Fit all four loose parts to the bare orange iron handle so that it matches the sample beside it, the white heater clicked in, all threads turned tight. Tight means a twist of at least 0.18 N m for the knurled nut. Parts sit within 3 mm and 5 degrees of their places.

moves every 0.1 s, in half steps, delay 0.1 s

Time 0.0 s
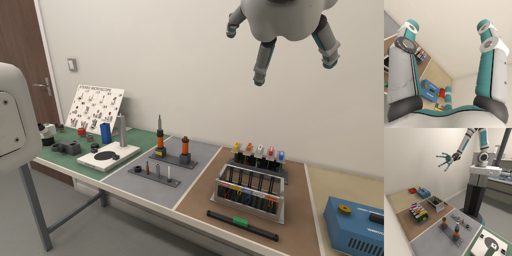C520 R541485337541518589591498459158t500410647i585472647m553573647r447573647l415472647e462388269

hold
B504499500
B515498500
B527496500
B534494500
B532494500
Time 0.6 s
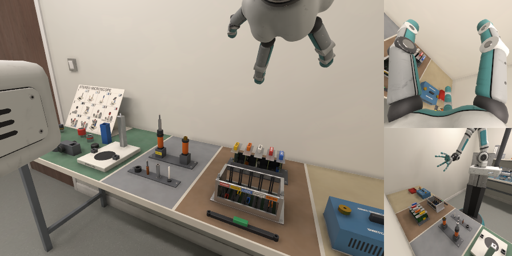C520 R543485346541518589591498459158t500410647i585472647m553573647r447573647l415472647e465388279

R502500499 B523496500
hold
hold
hold
hold
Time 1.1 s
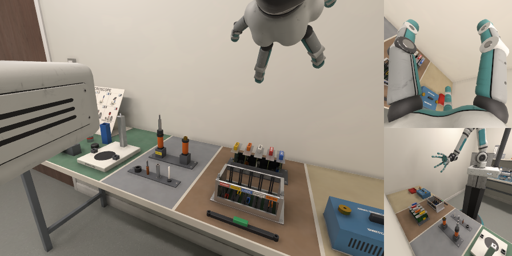C520 R545485351541518589591498459158t500410647i585472647m553573647r447573647l415472647e466388284

hold
hold
hold
hold
hold
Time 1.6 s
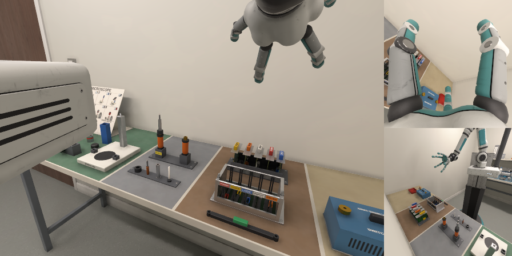C520 R545485352541518589591498459158t500410647i585472647m553573647r447573647l415472647e467388284

R491506505497496503500t500502500i498501500m499498500r501498500l502501500
R480516516493490505500t500506500i494502500m497495500r503495500l506502500
R470528527490486508500t500509500i492503500m495493500r505493500l508503500
R461538532487480511500t500510500i491503500m494492500r506492500l509503500
R449544535482476513500t500509500i490503500m494492500r506492500l510503500
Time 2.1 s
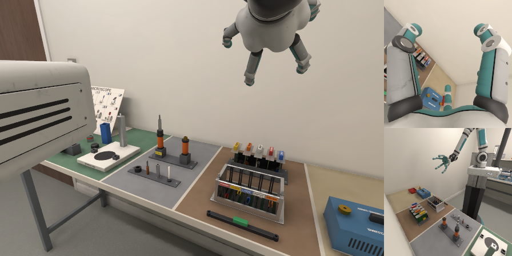C520 R539491357530527591595501468145t500420647i577475647m548565647r452565647l423475647e468388285

R443550535479474512500t500507500i490503500m494492500r506492500l510503500
R438554533476472511500t500505500i490503500m494491500r506491500l510503500
R437558526475470512500t500505500i490503500m493491500r506491500l510503500
R438558522472470511500t500506500i490503500m493491500r507491500l510503500
R437558515469470510500t500507500i490503500m493491500r507491500l510503500
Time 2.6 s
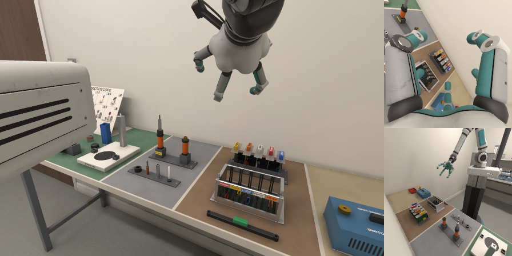C520 R522507365503549587599507492117t500430647i562480647m538552647r462552647l438480647e471389290

R435560510468470506500t500508500i489504500m494491500r507491500l511504500
R438562507467470502500t500509500i489504500m494491500r507491500l511504500
R441564501463468499500t500509500i489504500m493491500r507491500l511504500
R445568495463466497500t500509500i489503500m493491500r507491500l511503500
R452566493460464492500t500508500i489503500m493490500r507490500l511503500
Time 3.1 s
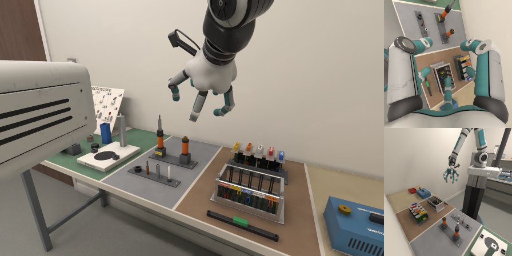C520 R505525365480574565598510519086t500443647i546485647m528539647r472539647l454485647e473391297

R460564492461464487500t500509500i489504500m493490500r507490500l511504500
R472560494465466481500t500510500i489504500m493490500r507490500l511504500
R480558497467466476500t500511500i489504500m493490500r507490500l511504500
R490552506472464472500t500511499i488504499m493490499r507490499l512504499
R496548519475462469500t500511499i488504499m493490499r507490499l512504499
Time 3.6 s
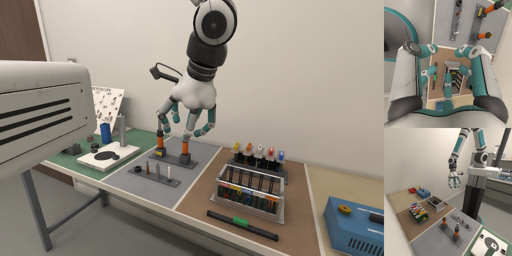C520 R498542364481593531588503547052t500458647i530490647m518525647r482524647l470490647e475395308

R500546532481462467500t500511500i494502500m496495500r504495500l506502500
R498544546487460466500t500511500i495501500m497496500r503496500l505501500
R493544560494460468500t500511500i496501500m498497500r502497500l504501500
R487542571499462470500t500504500i498501499m498498499r501498499l502501499
R477542575503466475500t500506497i488504495m492490495r507490495l512504495
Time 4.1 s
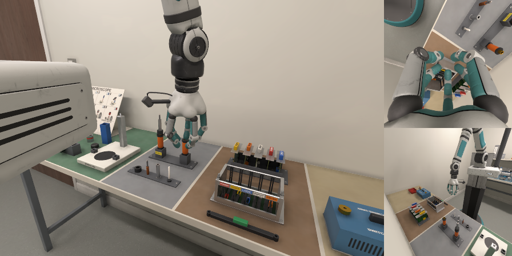C520 R497554378501598518564486576030t500474647i521493647m513518647r487517647l479493647e473403325

R470544572504468481500t500501500i499500500m499500500r500499500l501500500
R465548565504472488500t500504501m501501501r499501501
R462552557503478492500t500502501
R465556543500484496500t500502499i497501499m499497499r502498499l503501499
R468554529499488498500t500501500i501500500m501501500r500501500l499500500
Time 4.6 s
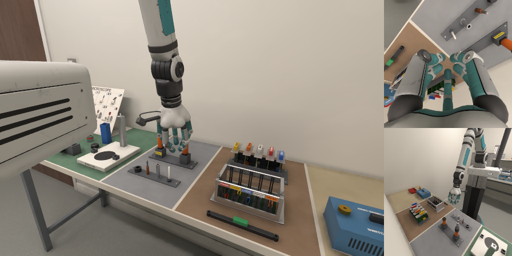C520 R489568395508598521543478588025t500478646i519494646m512516646r488516646l481494646e469415341

R476544516498494501500
R485532506498498501500
R493516503r499501501
R497504499
hold
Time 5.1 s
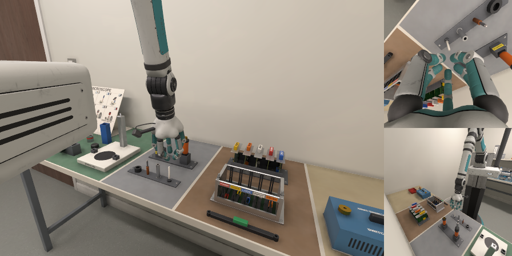C520 R485576398507598520540479589026t500479647i520493646m513517646r488517647l480493646e468421347

hold
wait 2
R501496497
hold
hold
R500498496
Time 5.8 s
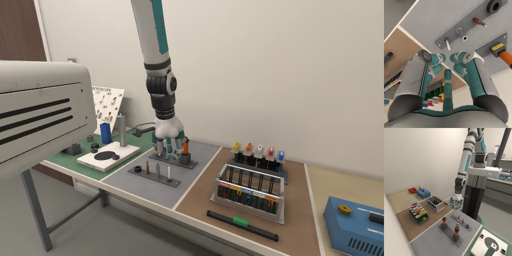C520 R485576397507598520540479589026t500479647i520493646m513517646r488517647l480493646e468421347

hold
R501498497
R501506502498500501500
R498520505493500503500
R495534508489500504500
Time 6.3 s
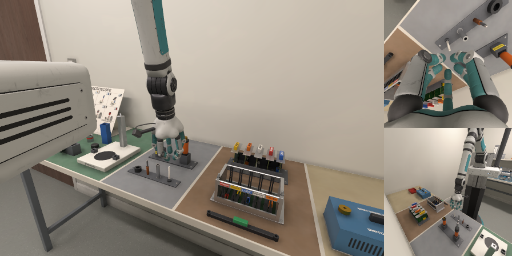C520 R485578398506598517540482590026t500479647i520493646m513517646r488517647l480493646e468423348

R494544511485500506500
R494546511483500506500
R496544506485500506500
R499538503487500505500
R502532499489500504500
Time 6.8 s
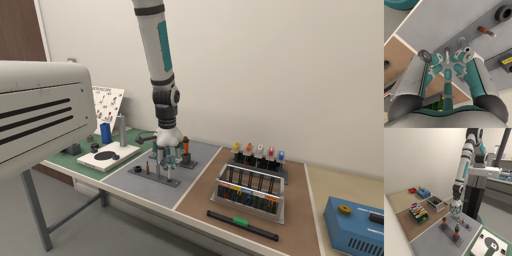C520 R483590400501600503541497591026t500479647i520493646m513517646r488517647l480493646e469435355

R501522497493500503500
hold
hold
hold
Rt500504500i498501500m498498500r502497500l503501500
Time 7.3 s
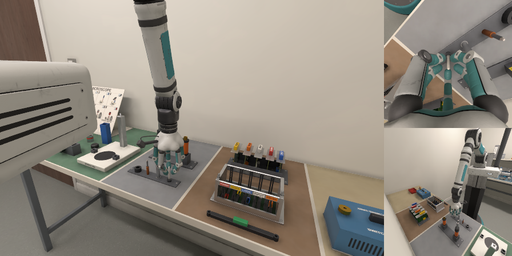C520 R483592400500600500541500591026t500479647i520493646m513517646r488517647l480493646e470438357

R502500499500498500500t500505500i496501500m497497500r503496500l504501500
Rt500505500r503495500
Rt500505500i496501500m497496500r504495499l504501500
Rt500505500i496502500m498496500r504495499l504502500
Rt500505500i496502500m498496500r504495500l504502500
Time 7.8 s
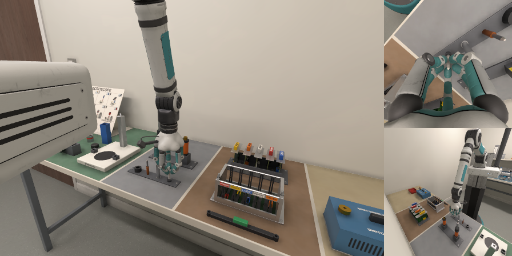C520 R483593400500600500540500592013t500486647i515495647m509513647r492511647l485495647e470438357

R499498498t500505500i495502500m497496500r503496500l505502500
Rt500505500i495501500m497496500r503496500l505501500
Rt500506500i495501500m497496500r504494502l505502500
Rt500506499i494502499m496495499r504494501l506502499
Ri492502501m495493501l509503501
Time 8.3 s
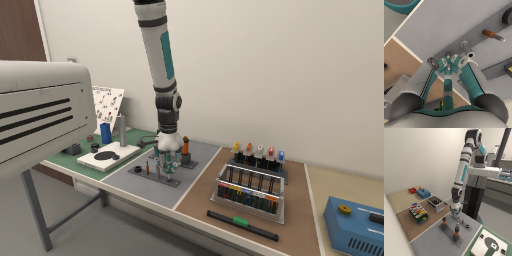C520 R483593400500600500540500592004t500491648i510497648m507509648r495508651l488497648e470438357

R501498497t500505497i494502499m497496497r504493496l510502499
Rt500509495i491503493m494492493r508488493l511503492
R501498497t500513492i486505487m491487487r512482488l517505485
R499486498t500511493i489504490m493489491r509484490l513504488
R499468498500502500500t500510494i489504492m493490492l509503493
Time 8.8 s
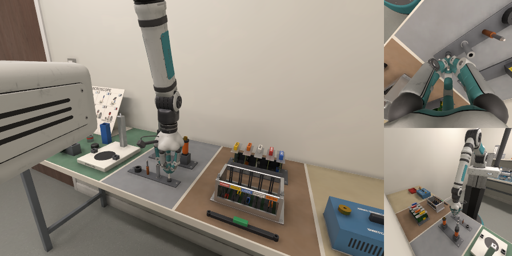C520 R483592400500600500540500592001t500492647i508497646m505507647r496507651l492498646e470437357

R501442502i490505493l508501495
R505422509t500511494r510486490
R512410525
R518408542i490507494m493489492r511485490l510501495
R522412558t500513493i489508493m492488491r512484489l511501494
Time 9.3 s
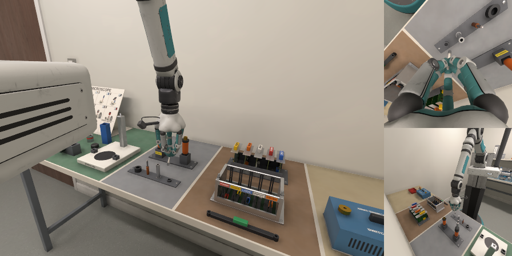C520 R485572405500600500541500591001t500492648i507496646m505507646r496507650l491499647e468425350

R526422567m492487491
R530432578i488508492r513483488
R534444583t500513492
R535462585m492486490r514482487l515503490
R531480580t500514492l515504490
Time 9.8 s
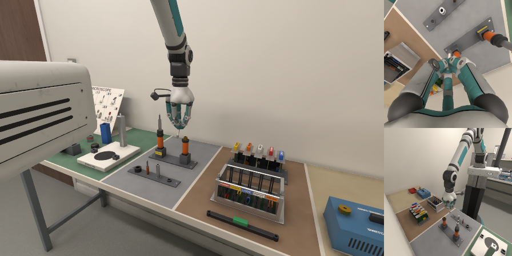C520 R493555427500600499541501591001t500493648i507497646m505508647r496507651l492499647e469428352

R521504556i488509491m491485489r514482486l516504490
R513518529m491486490l516503490
R506514510
hold
hold
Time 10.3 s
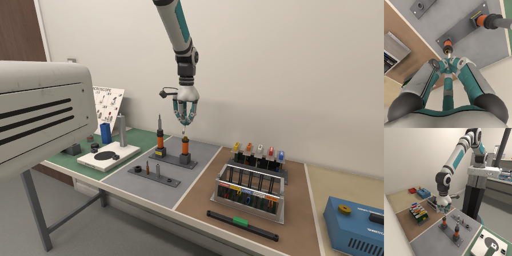C520 R496558435500600499541501591001t500493648i508497646m505508647r496507650l492500646e471436356

hold
R499500498501500497500
R499504496503500486500
R498508494503500475500t500513492i488508492m491485489r512480486
R496508495503500473500l515503490
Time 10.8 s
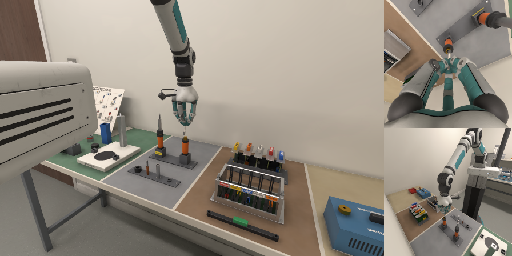C520 R496559435509600501541495591001t500493648i508497646m506508647r496507650l492500646e468435356

R497508497503500480500i489509492
R499510498502500489500
R501510497
R501510497501500497500
R501508497
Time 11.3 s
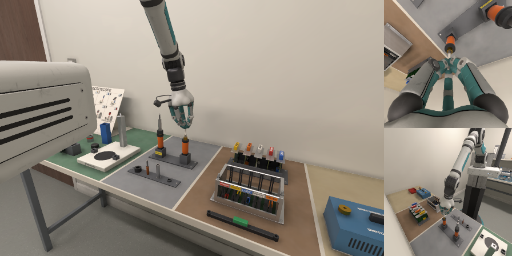C520 R496562435519598502540490591001t500493648i508497646m506508647r496507650l492500646e465435357

R501510497
R501510497
R501510497
R499510498
R500514496
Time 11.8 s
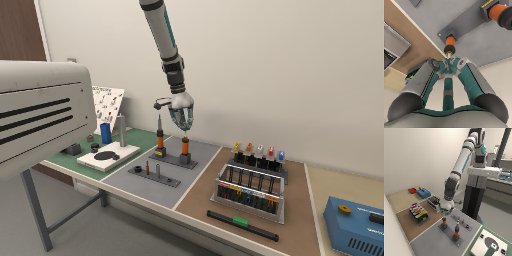C520 R496564435520598503540489591000t500493647i508498646m505508647r496507650l492500646e465437357

R500518496
R500522496t500513492i490509493m492485490
R502500499500500500500i486504491m490486490r512481487
R501498497
hold
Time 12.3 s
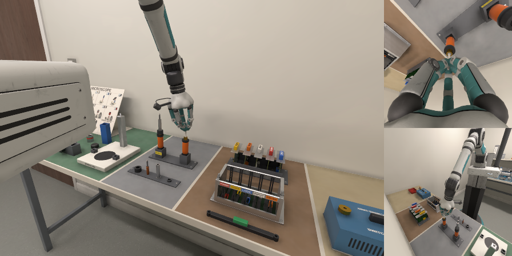C520 R496564435520598503540489591001t500493647i508497646m505508647r496507650l492499646e465437358

hold
hold
hold
R500502496499500503500t500512493i488506492m492488491r511483489l514503491
Rt500505497i494503496m496494496r505492495l506501496
R500500496498498501500t500499500i500499500m500500501r500500499l499500500
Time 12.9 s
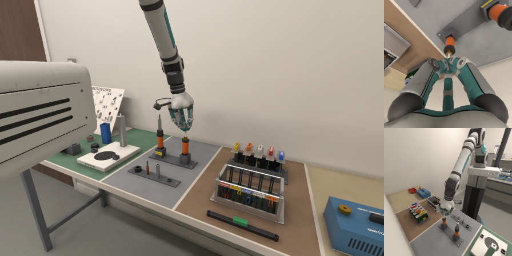C520 R496564435519598503540489591001t500492647i507496646m505508647r496507650l492499646e465437357

R500498496i501500500m500501500r499501498
R500480496501500502500i501500500m501501500r499501498
R498456494502502506500t500499500r500501498l499500500
R479438478507502519500t500498499i502500499m501501499r499502498l498500499
R455438460513500529500t500493499i507499500m504504499r496505499l495498500
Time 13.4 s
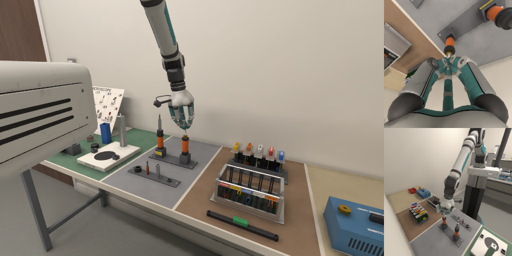C520 R495558434516599503540490591006t500490648i510496646m506510647r494509649l490499647e465430354

R437458447522498519500t500492499i509499500m505505499r495506499l493497500
R427482442530498506500t500495500i507499501m504504500r496504499
R419506439530500499500t500498500i503500501m501501501r498501500l498498501
R418522437525500499500i499500501r499500500
R421542440513498501500m499499500r500499500l501499500
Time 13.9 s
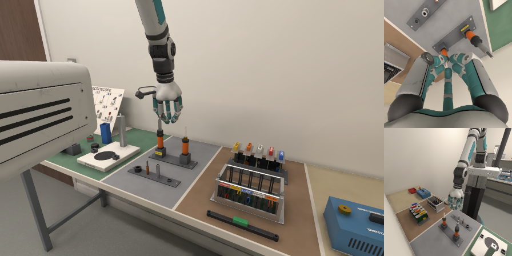C520 R476553421506596526541474588019t500483647i518495647m510514647r490514647l483496647e458412342

R430558446500498504500t500501500
R445576457491500505500
R459586466487500505500
R475578480488498502500
R489560489
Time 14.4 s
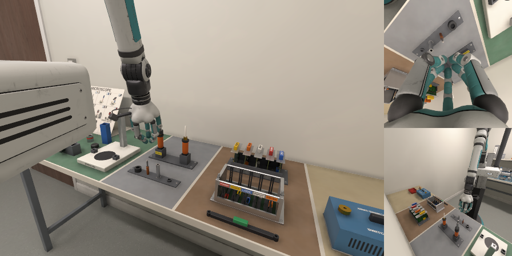C520 R461571409503597523541478589017t500484647i516495647m510513647r490513647l484495647e454421350

R496534495498500501500
hold
hold
hold
hold
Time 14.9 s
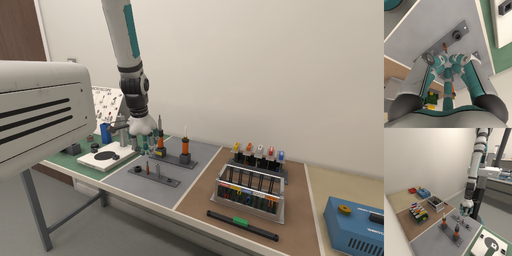C520 R460578408503598521541480589017t500484647i516495647m510513647r490513647l484495647e454424352

hold
R504518505492500501500
R504536511482500503500
R504548511478500504500
R503550507480500503500
R503546503482500503500
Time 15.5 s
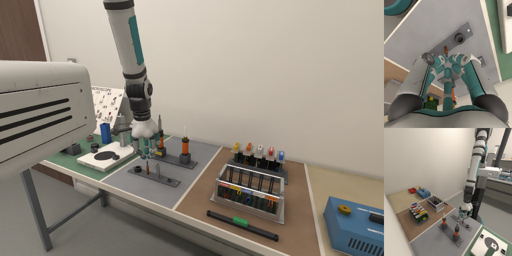C520 R460586410501600509541492591017t500484647i516495647m510513647r490513647l484495647e455435358

R502536499485500501500
R501520497
R501506497498500501500
hold
hold
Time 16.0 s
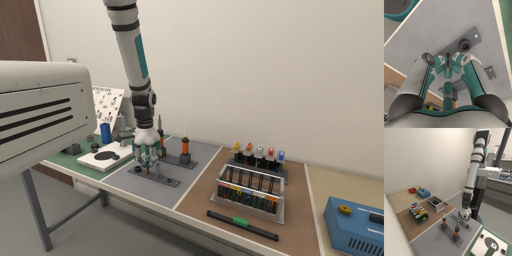C520 R460593410500600500541500591017t500484647i516495647m510513647r490513647l484495647e455441361

Rt500502500i497501500m499498500r502498500l502500500
R502498499500498500500t500506500i494502500m497496500r503495500l505501500
Rr504495500
R501498497t500506500i494502500m496495500r504495500l505502500
Rt500506499i493502499m496495499r504495499l505502499
Rt500507499i492503501m496494500r505493501l506502499
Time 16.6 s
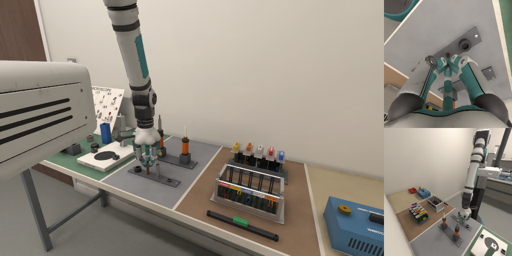C520 R460593410500600500540500592007t500489648i511497648m507510648r493509648l488496647e455441361

Rm495493501l508502501
Rt500502499i497501498m498498500r502496498l508502501
Rt500506497i491502495m495493494r506491494l506502497
R501498497t500510494i485504491m491488488r509487490l511504490
R502484499t500514491i480506487m488484485r512482487l516506485
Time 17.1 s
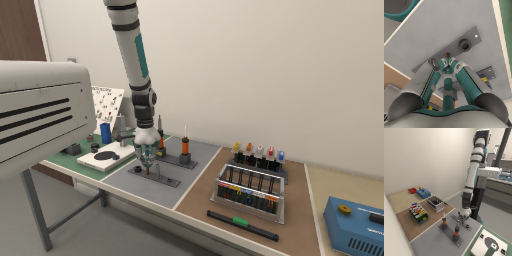C520 R460593410500600500540500592002t500491648i508498650m505507649r495508650l491497650e455441361

R502466499500502500500
R504440499t500513492i481506488m489485488
R507420502t500512493m490484488r512482487l516506489
R519404510
R530398516
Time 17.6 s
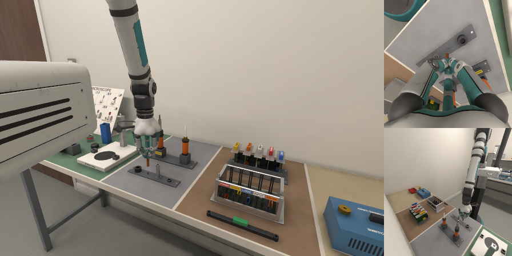C520 R461579411500600500541500591000t500493647i507497649m504507648r496508650l491497647e455429355

R542400527
R551408532
R560416539
R568424543
R574432547
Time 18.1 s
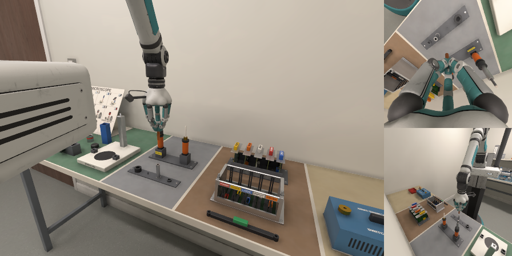C520 R474554420500600500541500591000t500492647i507497649m504507648r496508650l491497647e461420348

R579442549i482508488m490484488
R579458551
R576476548
R554500535
R531518518
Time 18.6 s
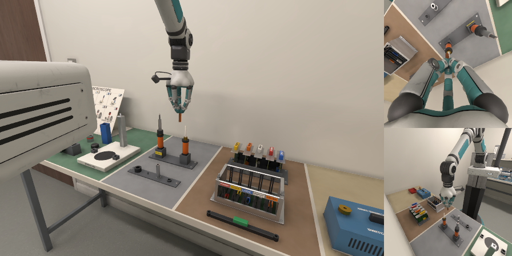C520 R494543433499600499541501591000t500493647i507498649m505506648r496508650l491497647e469428351

R513516506r513482487l515507490
hold
hold
R499496496502500499500
R499498498
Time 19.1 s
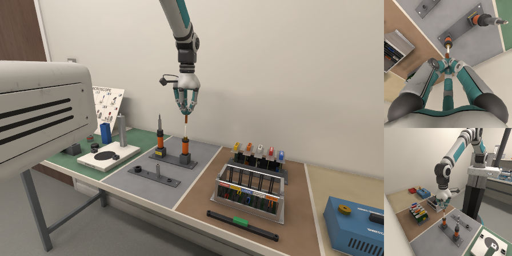C520 R497546435500600499541501591000t500493647i507498649m505506648r496508650l491498647e470430352

hold
hold
hold
R501500497502500499500
R499504498504500499500
R499508496506500500500
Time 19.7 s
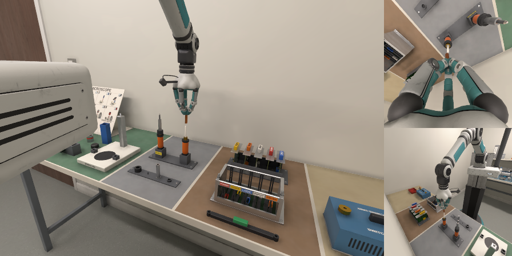C520 R497547435501600501541499591000t500493647i507498649m505506648r496508650l491498647e469429352

R499510496508500499500
R500510496507500497500
R500510496
R499510498502500499500
R499510498
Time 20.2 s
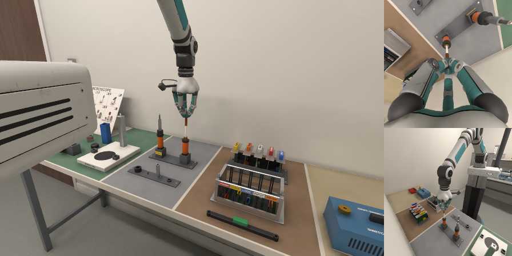C520 R496550435502600506541494591000t500493647i507498649m505506648r496508650l491498647e469429352

R501510497
R501510497t500511494i481507488m489485488r513481486l515506490
R501510497
R499508498
R499508498
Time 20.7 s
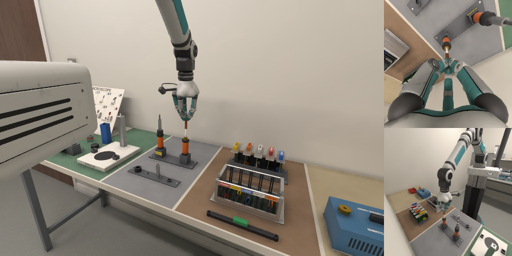C520 R496553435502600506541494591000t500492647i507498649m505507648r496508650l491498647e470430353

R501510497
R501510497
R501510497
R501510497
R501510497
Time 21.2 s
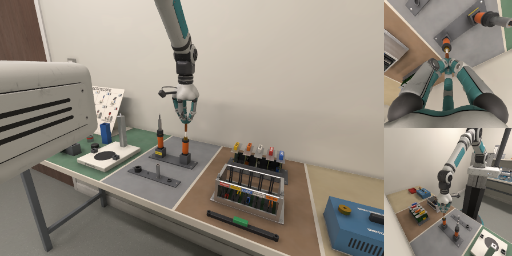C520 R496556435502600506541494591000t500492647i507498649m505507648r496508650l491498647e470432354

R499506498
R499502498
hold
hold
R501498497
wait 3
R501500497t500507496i487505492m492490492r509487491l510504494
R501502497500498500500t500502499i497501498m498497498r502497498l502501498
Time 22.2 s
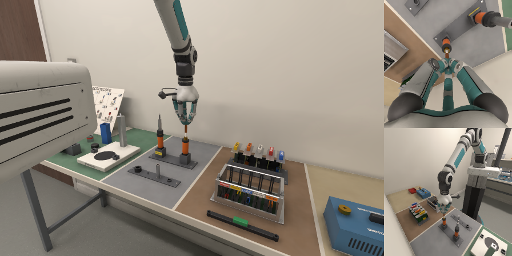C520 R496557435502600506541494591001t500492647i507498649m505507648r496508650l491498647e470433354

Rt500499500i501500499m499500500r499501499l499500500
R499498498t500498500i503500499m499500500r498501499l499500500
R499480498i503500499m499500500r498501499l499500500
R497456493t500498499i504500499m499501499r497501499l498500500
R484440474502502499500t500495499i506499499m500503499r496503499l496500499
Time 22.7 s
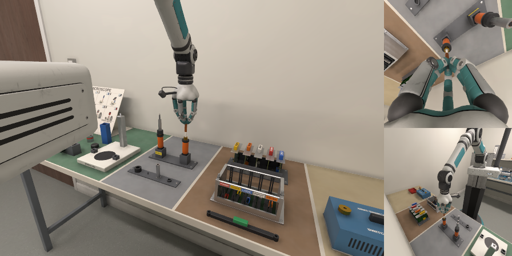C520 R496553435502600506540494591006t500490647i510498648m505509648r493510649l488497648e470430353

R464442452504502499500t500493499i508498499m503505499r495505499l493498499
R450470438514500497500t500491499i509497499m504506499r494506498l492497499
R445502429523500493500t500492500i508497500m505506499r495505498l493497500
R443530423528500494500t500495500i505498500r497503499l496498500
R443548423524500495500t500498500i502499500m503503500r499502500l499499500
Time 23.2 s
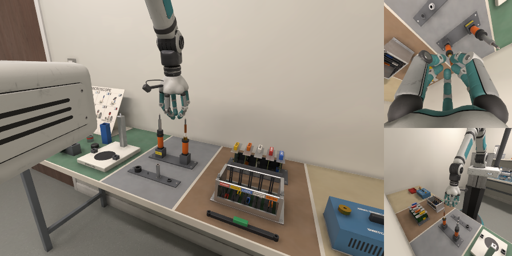C520 R484549420506598521540478589024t500479646i521495647m509515646r486516646l480494646e462412340

R447566428515500499500i500499500
R453578439501500502500t500501500r501500500
R464588452491500504500m501500500
R474594465487500505500i499500500
R484584476489500504500m501500500r501500500l501500500
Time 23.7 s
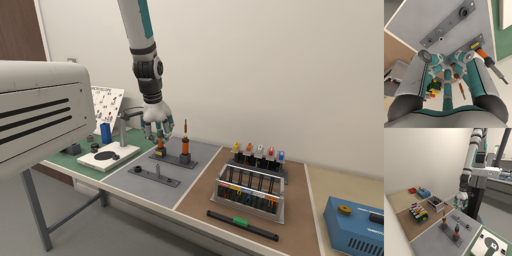C520 R472570405505598522541478589025t500479646i521494647m511517646r487517646l480494646e460418347

R493562488i499500500m501500500
R497536493498500501500
R500514496
hold
hold
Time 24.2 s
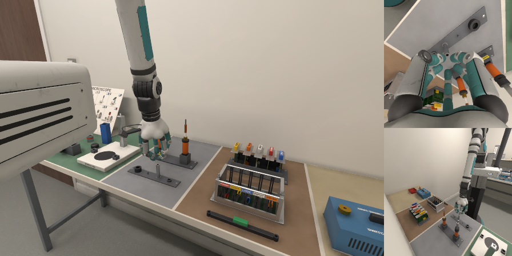C520 R471580403504598519541481589025t500479646i520494647m512517647r488517646l481494646e461425352

R502500499498500501500
R501512504493500503500
R503528507488500502500
R504542509484500504500
R505546507480500503500
R503540503482500505500
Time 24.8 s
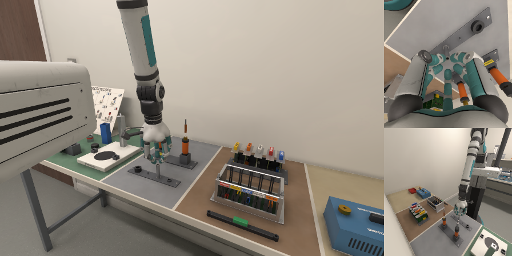C520 R472587405502600509541491591025t500479646i520494647m512517647r488517646l481494646e462434357

R503532501486500503500
R502518499492500501500
hold
hold
hold
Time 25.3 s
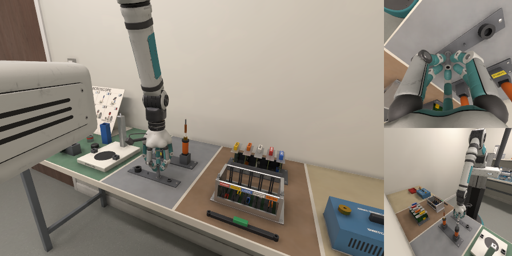C520 R472593405500600500541500591025t500479646i520494647m512517647r488517646l481494646e462439359

Rt500501500i498500500m499499500r501499500l501500500
R499498498501498502500t500504500i495501500m497496500r503496500l504501500
hold
R501498497t500504500i495502500m497496500r503496500l504501500
Rt500504500i495502500m497496500r503496500l505501500
Rt500504500i495502500m497496500r503496500l505501500
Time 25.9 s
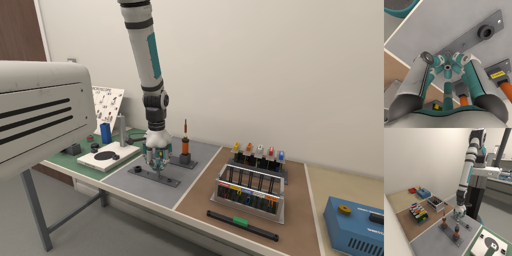C520 R472593405500600500540500591016t500484646i515495647m509513647r491513647l484495647e462439359

Rt500504500i494502500m497495500r503496500l505502500
R501496497t500501500i497501499m499498499r501498499l502501499
R501486497t500504497i492503495m495493495r505494495l507503495
R502472499t500508494i487504490m492489491r508489491l513504491
R502448499t500511494i484505489m491487490r510487490l515505490
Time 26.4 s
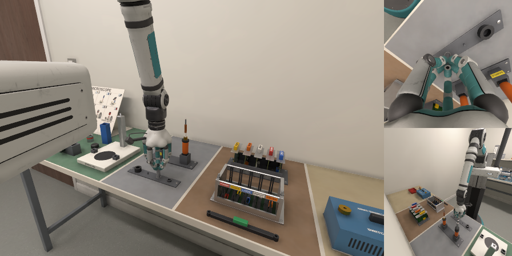C520 R472591405500600500540500591010t500486646i512496647m507510647r492510647l487496647e462437358

R503428501i485505490m491488491r509488491
R506410504t500509495
R512402510
R518400519m491489491
R523402526
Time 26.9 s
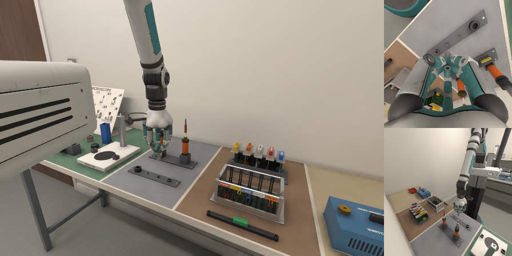C520 R473570407500600500540500591009t500487646i511496646m507509646r492510646l488496646e461422349

R529404532
R533408537
R538414543
R542420548
R549428554
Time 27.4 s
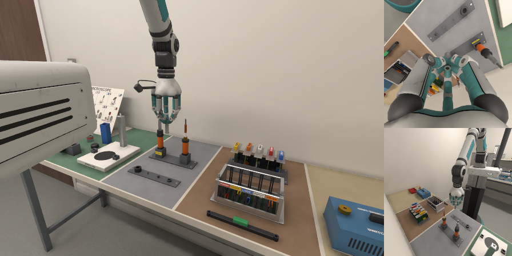C520 R482545418500600500540500591009t500487646i511496646m507509646r492510646l488496646e463415343

R552438557
R553454559
R550470558i486504491l515504491
R535496542
R521514522
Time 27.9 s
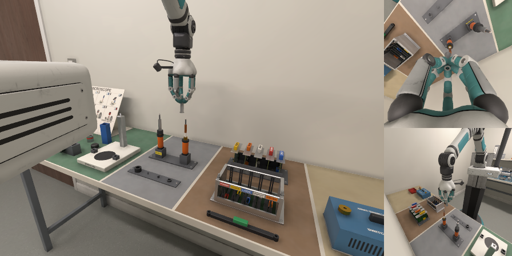C520 R495533433499600500540501591009t500487646i511496646m507509646r492510646l488496646e468423348

R508512505
R502502499
Rt500510494m491490492
hold
R501502497
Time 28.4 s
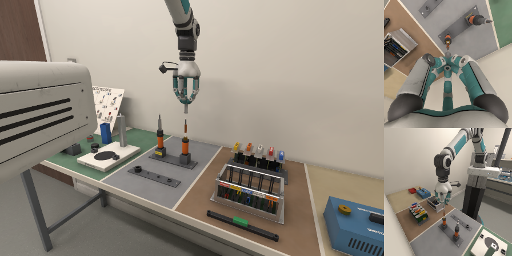C520 R496535435500600500540500591009t500487646i511496646m507509646r492510646l488496646e469425349

R499514498499502498500
R499530498
R498542501499500498500
R499548498
R501540497
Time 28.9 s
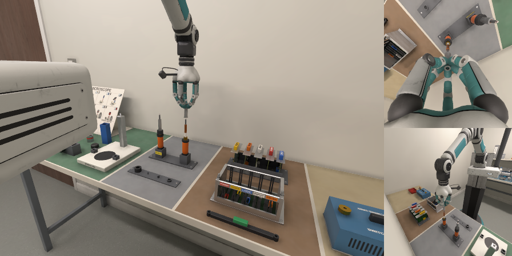C520 R496543436501600499541501591009t500487646i511496646m507510646r492510646l488496646e469429352

R500532496
R501530497i486503492
R501536497
R501542497
R501546497
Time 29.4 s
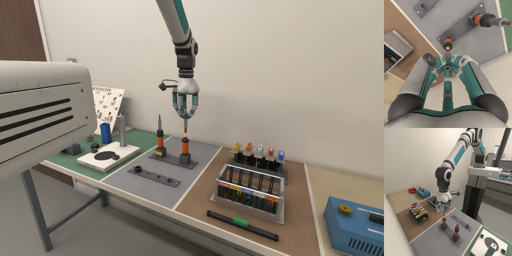C520 R496553436501600499541501591009t500487646i511496646m507510646r492510646l488496646e470435355

R499544498
R499534498
R501518497
hold
R500500496
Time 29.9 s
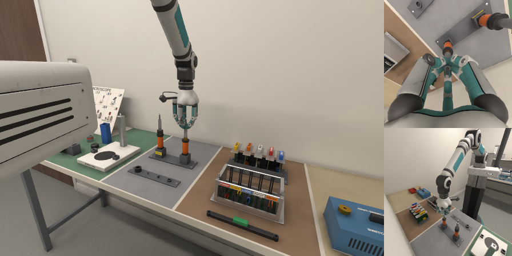C520 R496562436501600499541500591009t500487646i511496646m507510646r492510646l488496646e471439357

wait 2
Rt500505497i492502496m495495496r505494496l508502496
Rt500499500i499500500m500499500r500499500l501500500
R499500498500498500500i501500500m500501500r500501500l499500500
R499498498m500501500r500501500
R501480497500500500500t500500499i501500499m500501499r500501499l499500499
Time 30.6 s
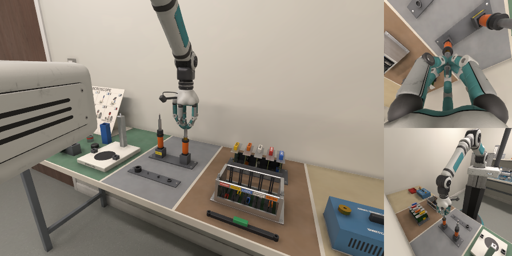C520 R496562436501600499540500592012t500485646i513496647m508511647r491511647l486495647e470439357

R499456496500500500500t500499499m501501499r499501499
R490428491502490499500t500495500i505498500m503504500r497504500l495498500
R475416486504476500500t500490501i509497500m506508500r494508500l492497500
R446442471512460498500t500489501i512496500m507510500r494509500l490497500
R420480460519448493500m506507500r495507500
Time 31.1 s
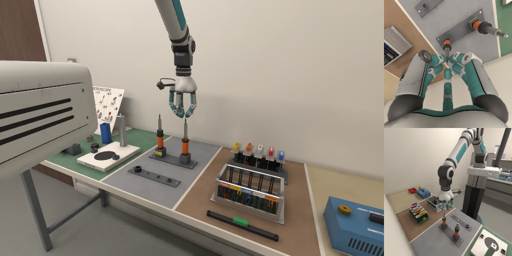C520 R491546433502600504525496597029t500476646i520493646m512518646r487518646l479493646e466424350

R410510455524444491500l495499501
R413524456527444487500m502502501r499502501
R415540458525444486500
R418550459520444486500
R423560461510444488500
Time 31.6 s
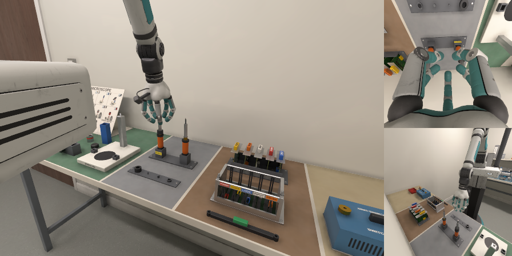C520 R467554422505596528471475592039t500473646i526492646m516522647r484522647l474492647e455413343

R428568463502442489500
R438578468494442490500
R447588473489442487500
R459592482487442488500
R471592485489446489500
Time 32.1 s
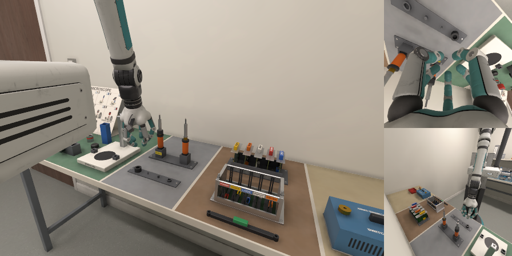C520 R451576415501597524425485565039t500473646i526492646m516522647r484522647l474492647e449425353

R486574491493458492500
R495552493498470494500
R500526496499484498500
hold
hold
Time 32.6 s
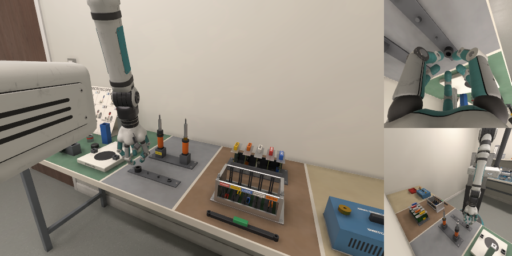C520 R449589413500598520411491545039t500473646i526492646m516522647r484522647l474492647e448435359

hold
hold
R501514504496500500500
R502530510487500501500
R501542513481500501500
R502546510479500502500
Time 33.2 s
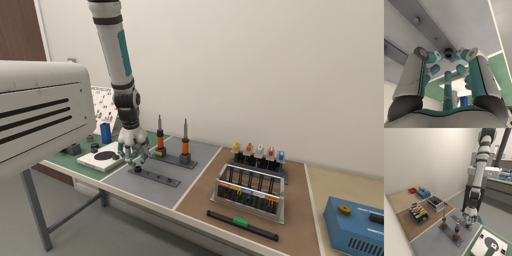C520 R449593415500599514411494546039t500473646i526492646m516522647r484522647l474492647e448441362

R501542504481500501500
R501532502483500500500
R500516500489500500500
hold
R501498497
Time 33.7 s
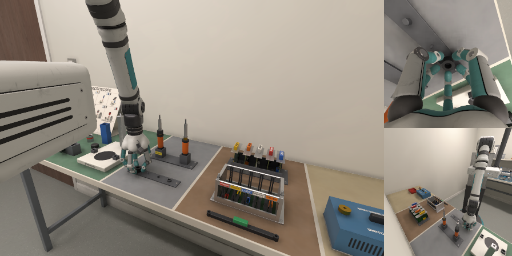C520 R449602416500600500411500546039t500473646i526492646m516522647r484522647l474492647e448451365

hold
Rt500501500i499500500m499499500r501498500l502501500
R503498497t500504500i496501500m497496500r503496500l505502500
Rr503495500l505502500
R503498497t500504500i496501500m497496500r503495500l506502500
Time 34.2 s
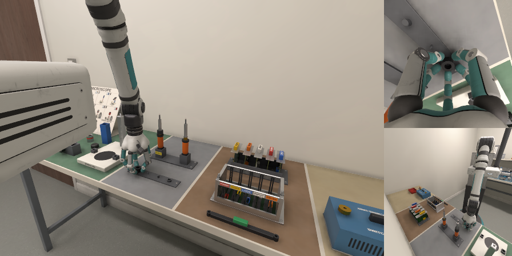C520 R449602416500600500411500546032t500476646i523492646m514519647r486519647l478493647e448451365

Rt500504500i496502500m497496500r503495500l506502500
Rt500504501i496502501m497496500r504495500l506502500
Rt500504500i496502500m498498499r504495499l504501499
Rt500501499i498500499r502498498
R501496497t500504497i494502496m495494496r504494496l508503496
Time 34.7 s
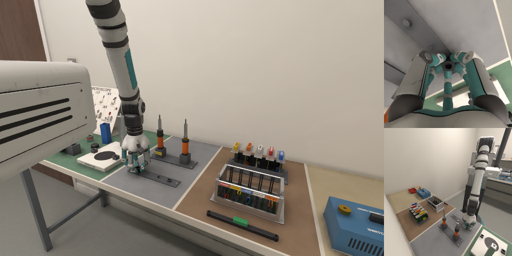C520 R449602416500600500411500546025t500479647i520494647m513517647r489515648l482494648e448451365

R501484497500498500500t500507496i489503494m492490494r507490493l512504493
R502466499500492500500t500509496i488504493m491489493r508489493l514505492
R506440500500478500500i488504494
R511418500500462500500
R519400505500452500500
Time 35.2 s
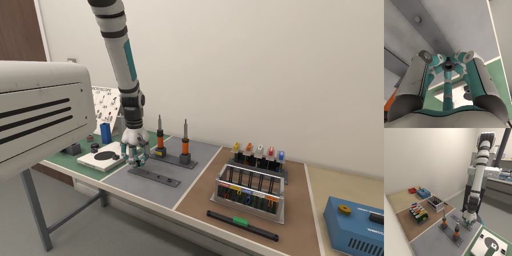C520 R450591416500600500405500532023t500480646i520494646m512516647r489514647l483495647e448441362

R530394510500446500500
R542396514500444500500
R550400517498444501500
R558404523498444501500
R566410526500444500500
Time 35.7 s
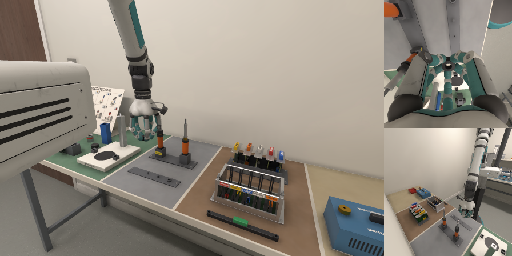C520 R461564421500600500402500481023t500480646i520494646m512516647r489514647l483495647e454425353

R574418525500444500500
R580424529500444500500
R585434532500444500500
R588442535500444500500
R590458534500446500500i488503494m493489494
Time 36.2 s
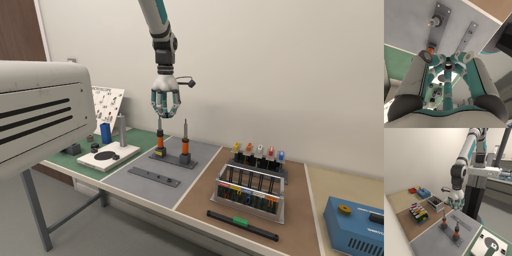C520 R482545429500600500424500435023t500480646i520494646m512516647r489514647l483495647e463422349

R585474532500450500500
R564496522500462500500
R539514513501474497500
R517514504501486497500
hold
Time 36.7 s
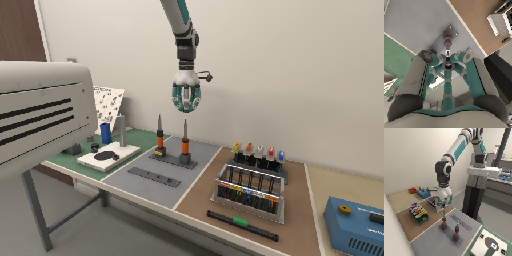C520 R497544435500600500447500415023t500480646i520494646m512516647r489514647l483495647e469428352

hold
hold
R497514497
R495532498
R497548497
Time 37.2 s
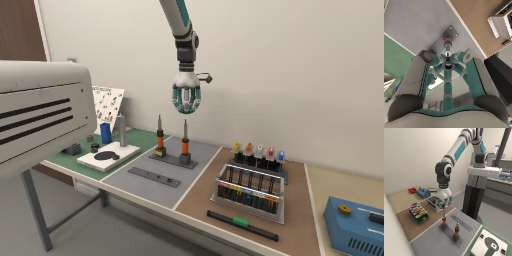C520 R496547435500600500447500415023t500480646i520494646m512516647r489514647l483495647e469430353

R499550498
R501544497
R501532497
R501526497
R499526498
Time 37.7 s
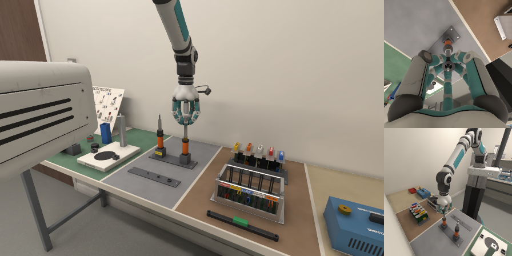C520 R496558435500600500447500415023t500480646i520494646m512516647r489514647l483495647e470436356

R499534498
R499542498
R501544497t500508496i488504494m492490494r508491494l512504493
R501540497
R500532496
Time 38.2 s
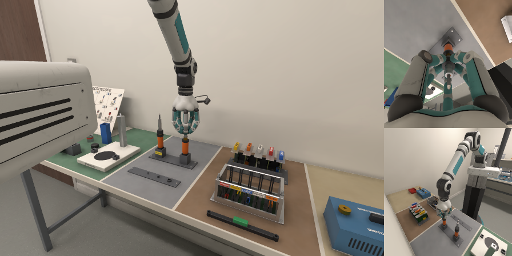C520 R496569435500600500447500415023t500480646i520494646m512516647r490515647l483495647e471443359

R499522498
R499510498
hold
hold
hold
R501502497500516500500
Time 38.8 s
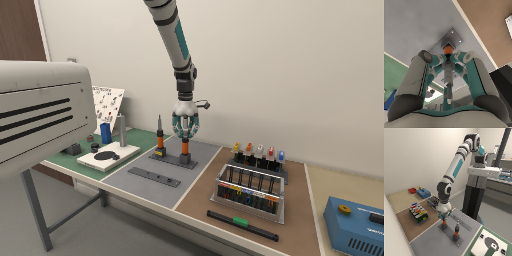C520 R496572435501600500447500415023t500480646i520494646m512516647r490515647l483495646e471445359

R501502497501536502500i489504494r507491494l511503494
R501502497501566502500
R500502496500590500500
R499502496500602500500t500507496i490505495m492491494r506491495l511502495
R499502496500606500500r505491495
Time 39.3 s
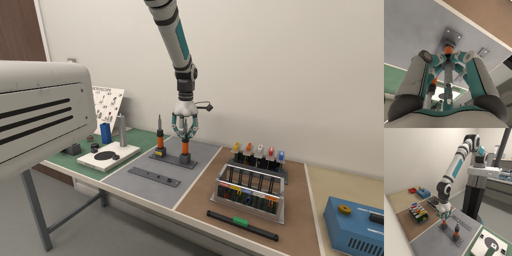C520 R496572435500600500411500454023t500480646i520493646m512516647r490515646l483495646e471445359

R501502497500606500500
R500502496500606500500m493491495
R499500496501606502500
R499502496501606502500
R500502496498606501500
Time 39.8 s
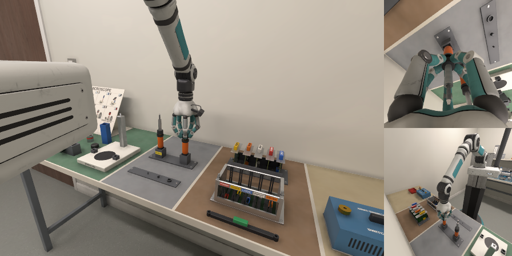C520 R496572435500600501412500547023t500480646i520494646m512516647r489514646l483494647e471445359

R500502496498606501500
R499502496500606500500
R499502496500606500500
R499502496501606502500
R499502496501606502500
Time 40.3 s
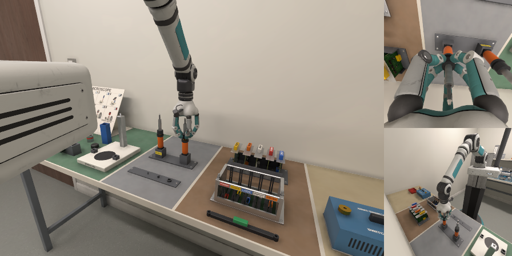C520 R496572435500600500488500599023t500480646i520494646m512516647r489514646l483494647e472445359

R499502496500606500500
R499502498500606500500i489504495m494490495l511504495
R499502498500606500500
R499502496501608502500
R499502496501608502500
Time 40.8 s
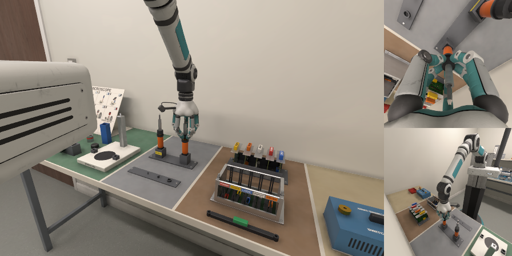C520 R496572435500600500575500566023t500480646i520494646m512516647r489514646l483495647e471445359

R499502498500606500500
R499502498500606500500
R499502496501606502500
R499502496501606502500
R501502497500606500500
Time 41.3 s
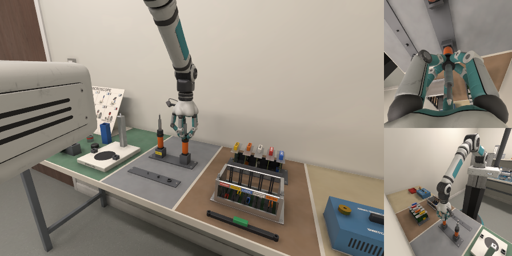C520 R496572435500600500597500475023t500480646i520494646m512516647r490515646l483495647e472445359

R499502498500606500500
R499502498500606500500
R499502498500606500500i489505494m492490494r506492495l511502494
R501502497500606500500
R500502496500606500500
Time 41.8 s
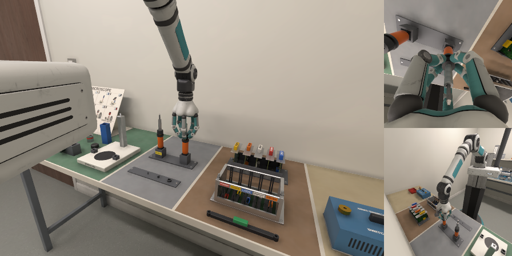C520 R496572435500600500535500406023t500480646i520494646m512516647r490515646l483495647e471446359

R500502496500580500500
R499502496502538499500
hold
hold
R501498497
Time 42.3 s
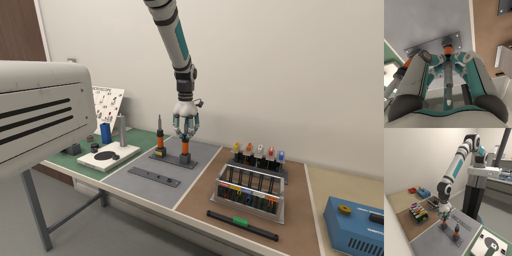C520 R496572435501600500490501401023t500480646i520494646m512516647r490515646l483495647e471445359

hold
hold
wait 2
R499500498500498500500t500504499i494502497m496494497r503496498l506501498
R499502498500494500500t500501500i499500500m500499500r500499500l501500500
R501502497501478502500t500499500i501500500m500501500r500501500l499500500
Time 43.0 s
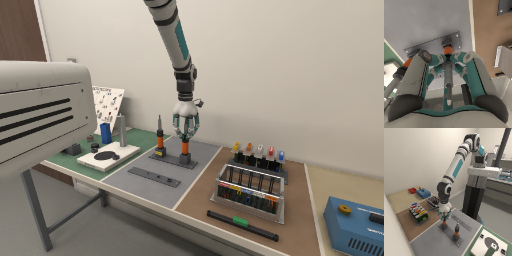C520 R496572435501600500491500400023t500480646i520494646m512516647r489515647l483494647e471445359

R501502497501458502500m500501500r500501500
R501502497500430500500t500499499m501501499l499500499
R499500498500406500500t500499500i501499500r500501500
R499498498500394500500t500498500i501498500m502501500r499502500l498500500
R501498497500392500500t500499500r499502499
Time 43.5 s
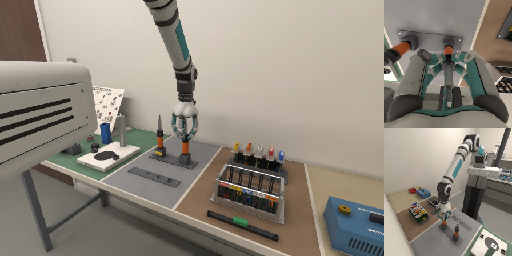C520 R496573435500600500548500412027t500478646i522494647m513518646r488516647l481494647e472446359

R501498497500392500500r500501499
R501498497500392500500t500501500i500501500
R499498498500394500500
R499498498500394500500
R500498500500392500500
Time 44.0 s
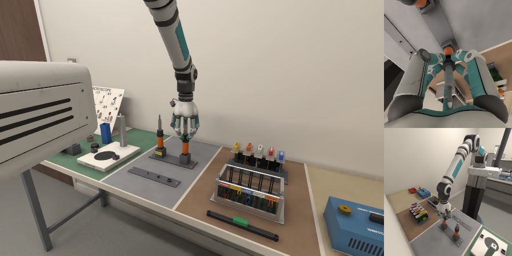C520 R496573435500600500600500492029t500478646i523493647m514519647r487518646l480494647e471446359

R501498497500392500500
R501498497500392500500
R501498497500394500500t500499500m500501500r499501500l499499500
R499498498500394500500i500499500r498502500l498499500
R499498498500392500500l497499500
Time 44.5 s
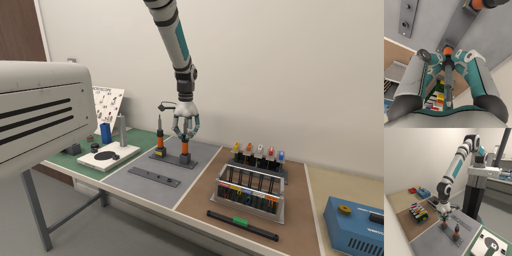C520 R496573435500600500561500579030t500478646i523493647m514519647r487518646l479493647e471446359

R501498497500392500500
R501498497500392500500l499500500
R501498497500392500500t500499501
R499498498500394500500
R499498498500394500500
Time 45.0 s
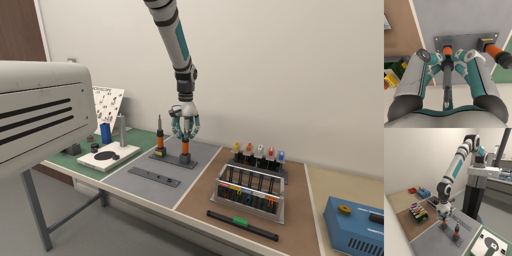C520 R496573435500600500467500594032t500477646i522493647m514520647r486520646l477493647e472446359

R499498498500392500500
R501498497500392500500
R501498497500394500500
R501498497500394500500
R499498498500392500500
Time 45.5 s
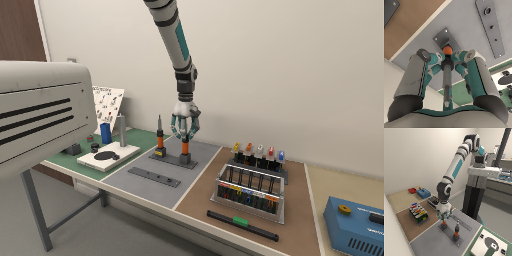C520 R496573435500600500403500524032t500476647i522493647m514520647r486520646l477493647e472446359

R499498498500392500500
R499498498500392500500
R501498497500392500500
R501498497500394500500
R501498497500414500500
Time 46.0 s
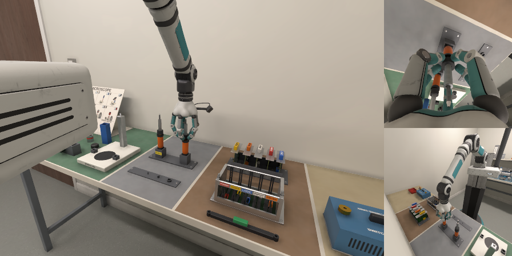C520 R496573435500600500427500432032t500476647i522493647m514520647r486520646l477493647e471446359

R501498497500454500500
hold
hold
Rt500502500i499501500m499498500l502501500
R499498498502506499500t500505500i495502500m497496500r502497501l506502500
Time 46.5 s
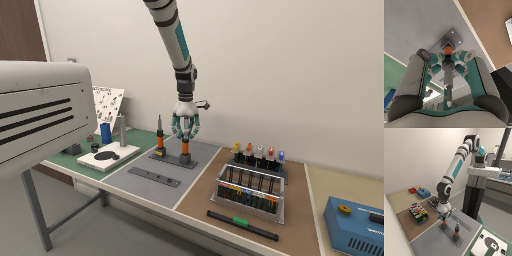C520 R496573435500600499450500413032t500476647i522493647m514520647r486520646l477493647e471446359

R499498498502516499500t500506500m497495500
R499498498500528500500t500506500i495501500m496495500r503496500l506502500
R501498497501558502500t500500499i500500499m499499499r504495499l502500499
R501500497501588502500i500500499r504495499
R501500497500604500500t500506497i494502497m495494496r503496497l507501496
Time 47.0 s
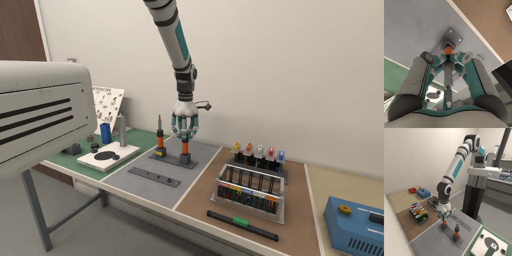C520 R496573435500600500425500434025t500480647i520493647m513517648r488516647l481494648e472446359

R499498498500606500500t500510496i488504495m492490495r504494496l511503495
R499498498500606500500t500512496i486506494m491489494r505492495l513504494
R499498498500606500500m492489494r505491495
R499498498500606500500t500510496i488505494
R499498498500606500500l513502494
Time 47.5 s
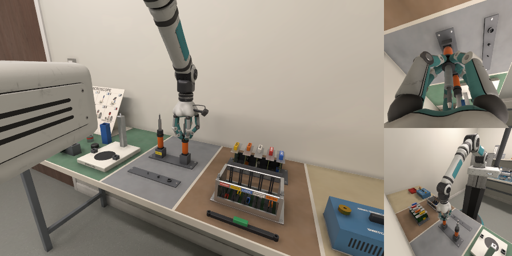C520 R496573435500600500403500525023t500481647i518494647m512517647r489516647l482495647e472446359

R499498498500606500500
R499498498500606500500
R499498498500606500500
R501498497500606500500
R501498497501606502500
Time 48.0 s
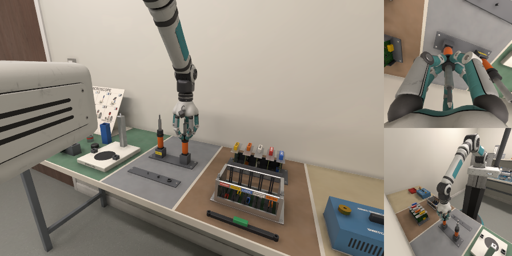C520 R496573435500600500467501594023t500481647i518494647m512517647r489516647l482495647e471446359

R501498497501606502500
R499498498500606500500
R499498498500606500500
R499498498500606500500t500510495i488505494m493488494l513501494
R501498497500606500500
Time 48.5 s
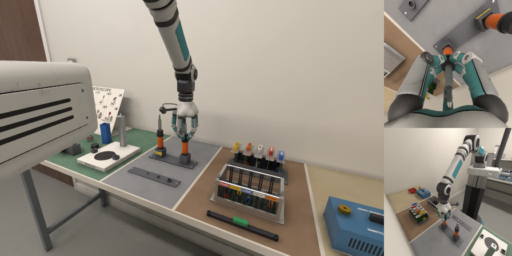C520 R496573435500600500560501580023t500481647i518494647m512517647r489516647l482495647e472446359

R501498497502606499500
R501498497502606499500
R499498498500606500500
R499498498500606500500
R499498498500606500500
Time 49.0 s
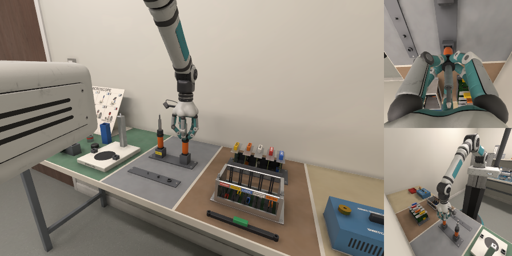C520 R496573435500600500600500495023t500481647i518494647m512516648r489516647l482495647e472446359

R499498498500606500500
R501498497500606500500
R501498497500604500500
R501498497500606500500
R499498498500606500500
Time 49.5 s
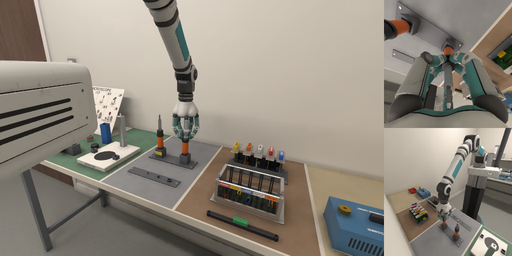C520 R496573435500600500552500415023t500481647i518494647m512516648r489516647l482495647e472446359

R499498498502606499500
R499498498502578499500
R499498498500536500500
Rt500509496i490506494m494489494r504492496l511500495
Rt500508496i491505495m495490495r503494497l509499496
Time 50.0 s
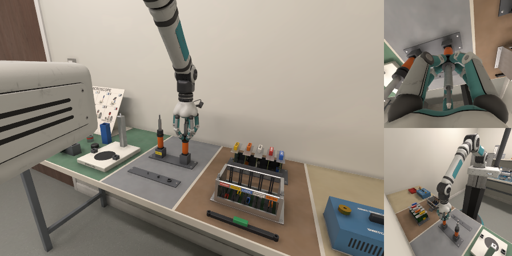C520 R496573435500600500490500401023t500481647i519494647m512516648r489516647l482495647e472446359

R499498496500500500500t500507496i492505495m495491495
Rt500504498i496502498m498495498r502497498l504500498
R501498497500496500500t500501500i499500500m499500500r501500500l500501500
R501498497500484500500t500499500i500499500m500501500r500501500l499500500
R501500497500468500500i501500500m501500500
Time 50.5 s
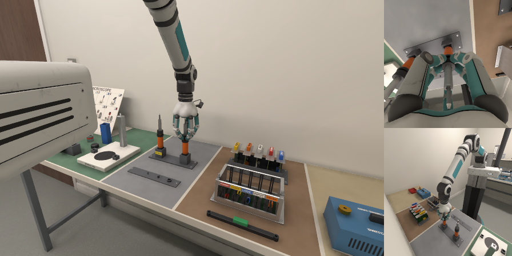C520 R496573435500600500492500400025t500480648i520494648m512517648r488516647l481495648e471446359

R499500498500442500500i501500500m501500500r500501500l499500500
R499498498500414500500t500499500i501499500m501501500r499501500l499500500
R501498497501398502500t500495499i504498499m503504499r497504499l495499499
R501498497501392502500t500496499i504498499m502503499l496498499
R501498497500392500500i502499499m501501499r499502500
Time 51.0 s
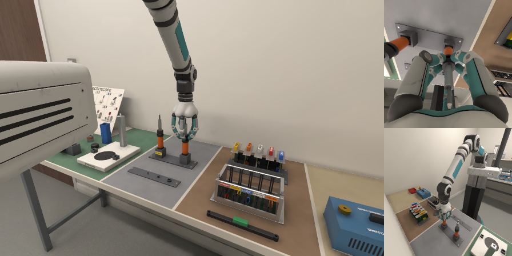C520 R496573435500600500558500418031t500477647i523493647m514520648r486519647l479494647e472446359

R499498498500392500500l499499500
R499498498500394500500i499500500m499499499
R501498497500394500500t500501500
R501498497500392500500r500499500
R501498497500392500500
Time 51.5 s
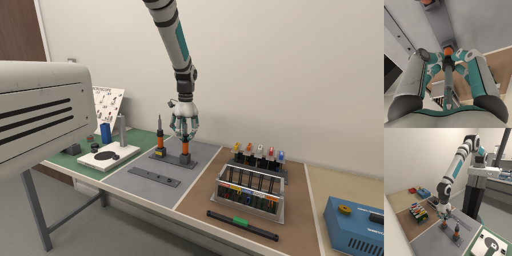C520 R496573435500600500600500504033t500476647i524492647m514520646r486520647l477493647e471446359

R499498498500392500500
R499498498501394502500
R501498497501394502500
R501498497500392500500
R501498497500392500500
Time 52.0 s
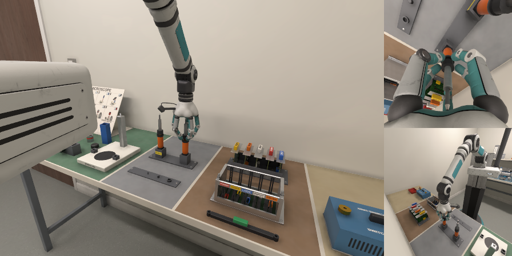C520 R496573435500600500551500586032t500476647i523492647m514520646r486519647l477493647e472446359

R500498500500392500500
R501498497500394500500
R499498498500394500500
R499498498500392500500
R499498498500392500500
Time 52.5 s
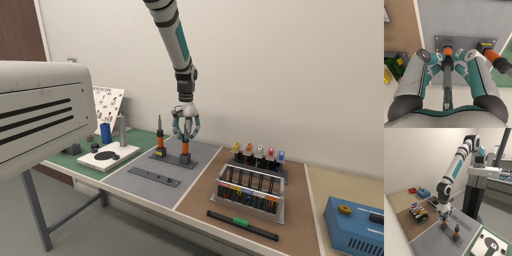C520 R496573435500600500456500590032t500476647i523492647m514520646r486519647l477493647e472446360

R501498497500392500500
R501498497500394500500
R501498497502394499500
R499498498502392499500
R499498498500392500500
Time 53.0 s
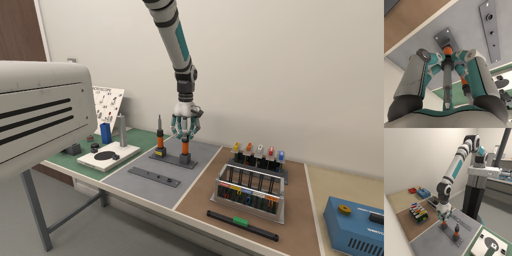C520 R496573435500600500401500513032t500476647i523492647m514520646r486519647l477493647e471446359

R501498497500392500500
R501498497500394500500
R501498497500394500500
R499498498500400500500
R499498498500436500500
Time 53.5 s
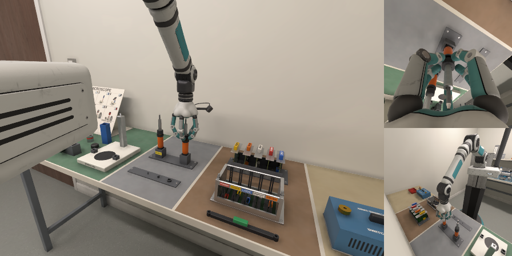C520 R496573435500600500435500424032t500476647i523492647m514520646r486519647l477493647e471446359

R501498497500476500500
R501498497
hold
Rt500502500i498501500m499499500r502498500l502501500
R499498498500502500500t500505500i495502500m497496500r504496500l505502500
R499498498500506500500t500505500r504496500
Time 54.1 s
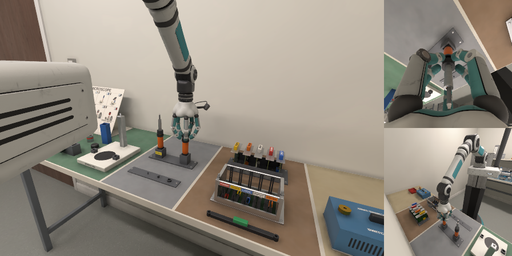C520 R496573435500600500450500413030t500477647i523493647m514519646r486519647l478493647e471446360

R501498497500514500500t500505500i495502500m497496500r503495500l505501500
R501498497500528500500t500499500i499500500m501500500r501499500l505501500
R501498497500560500500t500502499i498501499m499499499r501498499l501500499
R499500498500590500500t500506497i493503496m496495497r504494496l505502497
R499500498500602500500t500509496i488505494m492491495r506490494l509503495
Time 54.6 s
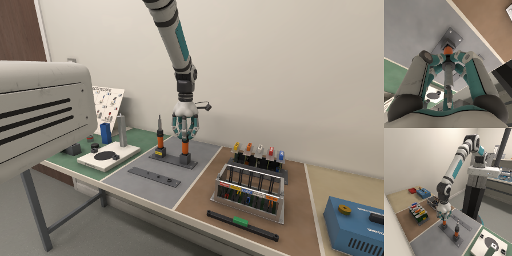C520 R496573435500600500424500435025t500479647i520493647m513517647r489516647l482494647e471446360

R499498496502604499500t500510495i487505493m492490494r507489493l511503494
R500498496502606499500t500509496i488505494r506490494
R501498497500606500500i489505494m494491495l511502495
R501498497500606500500
R499498498500606500500
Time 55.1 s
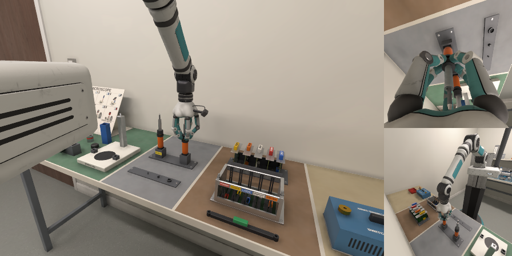C520 R496573435500600500403500525023t500481647i519493647m512516646r490515647l482495646e471446359

R499498498501606502500
R499498498501606502500
R501498497500606500500
R499498498500606500500
R499498498500606500500
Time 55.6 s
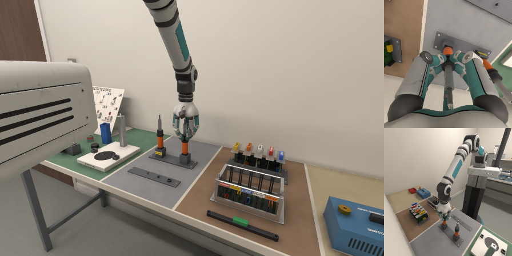C520 R496573435500600500467500594023t500481647i519493647m512516646r490515647l482495646e472446359

R499498498500606500500i489506494l511501495
R499498498500606500500
R499498498500606500500
R501498497500606500500
R501498497500606500500
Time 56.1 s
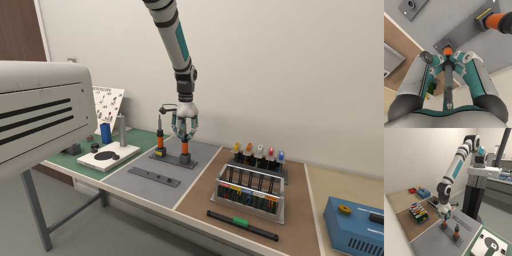C520 R496573435500600499560500580023t500481647i519494647m512516646r489515647l482495647e471446360

R501498497502606499500
R499498498502606499500
R499498498501606502500
R499498498501606502500
R501498497500606500500
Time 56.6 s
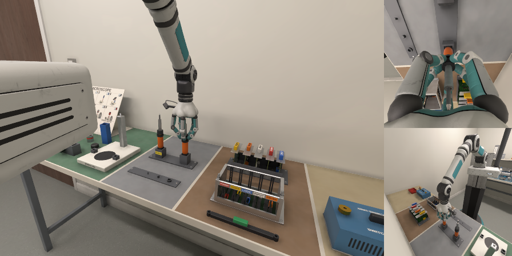C520 R496573435500600500600500495023t500481647i519494647m512516646r489515647l482495647e472446360

R501498497500606500500
R499498498500606500500
R499498498500606500500
R499498498500604500500r506490495l511500494
R501498497500604500500
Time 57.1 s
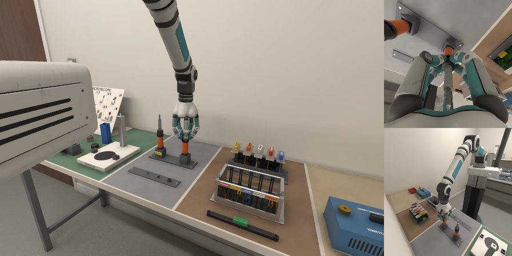C520 R496574435500600500552500414023t500481647i519494647m512517646r489515647l482495647e472446360

R501498497500606500500
R499498498500580500500
R499498498500538500500
Rt500508496i491505495m496492496r505492495l509500496
Rt500507497i492505496m497493497r504493496l508500497
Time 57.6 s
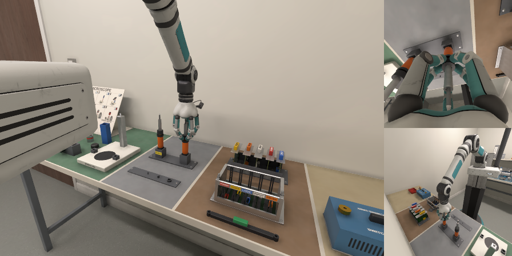C520 R496574435500600500489500401023t500481647i519494647m512517646r489515647l483494646e472446360

Rt500506497l507500497
R499498498500498500500t500503498i496502498m498497498r502497498l504500498
R499498498500496500500t500500499i499500500m499500500r501500500l500500499
R499498498500484500500t500499500i501500500m500501500r500501500
R501498497502468499500l499500500
R501498497502442499500t500499500m501501500r499501500
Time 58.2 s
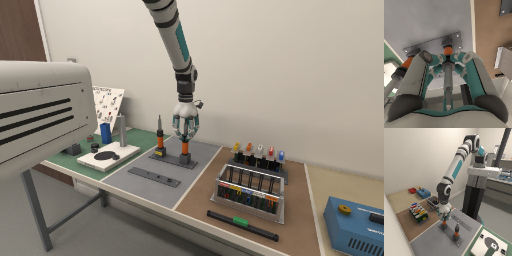C520 R496573435500600500498500400026t500479647i521493647m512518647r489516647l481494646e472446360

R501498497500414500500t500499500i501499500l498499500
R499498498500398500500t500497500i503498500m503502500r498503500l497499500
R499498498500392500500i503498499m502502499
R501498497500392500500i502499500
R501498497500392500500i500500499m500500499
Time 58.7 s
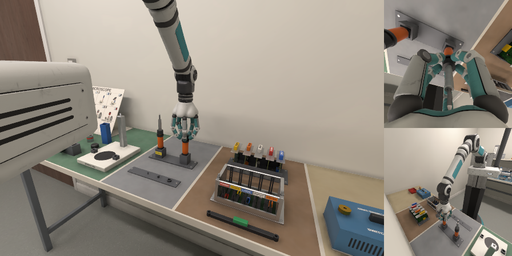C520 R496573435500600500573500432032t500476647i523492647m514520646r487519647l479493646e471446360

R501498497500394500500i499500500m500499500r499501499l499500500
R501498497500394500500
R499498498500392500500r500500499
R499498498500392500500
R501498497500392500500
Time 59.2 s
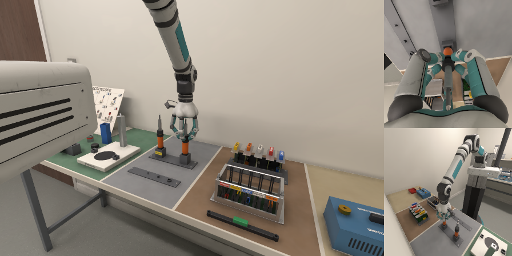C520 R496574435500600500597500524032t500476647i523492647m514519646r486520646l478493646e471446360

R501498497500394500500
R501498497500394500500
R499498498500392500500
R499498498500392500500
R499498498500392500500
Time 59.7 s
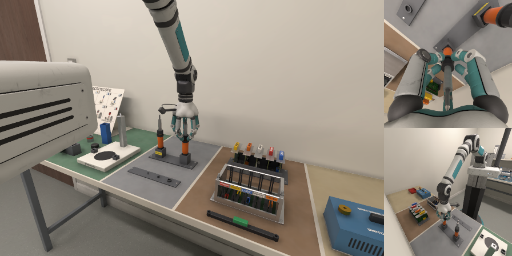C520 R496574435500600500533500594032t500476647i523492647m514519646r486520646l478493646e472446359

R501498497500392500500
R501498497500394500500
R501498497500394500500
R499498498500392500500
R499498498500392500500
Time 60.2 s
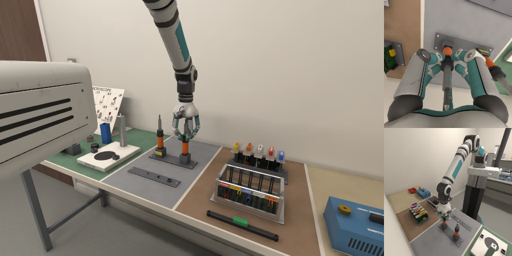C520 R496574435500600500439500580032t500476647i523492647m514519646r486520646l477493646e472446359

R501498497500392500500
R501498497500394500500
R501498497500394500500
R499498498500392500500
R499498498502392499500
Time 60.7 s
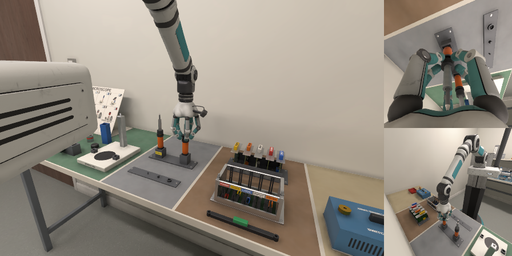C520 R496574435500600500400500493032t500476647i523492647m514519646r486520646l477493646e472447360

R499498498502392499500
R501498497500394500500
R501498497500400500500
R501498497500436500500
hold
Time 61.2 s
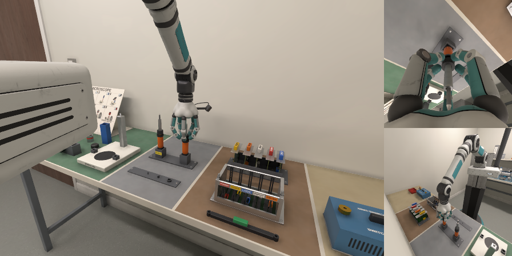C520 R496574435500600500447500415032t500476647i523492647m514519646r486520646l477493646e472446360

hold
hold
Rt500505499i497502500m498498500r501498500l503501500
R499498498500506500500t500506499i495502500m497497500r502496500l505501500
R499498498500516500500t500506500i495502500
R501498497500528500500t500499500i494502500m498496500r503496500l505501500
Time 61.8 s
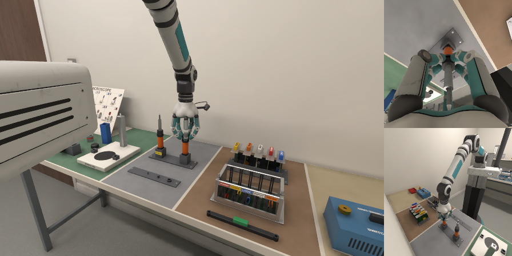C520 R496573435500600500447500415027t500480647i520494647m513518646r487518646l480494647e471446360

R501498497500558500500i499500499m501500500r503496500l501500500
R501498497500588500500t500504498i495502497m498497498r502498498l504501498
R499500498500602500500t500508497i491504495m495494496r504494496l508503495
R499500498500606500500t500510496i487505493m493491494r506492494l512504493
R499498498500606500500m493491495r506491495
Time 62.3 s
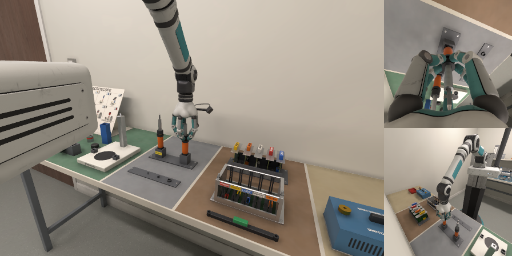C520 R496574435500600500405500467023t500481646i519493647m512516646r489516646l482495646e472447360

R499498498500606500500l511502495
R499498498502606499500i489505494r505491495
R499498498502606499500i489506494
R499498498500606500500
R501498497500606500500
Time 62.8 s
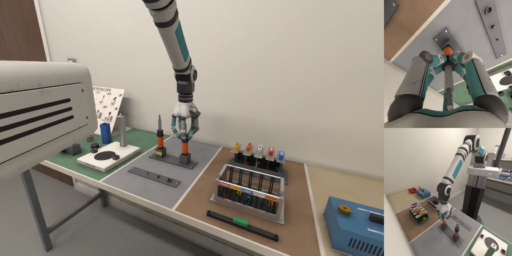C520 R496574435500600500420500560023t500481646i518493647m512516646r489516646l482495646e471446360

R501498497500606500500
R499498498501606502500
R499498498501606502500
R501498497500606500500
R501498497500606500500
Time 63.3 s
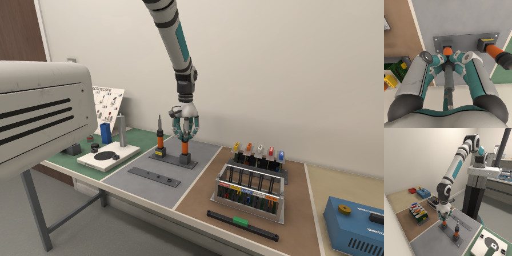C520 R496574435500600500506500600023t500481646i518493647m512516646r489516646l482495646e472446360

R499498498500606500500
R499498498500606500500
R499498498500606500500
R499498498500606500500
R501498497500606500500
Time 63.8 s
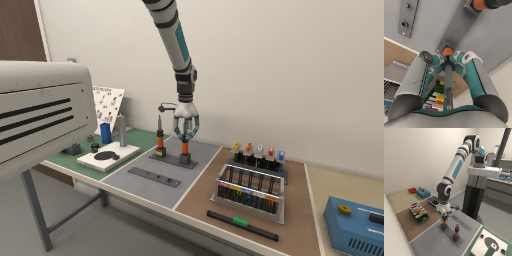C520 R496574435500600500586500551023t500481646i518493647m512516646r489516646l482495646e472447360

R501498497502606499500
R501498497502606499500
R499498498500604500500
R499498498501604502500
R499498498500606500500
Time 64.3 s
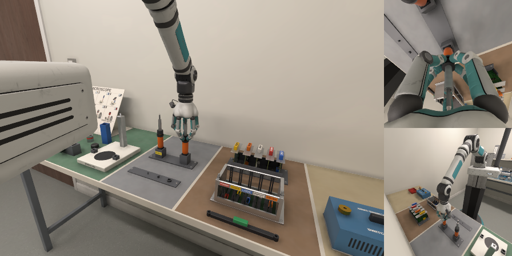C520 R496574435500600500591500458023t500481646i518493647m512516646r489516646l482495646e472447360

R501498497500606500500i489506494r504491496l510503495
R499498498500606500500
R499498498502606499500
R499498498500606500500
R499498498500578500500
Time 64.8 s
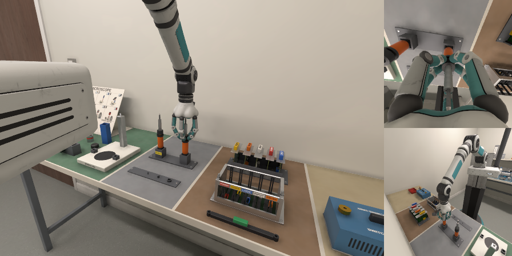C520 R496574435500600500516500401023t500482646i518494647m512517646r489516646l482495646e472447360

R501498497500536500500
Rt500507497i491505495m495492496r504492496l509502496
R501498497500502500500t500506497i493505496m496493496r503494496l507501496
hold
Rt500505498r503494497l507502497
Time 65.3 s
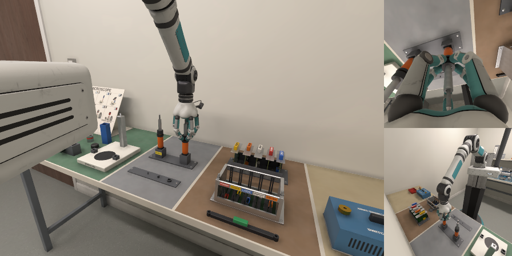C520 R496574435500600500489500401023t500481646i519494647m512517646r489516646l481495646e472447360

R499498498500498500500t500503499i496502499m498497499r502497499l503501499
R499498498500496500500t500499500i500499500m500500501r500500501l500500501
R499498498500484500500m501500500
R499498498500468500500i501500500m501500500r500500499l499500500
R501498497500442500500t500499499i501500499m501501499r499501499l499500499
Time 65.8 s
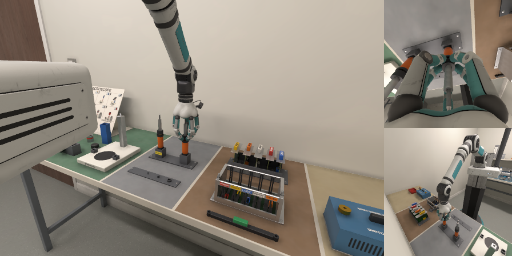C520 R496574435500600500498500400026t500480647i520493647m512518647r488517647l480495648e472447360

R501498497500416500500i501500499l498500499
R501498497501400502500t500497500i503499500m502502500r498503500l497499500
R499498498501394502500i502499500m501502500
R501498497502394499500m501501500r499501500l498499500
R499498498502396499500
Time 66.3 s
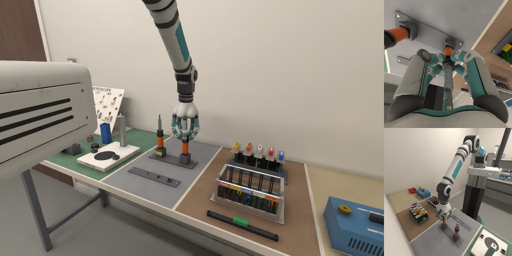C520 R496574435500600500572500431032t500477646i522492647m514520646r486519646l478494647e472446360

R499498498500396500500m500499500l500499500
R501498497500394500500
R501498497500394500500
R501498497500396500500
R499498498500396500500
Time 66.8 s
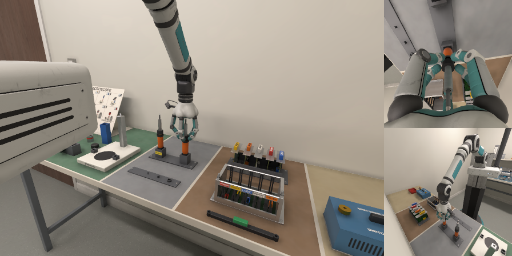C520 R496574435500600500598500520032t500476647i523492647m514519646r486519646l477493647e472446360

R499498498500394500500
R501498497500394500500
R501498497500396500500
R501498497500396500500
R499498498500394500500
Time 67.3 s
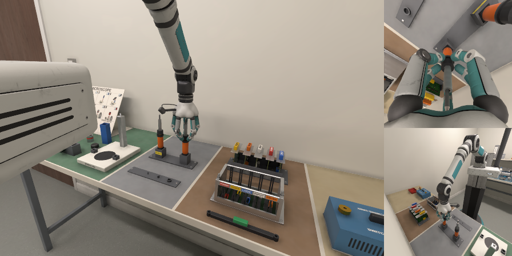C520 R496574435500600500539500592032t500476647i523492647m514519646r486519646l477493647e472446360

R499498498500394500500
R501498497500396500500
R501498497500408500500
R501498497500446500500
hold
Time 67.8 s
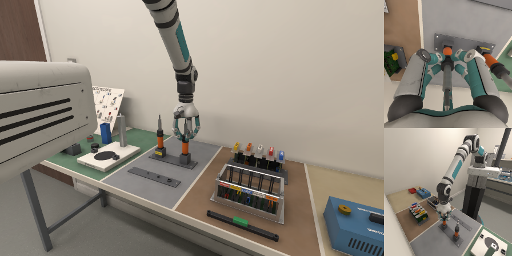C520 R496574435500600500452500588032t500476647i523492647m514519646r486519646l477493647e472447360

hold
R499498498500502500500t500501500i499501500l501500500
R499498498500506500500t500504500i496502500m498497500r502497500l505501500
R499498498500514500500t500505500i495502500r503496500
R501498497500528500500t500505500i495502500m497496500l506502500
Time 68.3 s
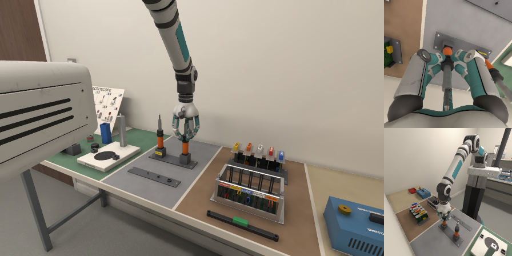C520 R496574435500600500453500588028t500479647i521493647m513518646r487518646l479493647e472447360

R501498497500560500500t500499500m497496500r503496500l501500499
R501498497500588500500t500502499i496501498m499498499r501498499l504501498
R499500498500602500500t500506497i492503495m496495496r504494496l509502495
R499500498500604500500t500510495i488505493m494492494r506491494l514503493
R499498498500604500500t500510495i488505493m493492494r506490494l515503493
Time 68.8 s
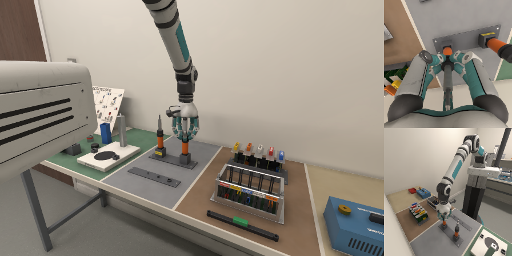C520 R496574435500600500519500598023t500480647i518493647m512515646r489516646l481494647e472447360

R499498498500604500500l514503493
R501496497500604500500r506489494
R501496497500604500500t500508496
R499498498502604499500
R499498498502606499500
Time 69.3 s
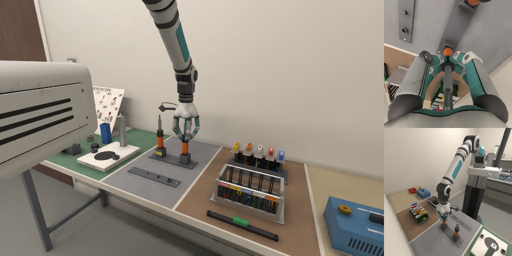C520 R496574435500600500591500541023t500481646i518494646m511516646r489516646l481494647e472447360

R499496498500606500500
R501496497500604500500
R501498497500604500500
R499498498500604500500
R499496498500604500500
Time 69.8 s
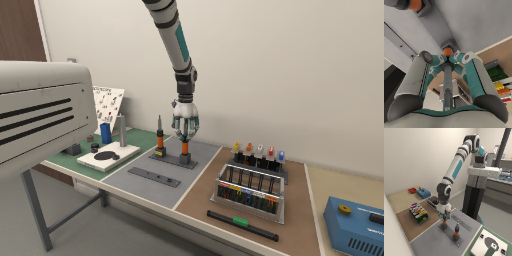C520 R496574435500600500585500448023t500481646i518494646m511516646r489516646l481494647e472447360

R499496498500604500500
R499498498500606500500i489505494r504488494l513501494
R499498498500606500500
R499496498502596499500i489507494m490494495r502486494l513498494
R499496498502558499500i490510494m487496495l513495494
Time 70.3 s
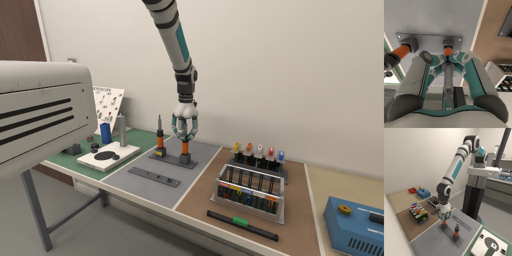C520 R496574435500600500507500400023t500481646i517491646m516513646r491517646l482499646e472447360

Ri491512494m485497495r501486494l514493494
R499496498500504500500
Ri492514494m484498495r500486494l514492494
Rt500506497i493508496m490498496r502491496l510496496
Rt500502499i498503499m497499499r500497499l503499499
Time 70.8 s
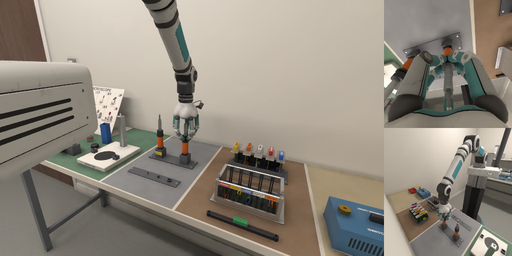C520 R496574435500600500491500400023t500481646i517491646m515513646r491517646l482498646e472446360

Rt500499500i500499500m501500500r500501500l499500500
Ri501500500r499500500
Rt500499500m500501500r499500500l499499500
Rt500499500i501500500m500502500
Rt500497499i503499499m501503499r498502499l497498499
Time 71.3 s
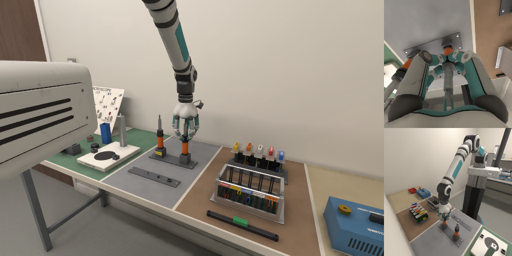C520 R496574435500600500490500400027t500480646i518490647m518513646r490519647l480498647e471446360

Rt500497499m501503499
Rt500498500l498499500
Ri502500500m500501500r499500500
Rt500499501i502502501m498502501r498499501l499498501
Ri502503501m497502502r498499501l499497501
Rm497503501l500497500
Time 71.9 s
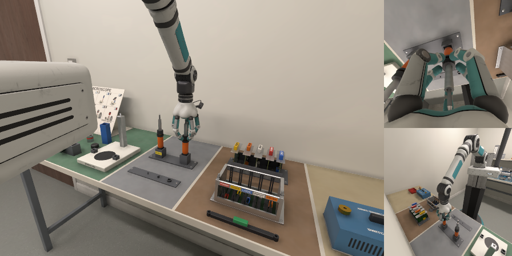C520 R496574435500600500490500401032t500476646i522490646m517517646r488520646l477496646e472446360

Rr499500500l500497500
Ri500501500r499500500
R501494497t500498500i502500500m500502500r498501500l498498500
R501474497t500494500i505499500m502505500r496504500l495498500
R501450497t500493500i506499500m503505500r496505500l494498500
R499422498t500495500m503504500
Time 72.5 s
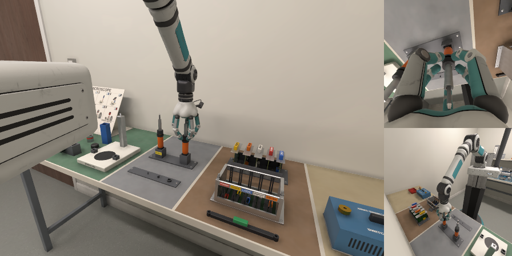C520 R496571435500600500490500401039t500472647i526491647m516522646r484522646l474492646e471443358

R499406496
R499398496
R498402490502496499500
R493410475510488494500
R487422456518482491500
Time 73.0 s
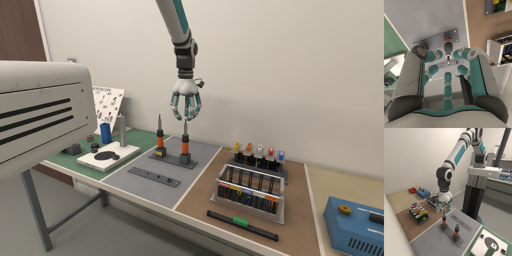C520 R496546434501600502492502400046t500469647i529491647m518525647r482525646l471490647e468424349

R482438443522478490500
R483454438523476487500
R483464440525474486500
R482466443525474486500
R484470448521478488500
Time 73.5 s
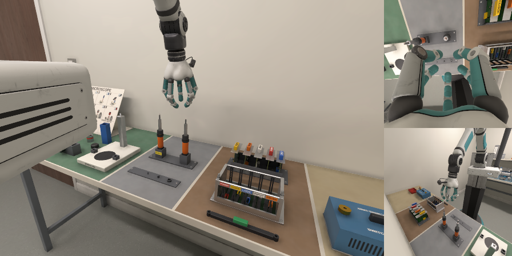C520 R491532420510596525515524404046t500469647i529491647m518525647r482525646l471490647e462402330

R488476457516484492500
R495486476509492496500
hold
hold
hold
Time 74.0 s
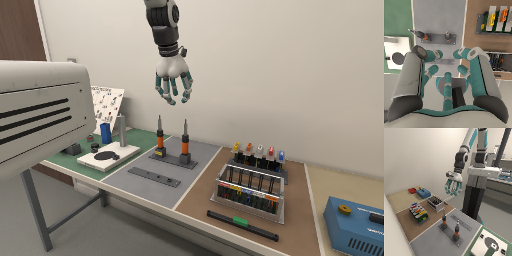C520 R489528414512593536526532409046t500469647i529491647m518525647r482525646l471490647e460398323

hold
hold
hold
hold
hold
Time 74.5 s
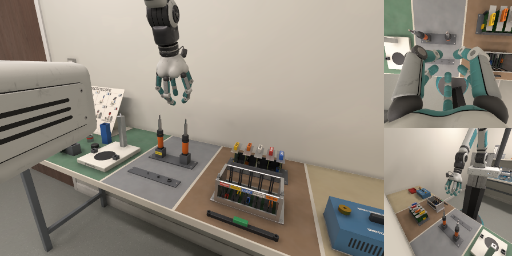C520 R489528414512593536526532409046t500469647i529491647m518525647r482525646l471490647e460398323

hold
hold
hold
hold
hold
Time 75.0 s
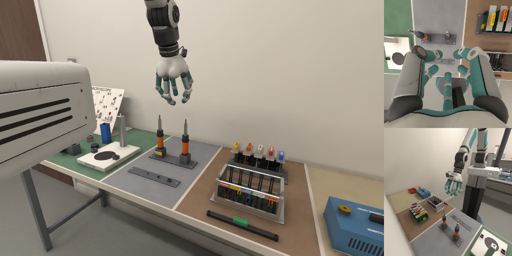C520 R489528414512593536526532409046t500469647i529491647m518525647r482525646l471490647e460398323

done
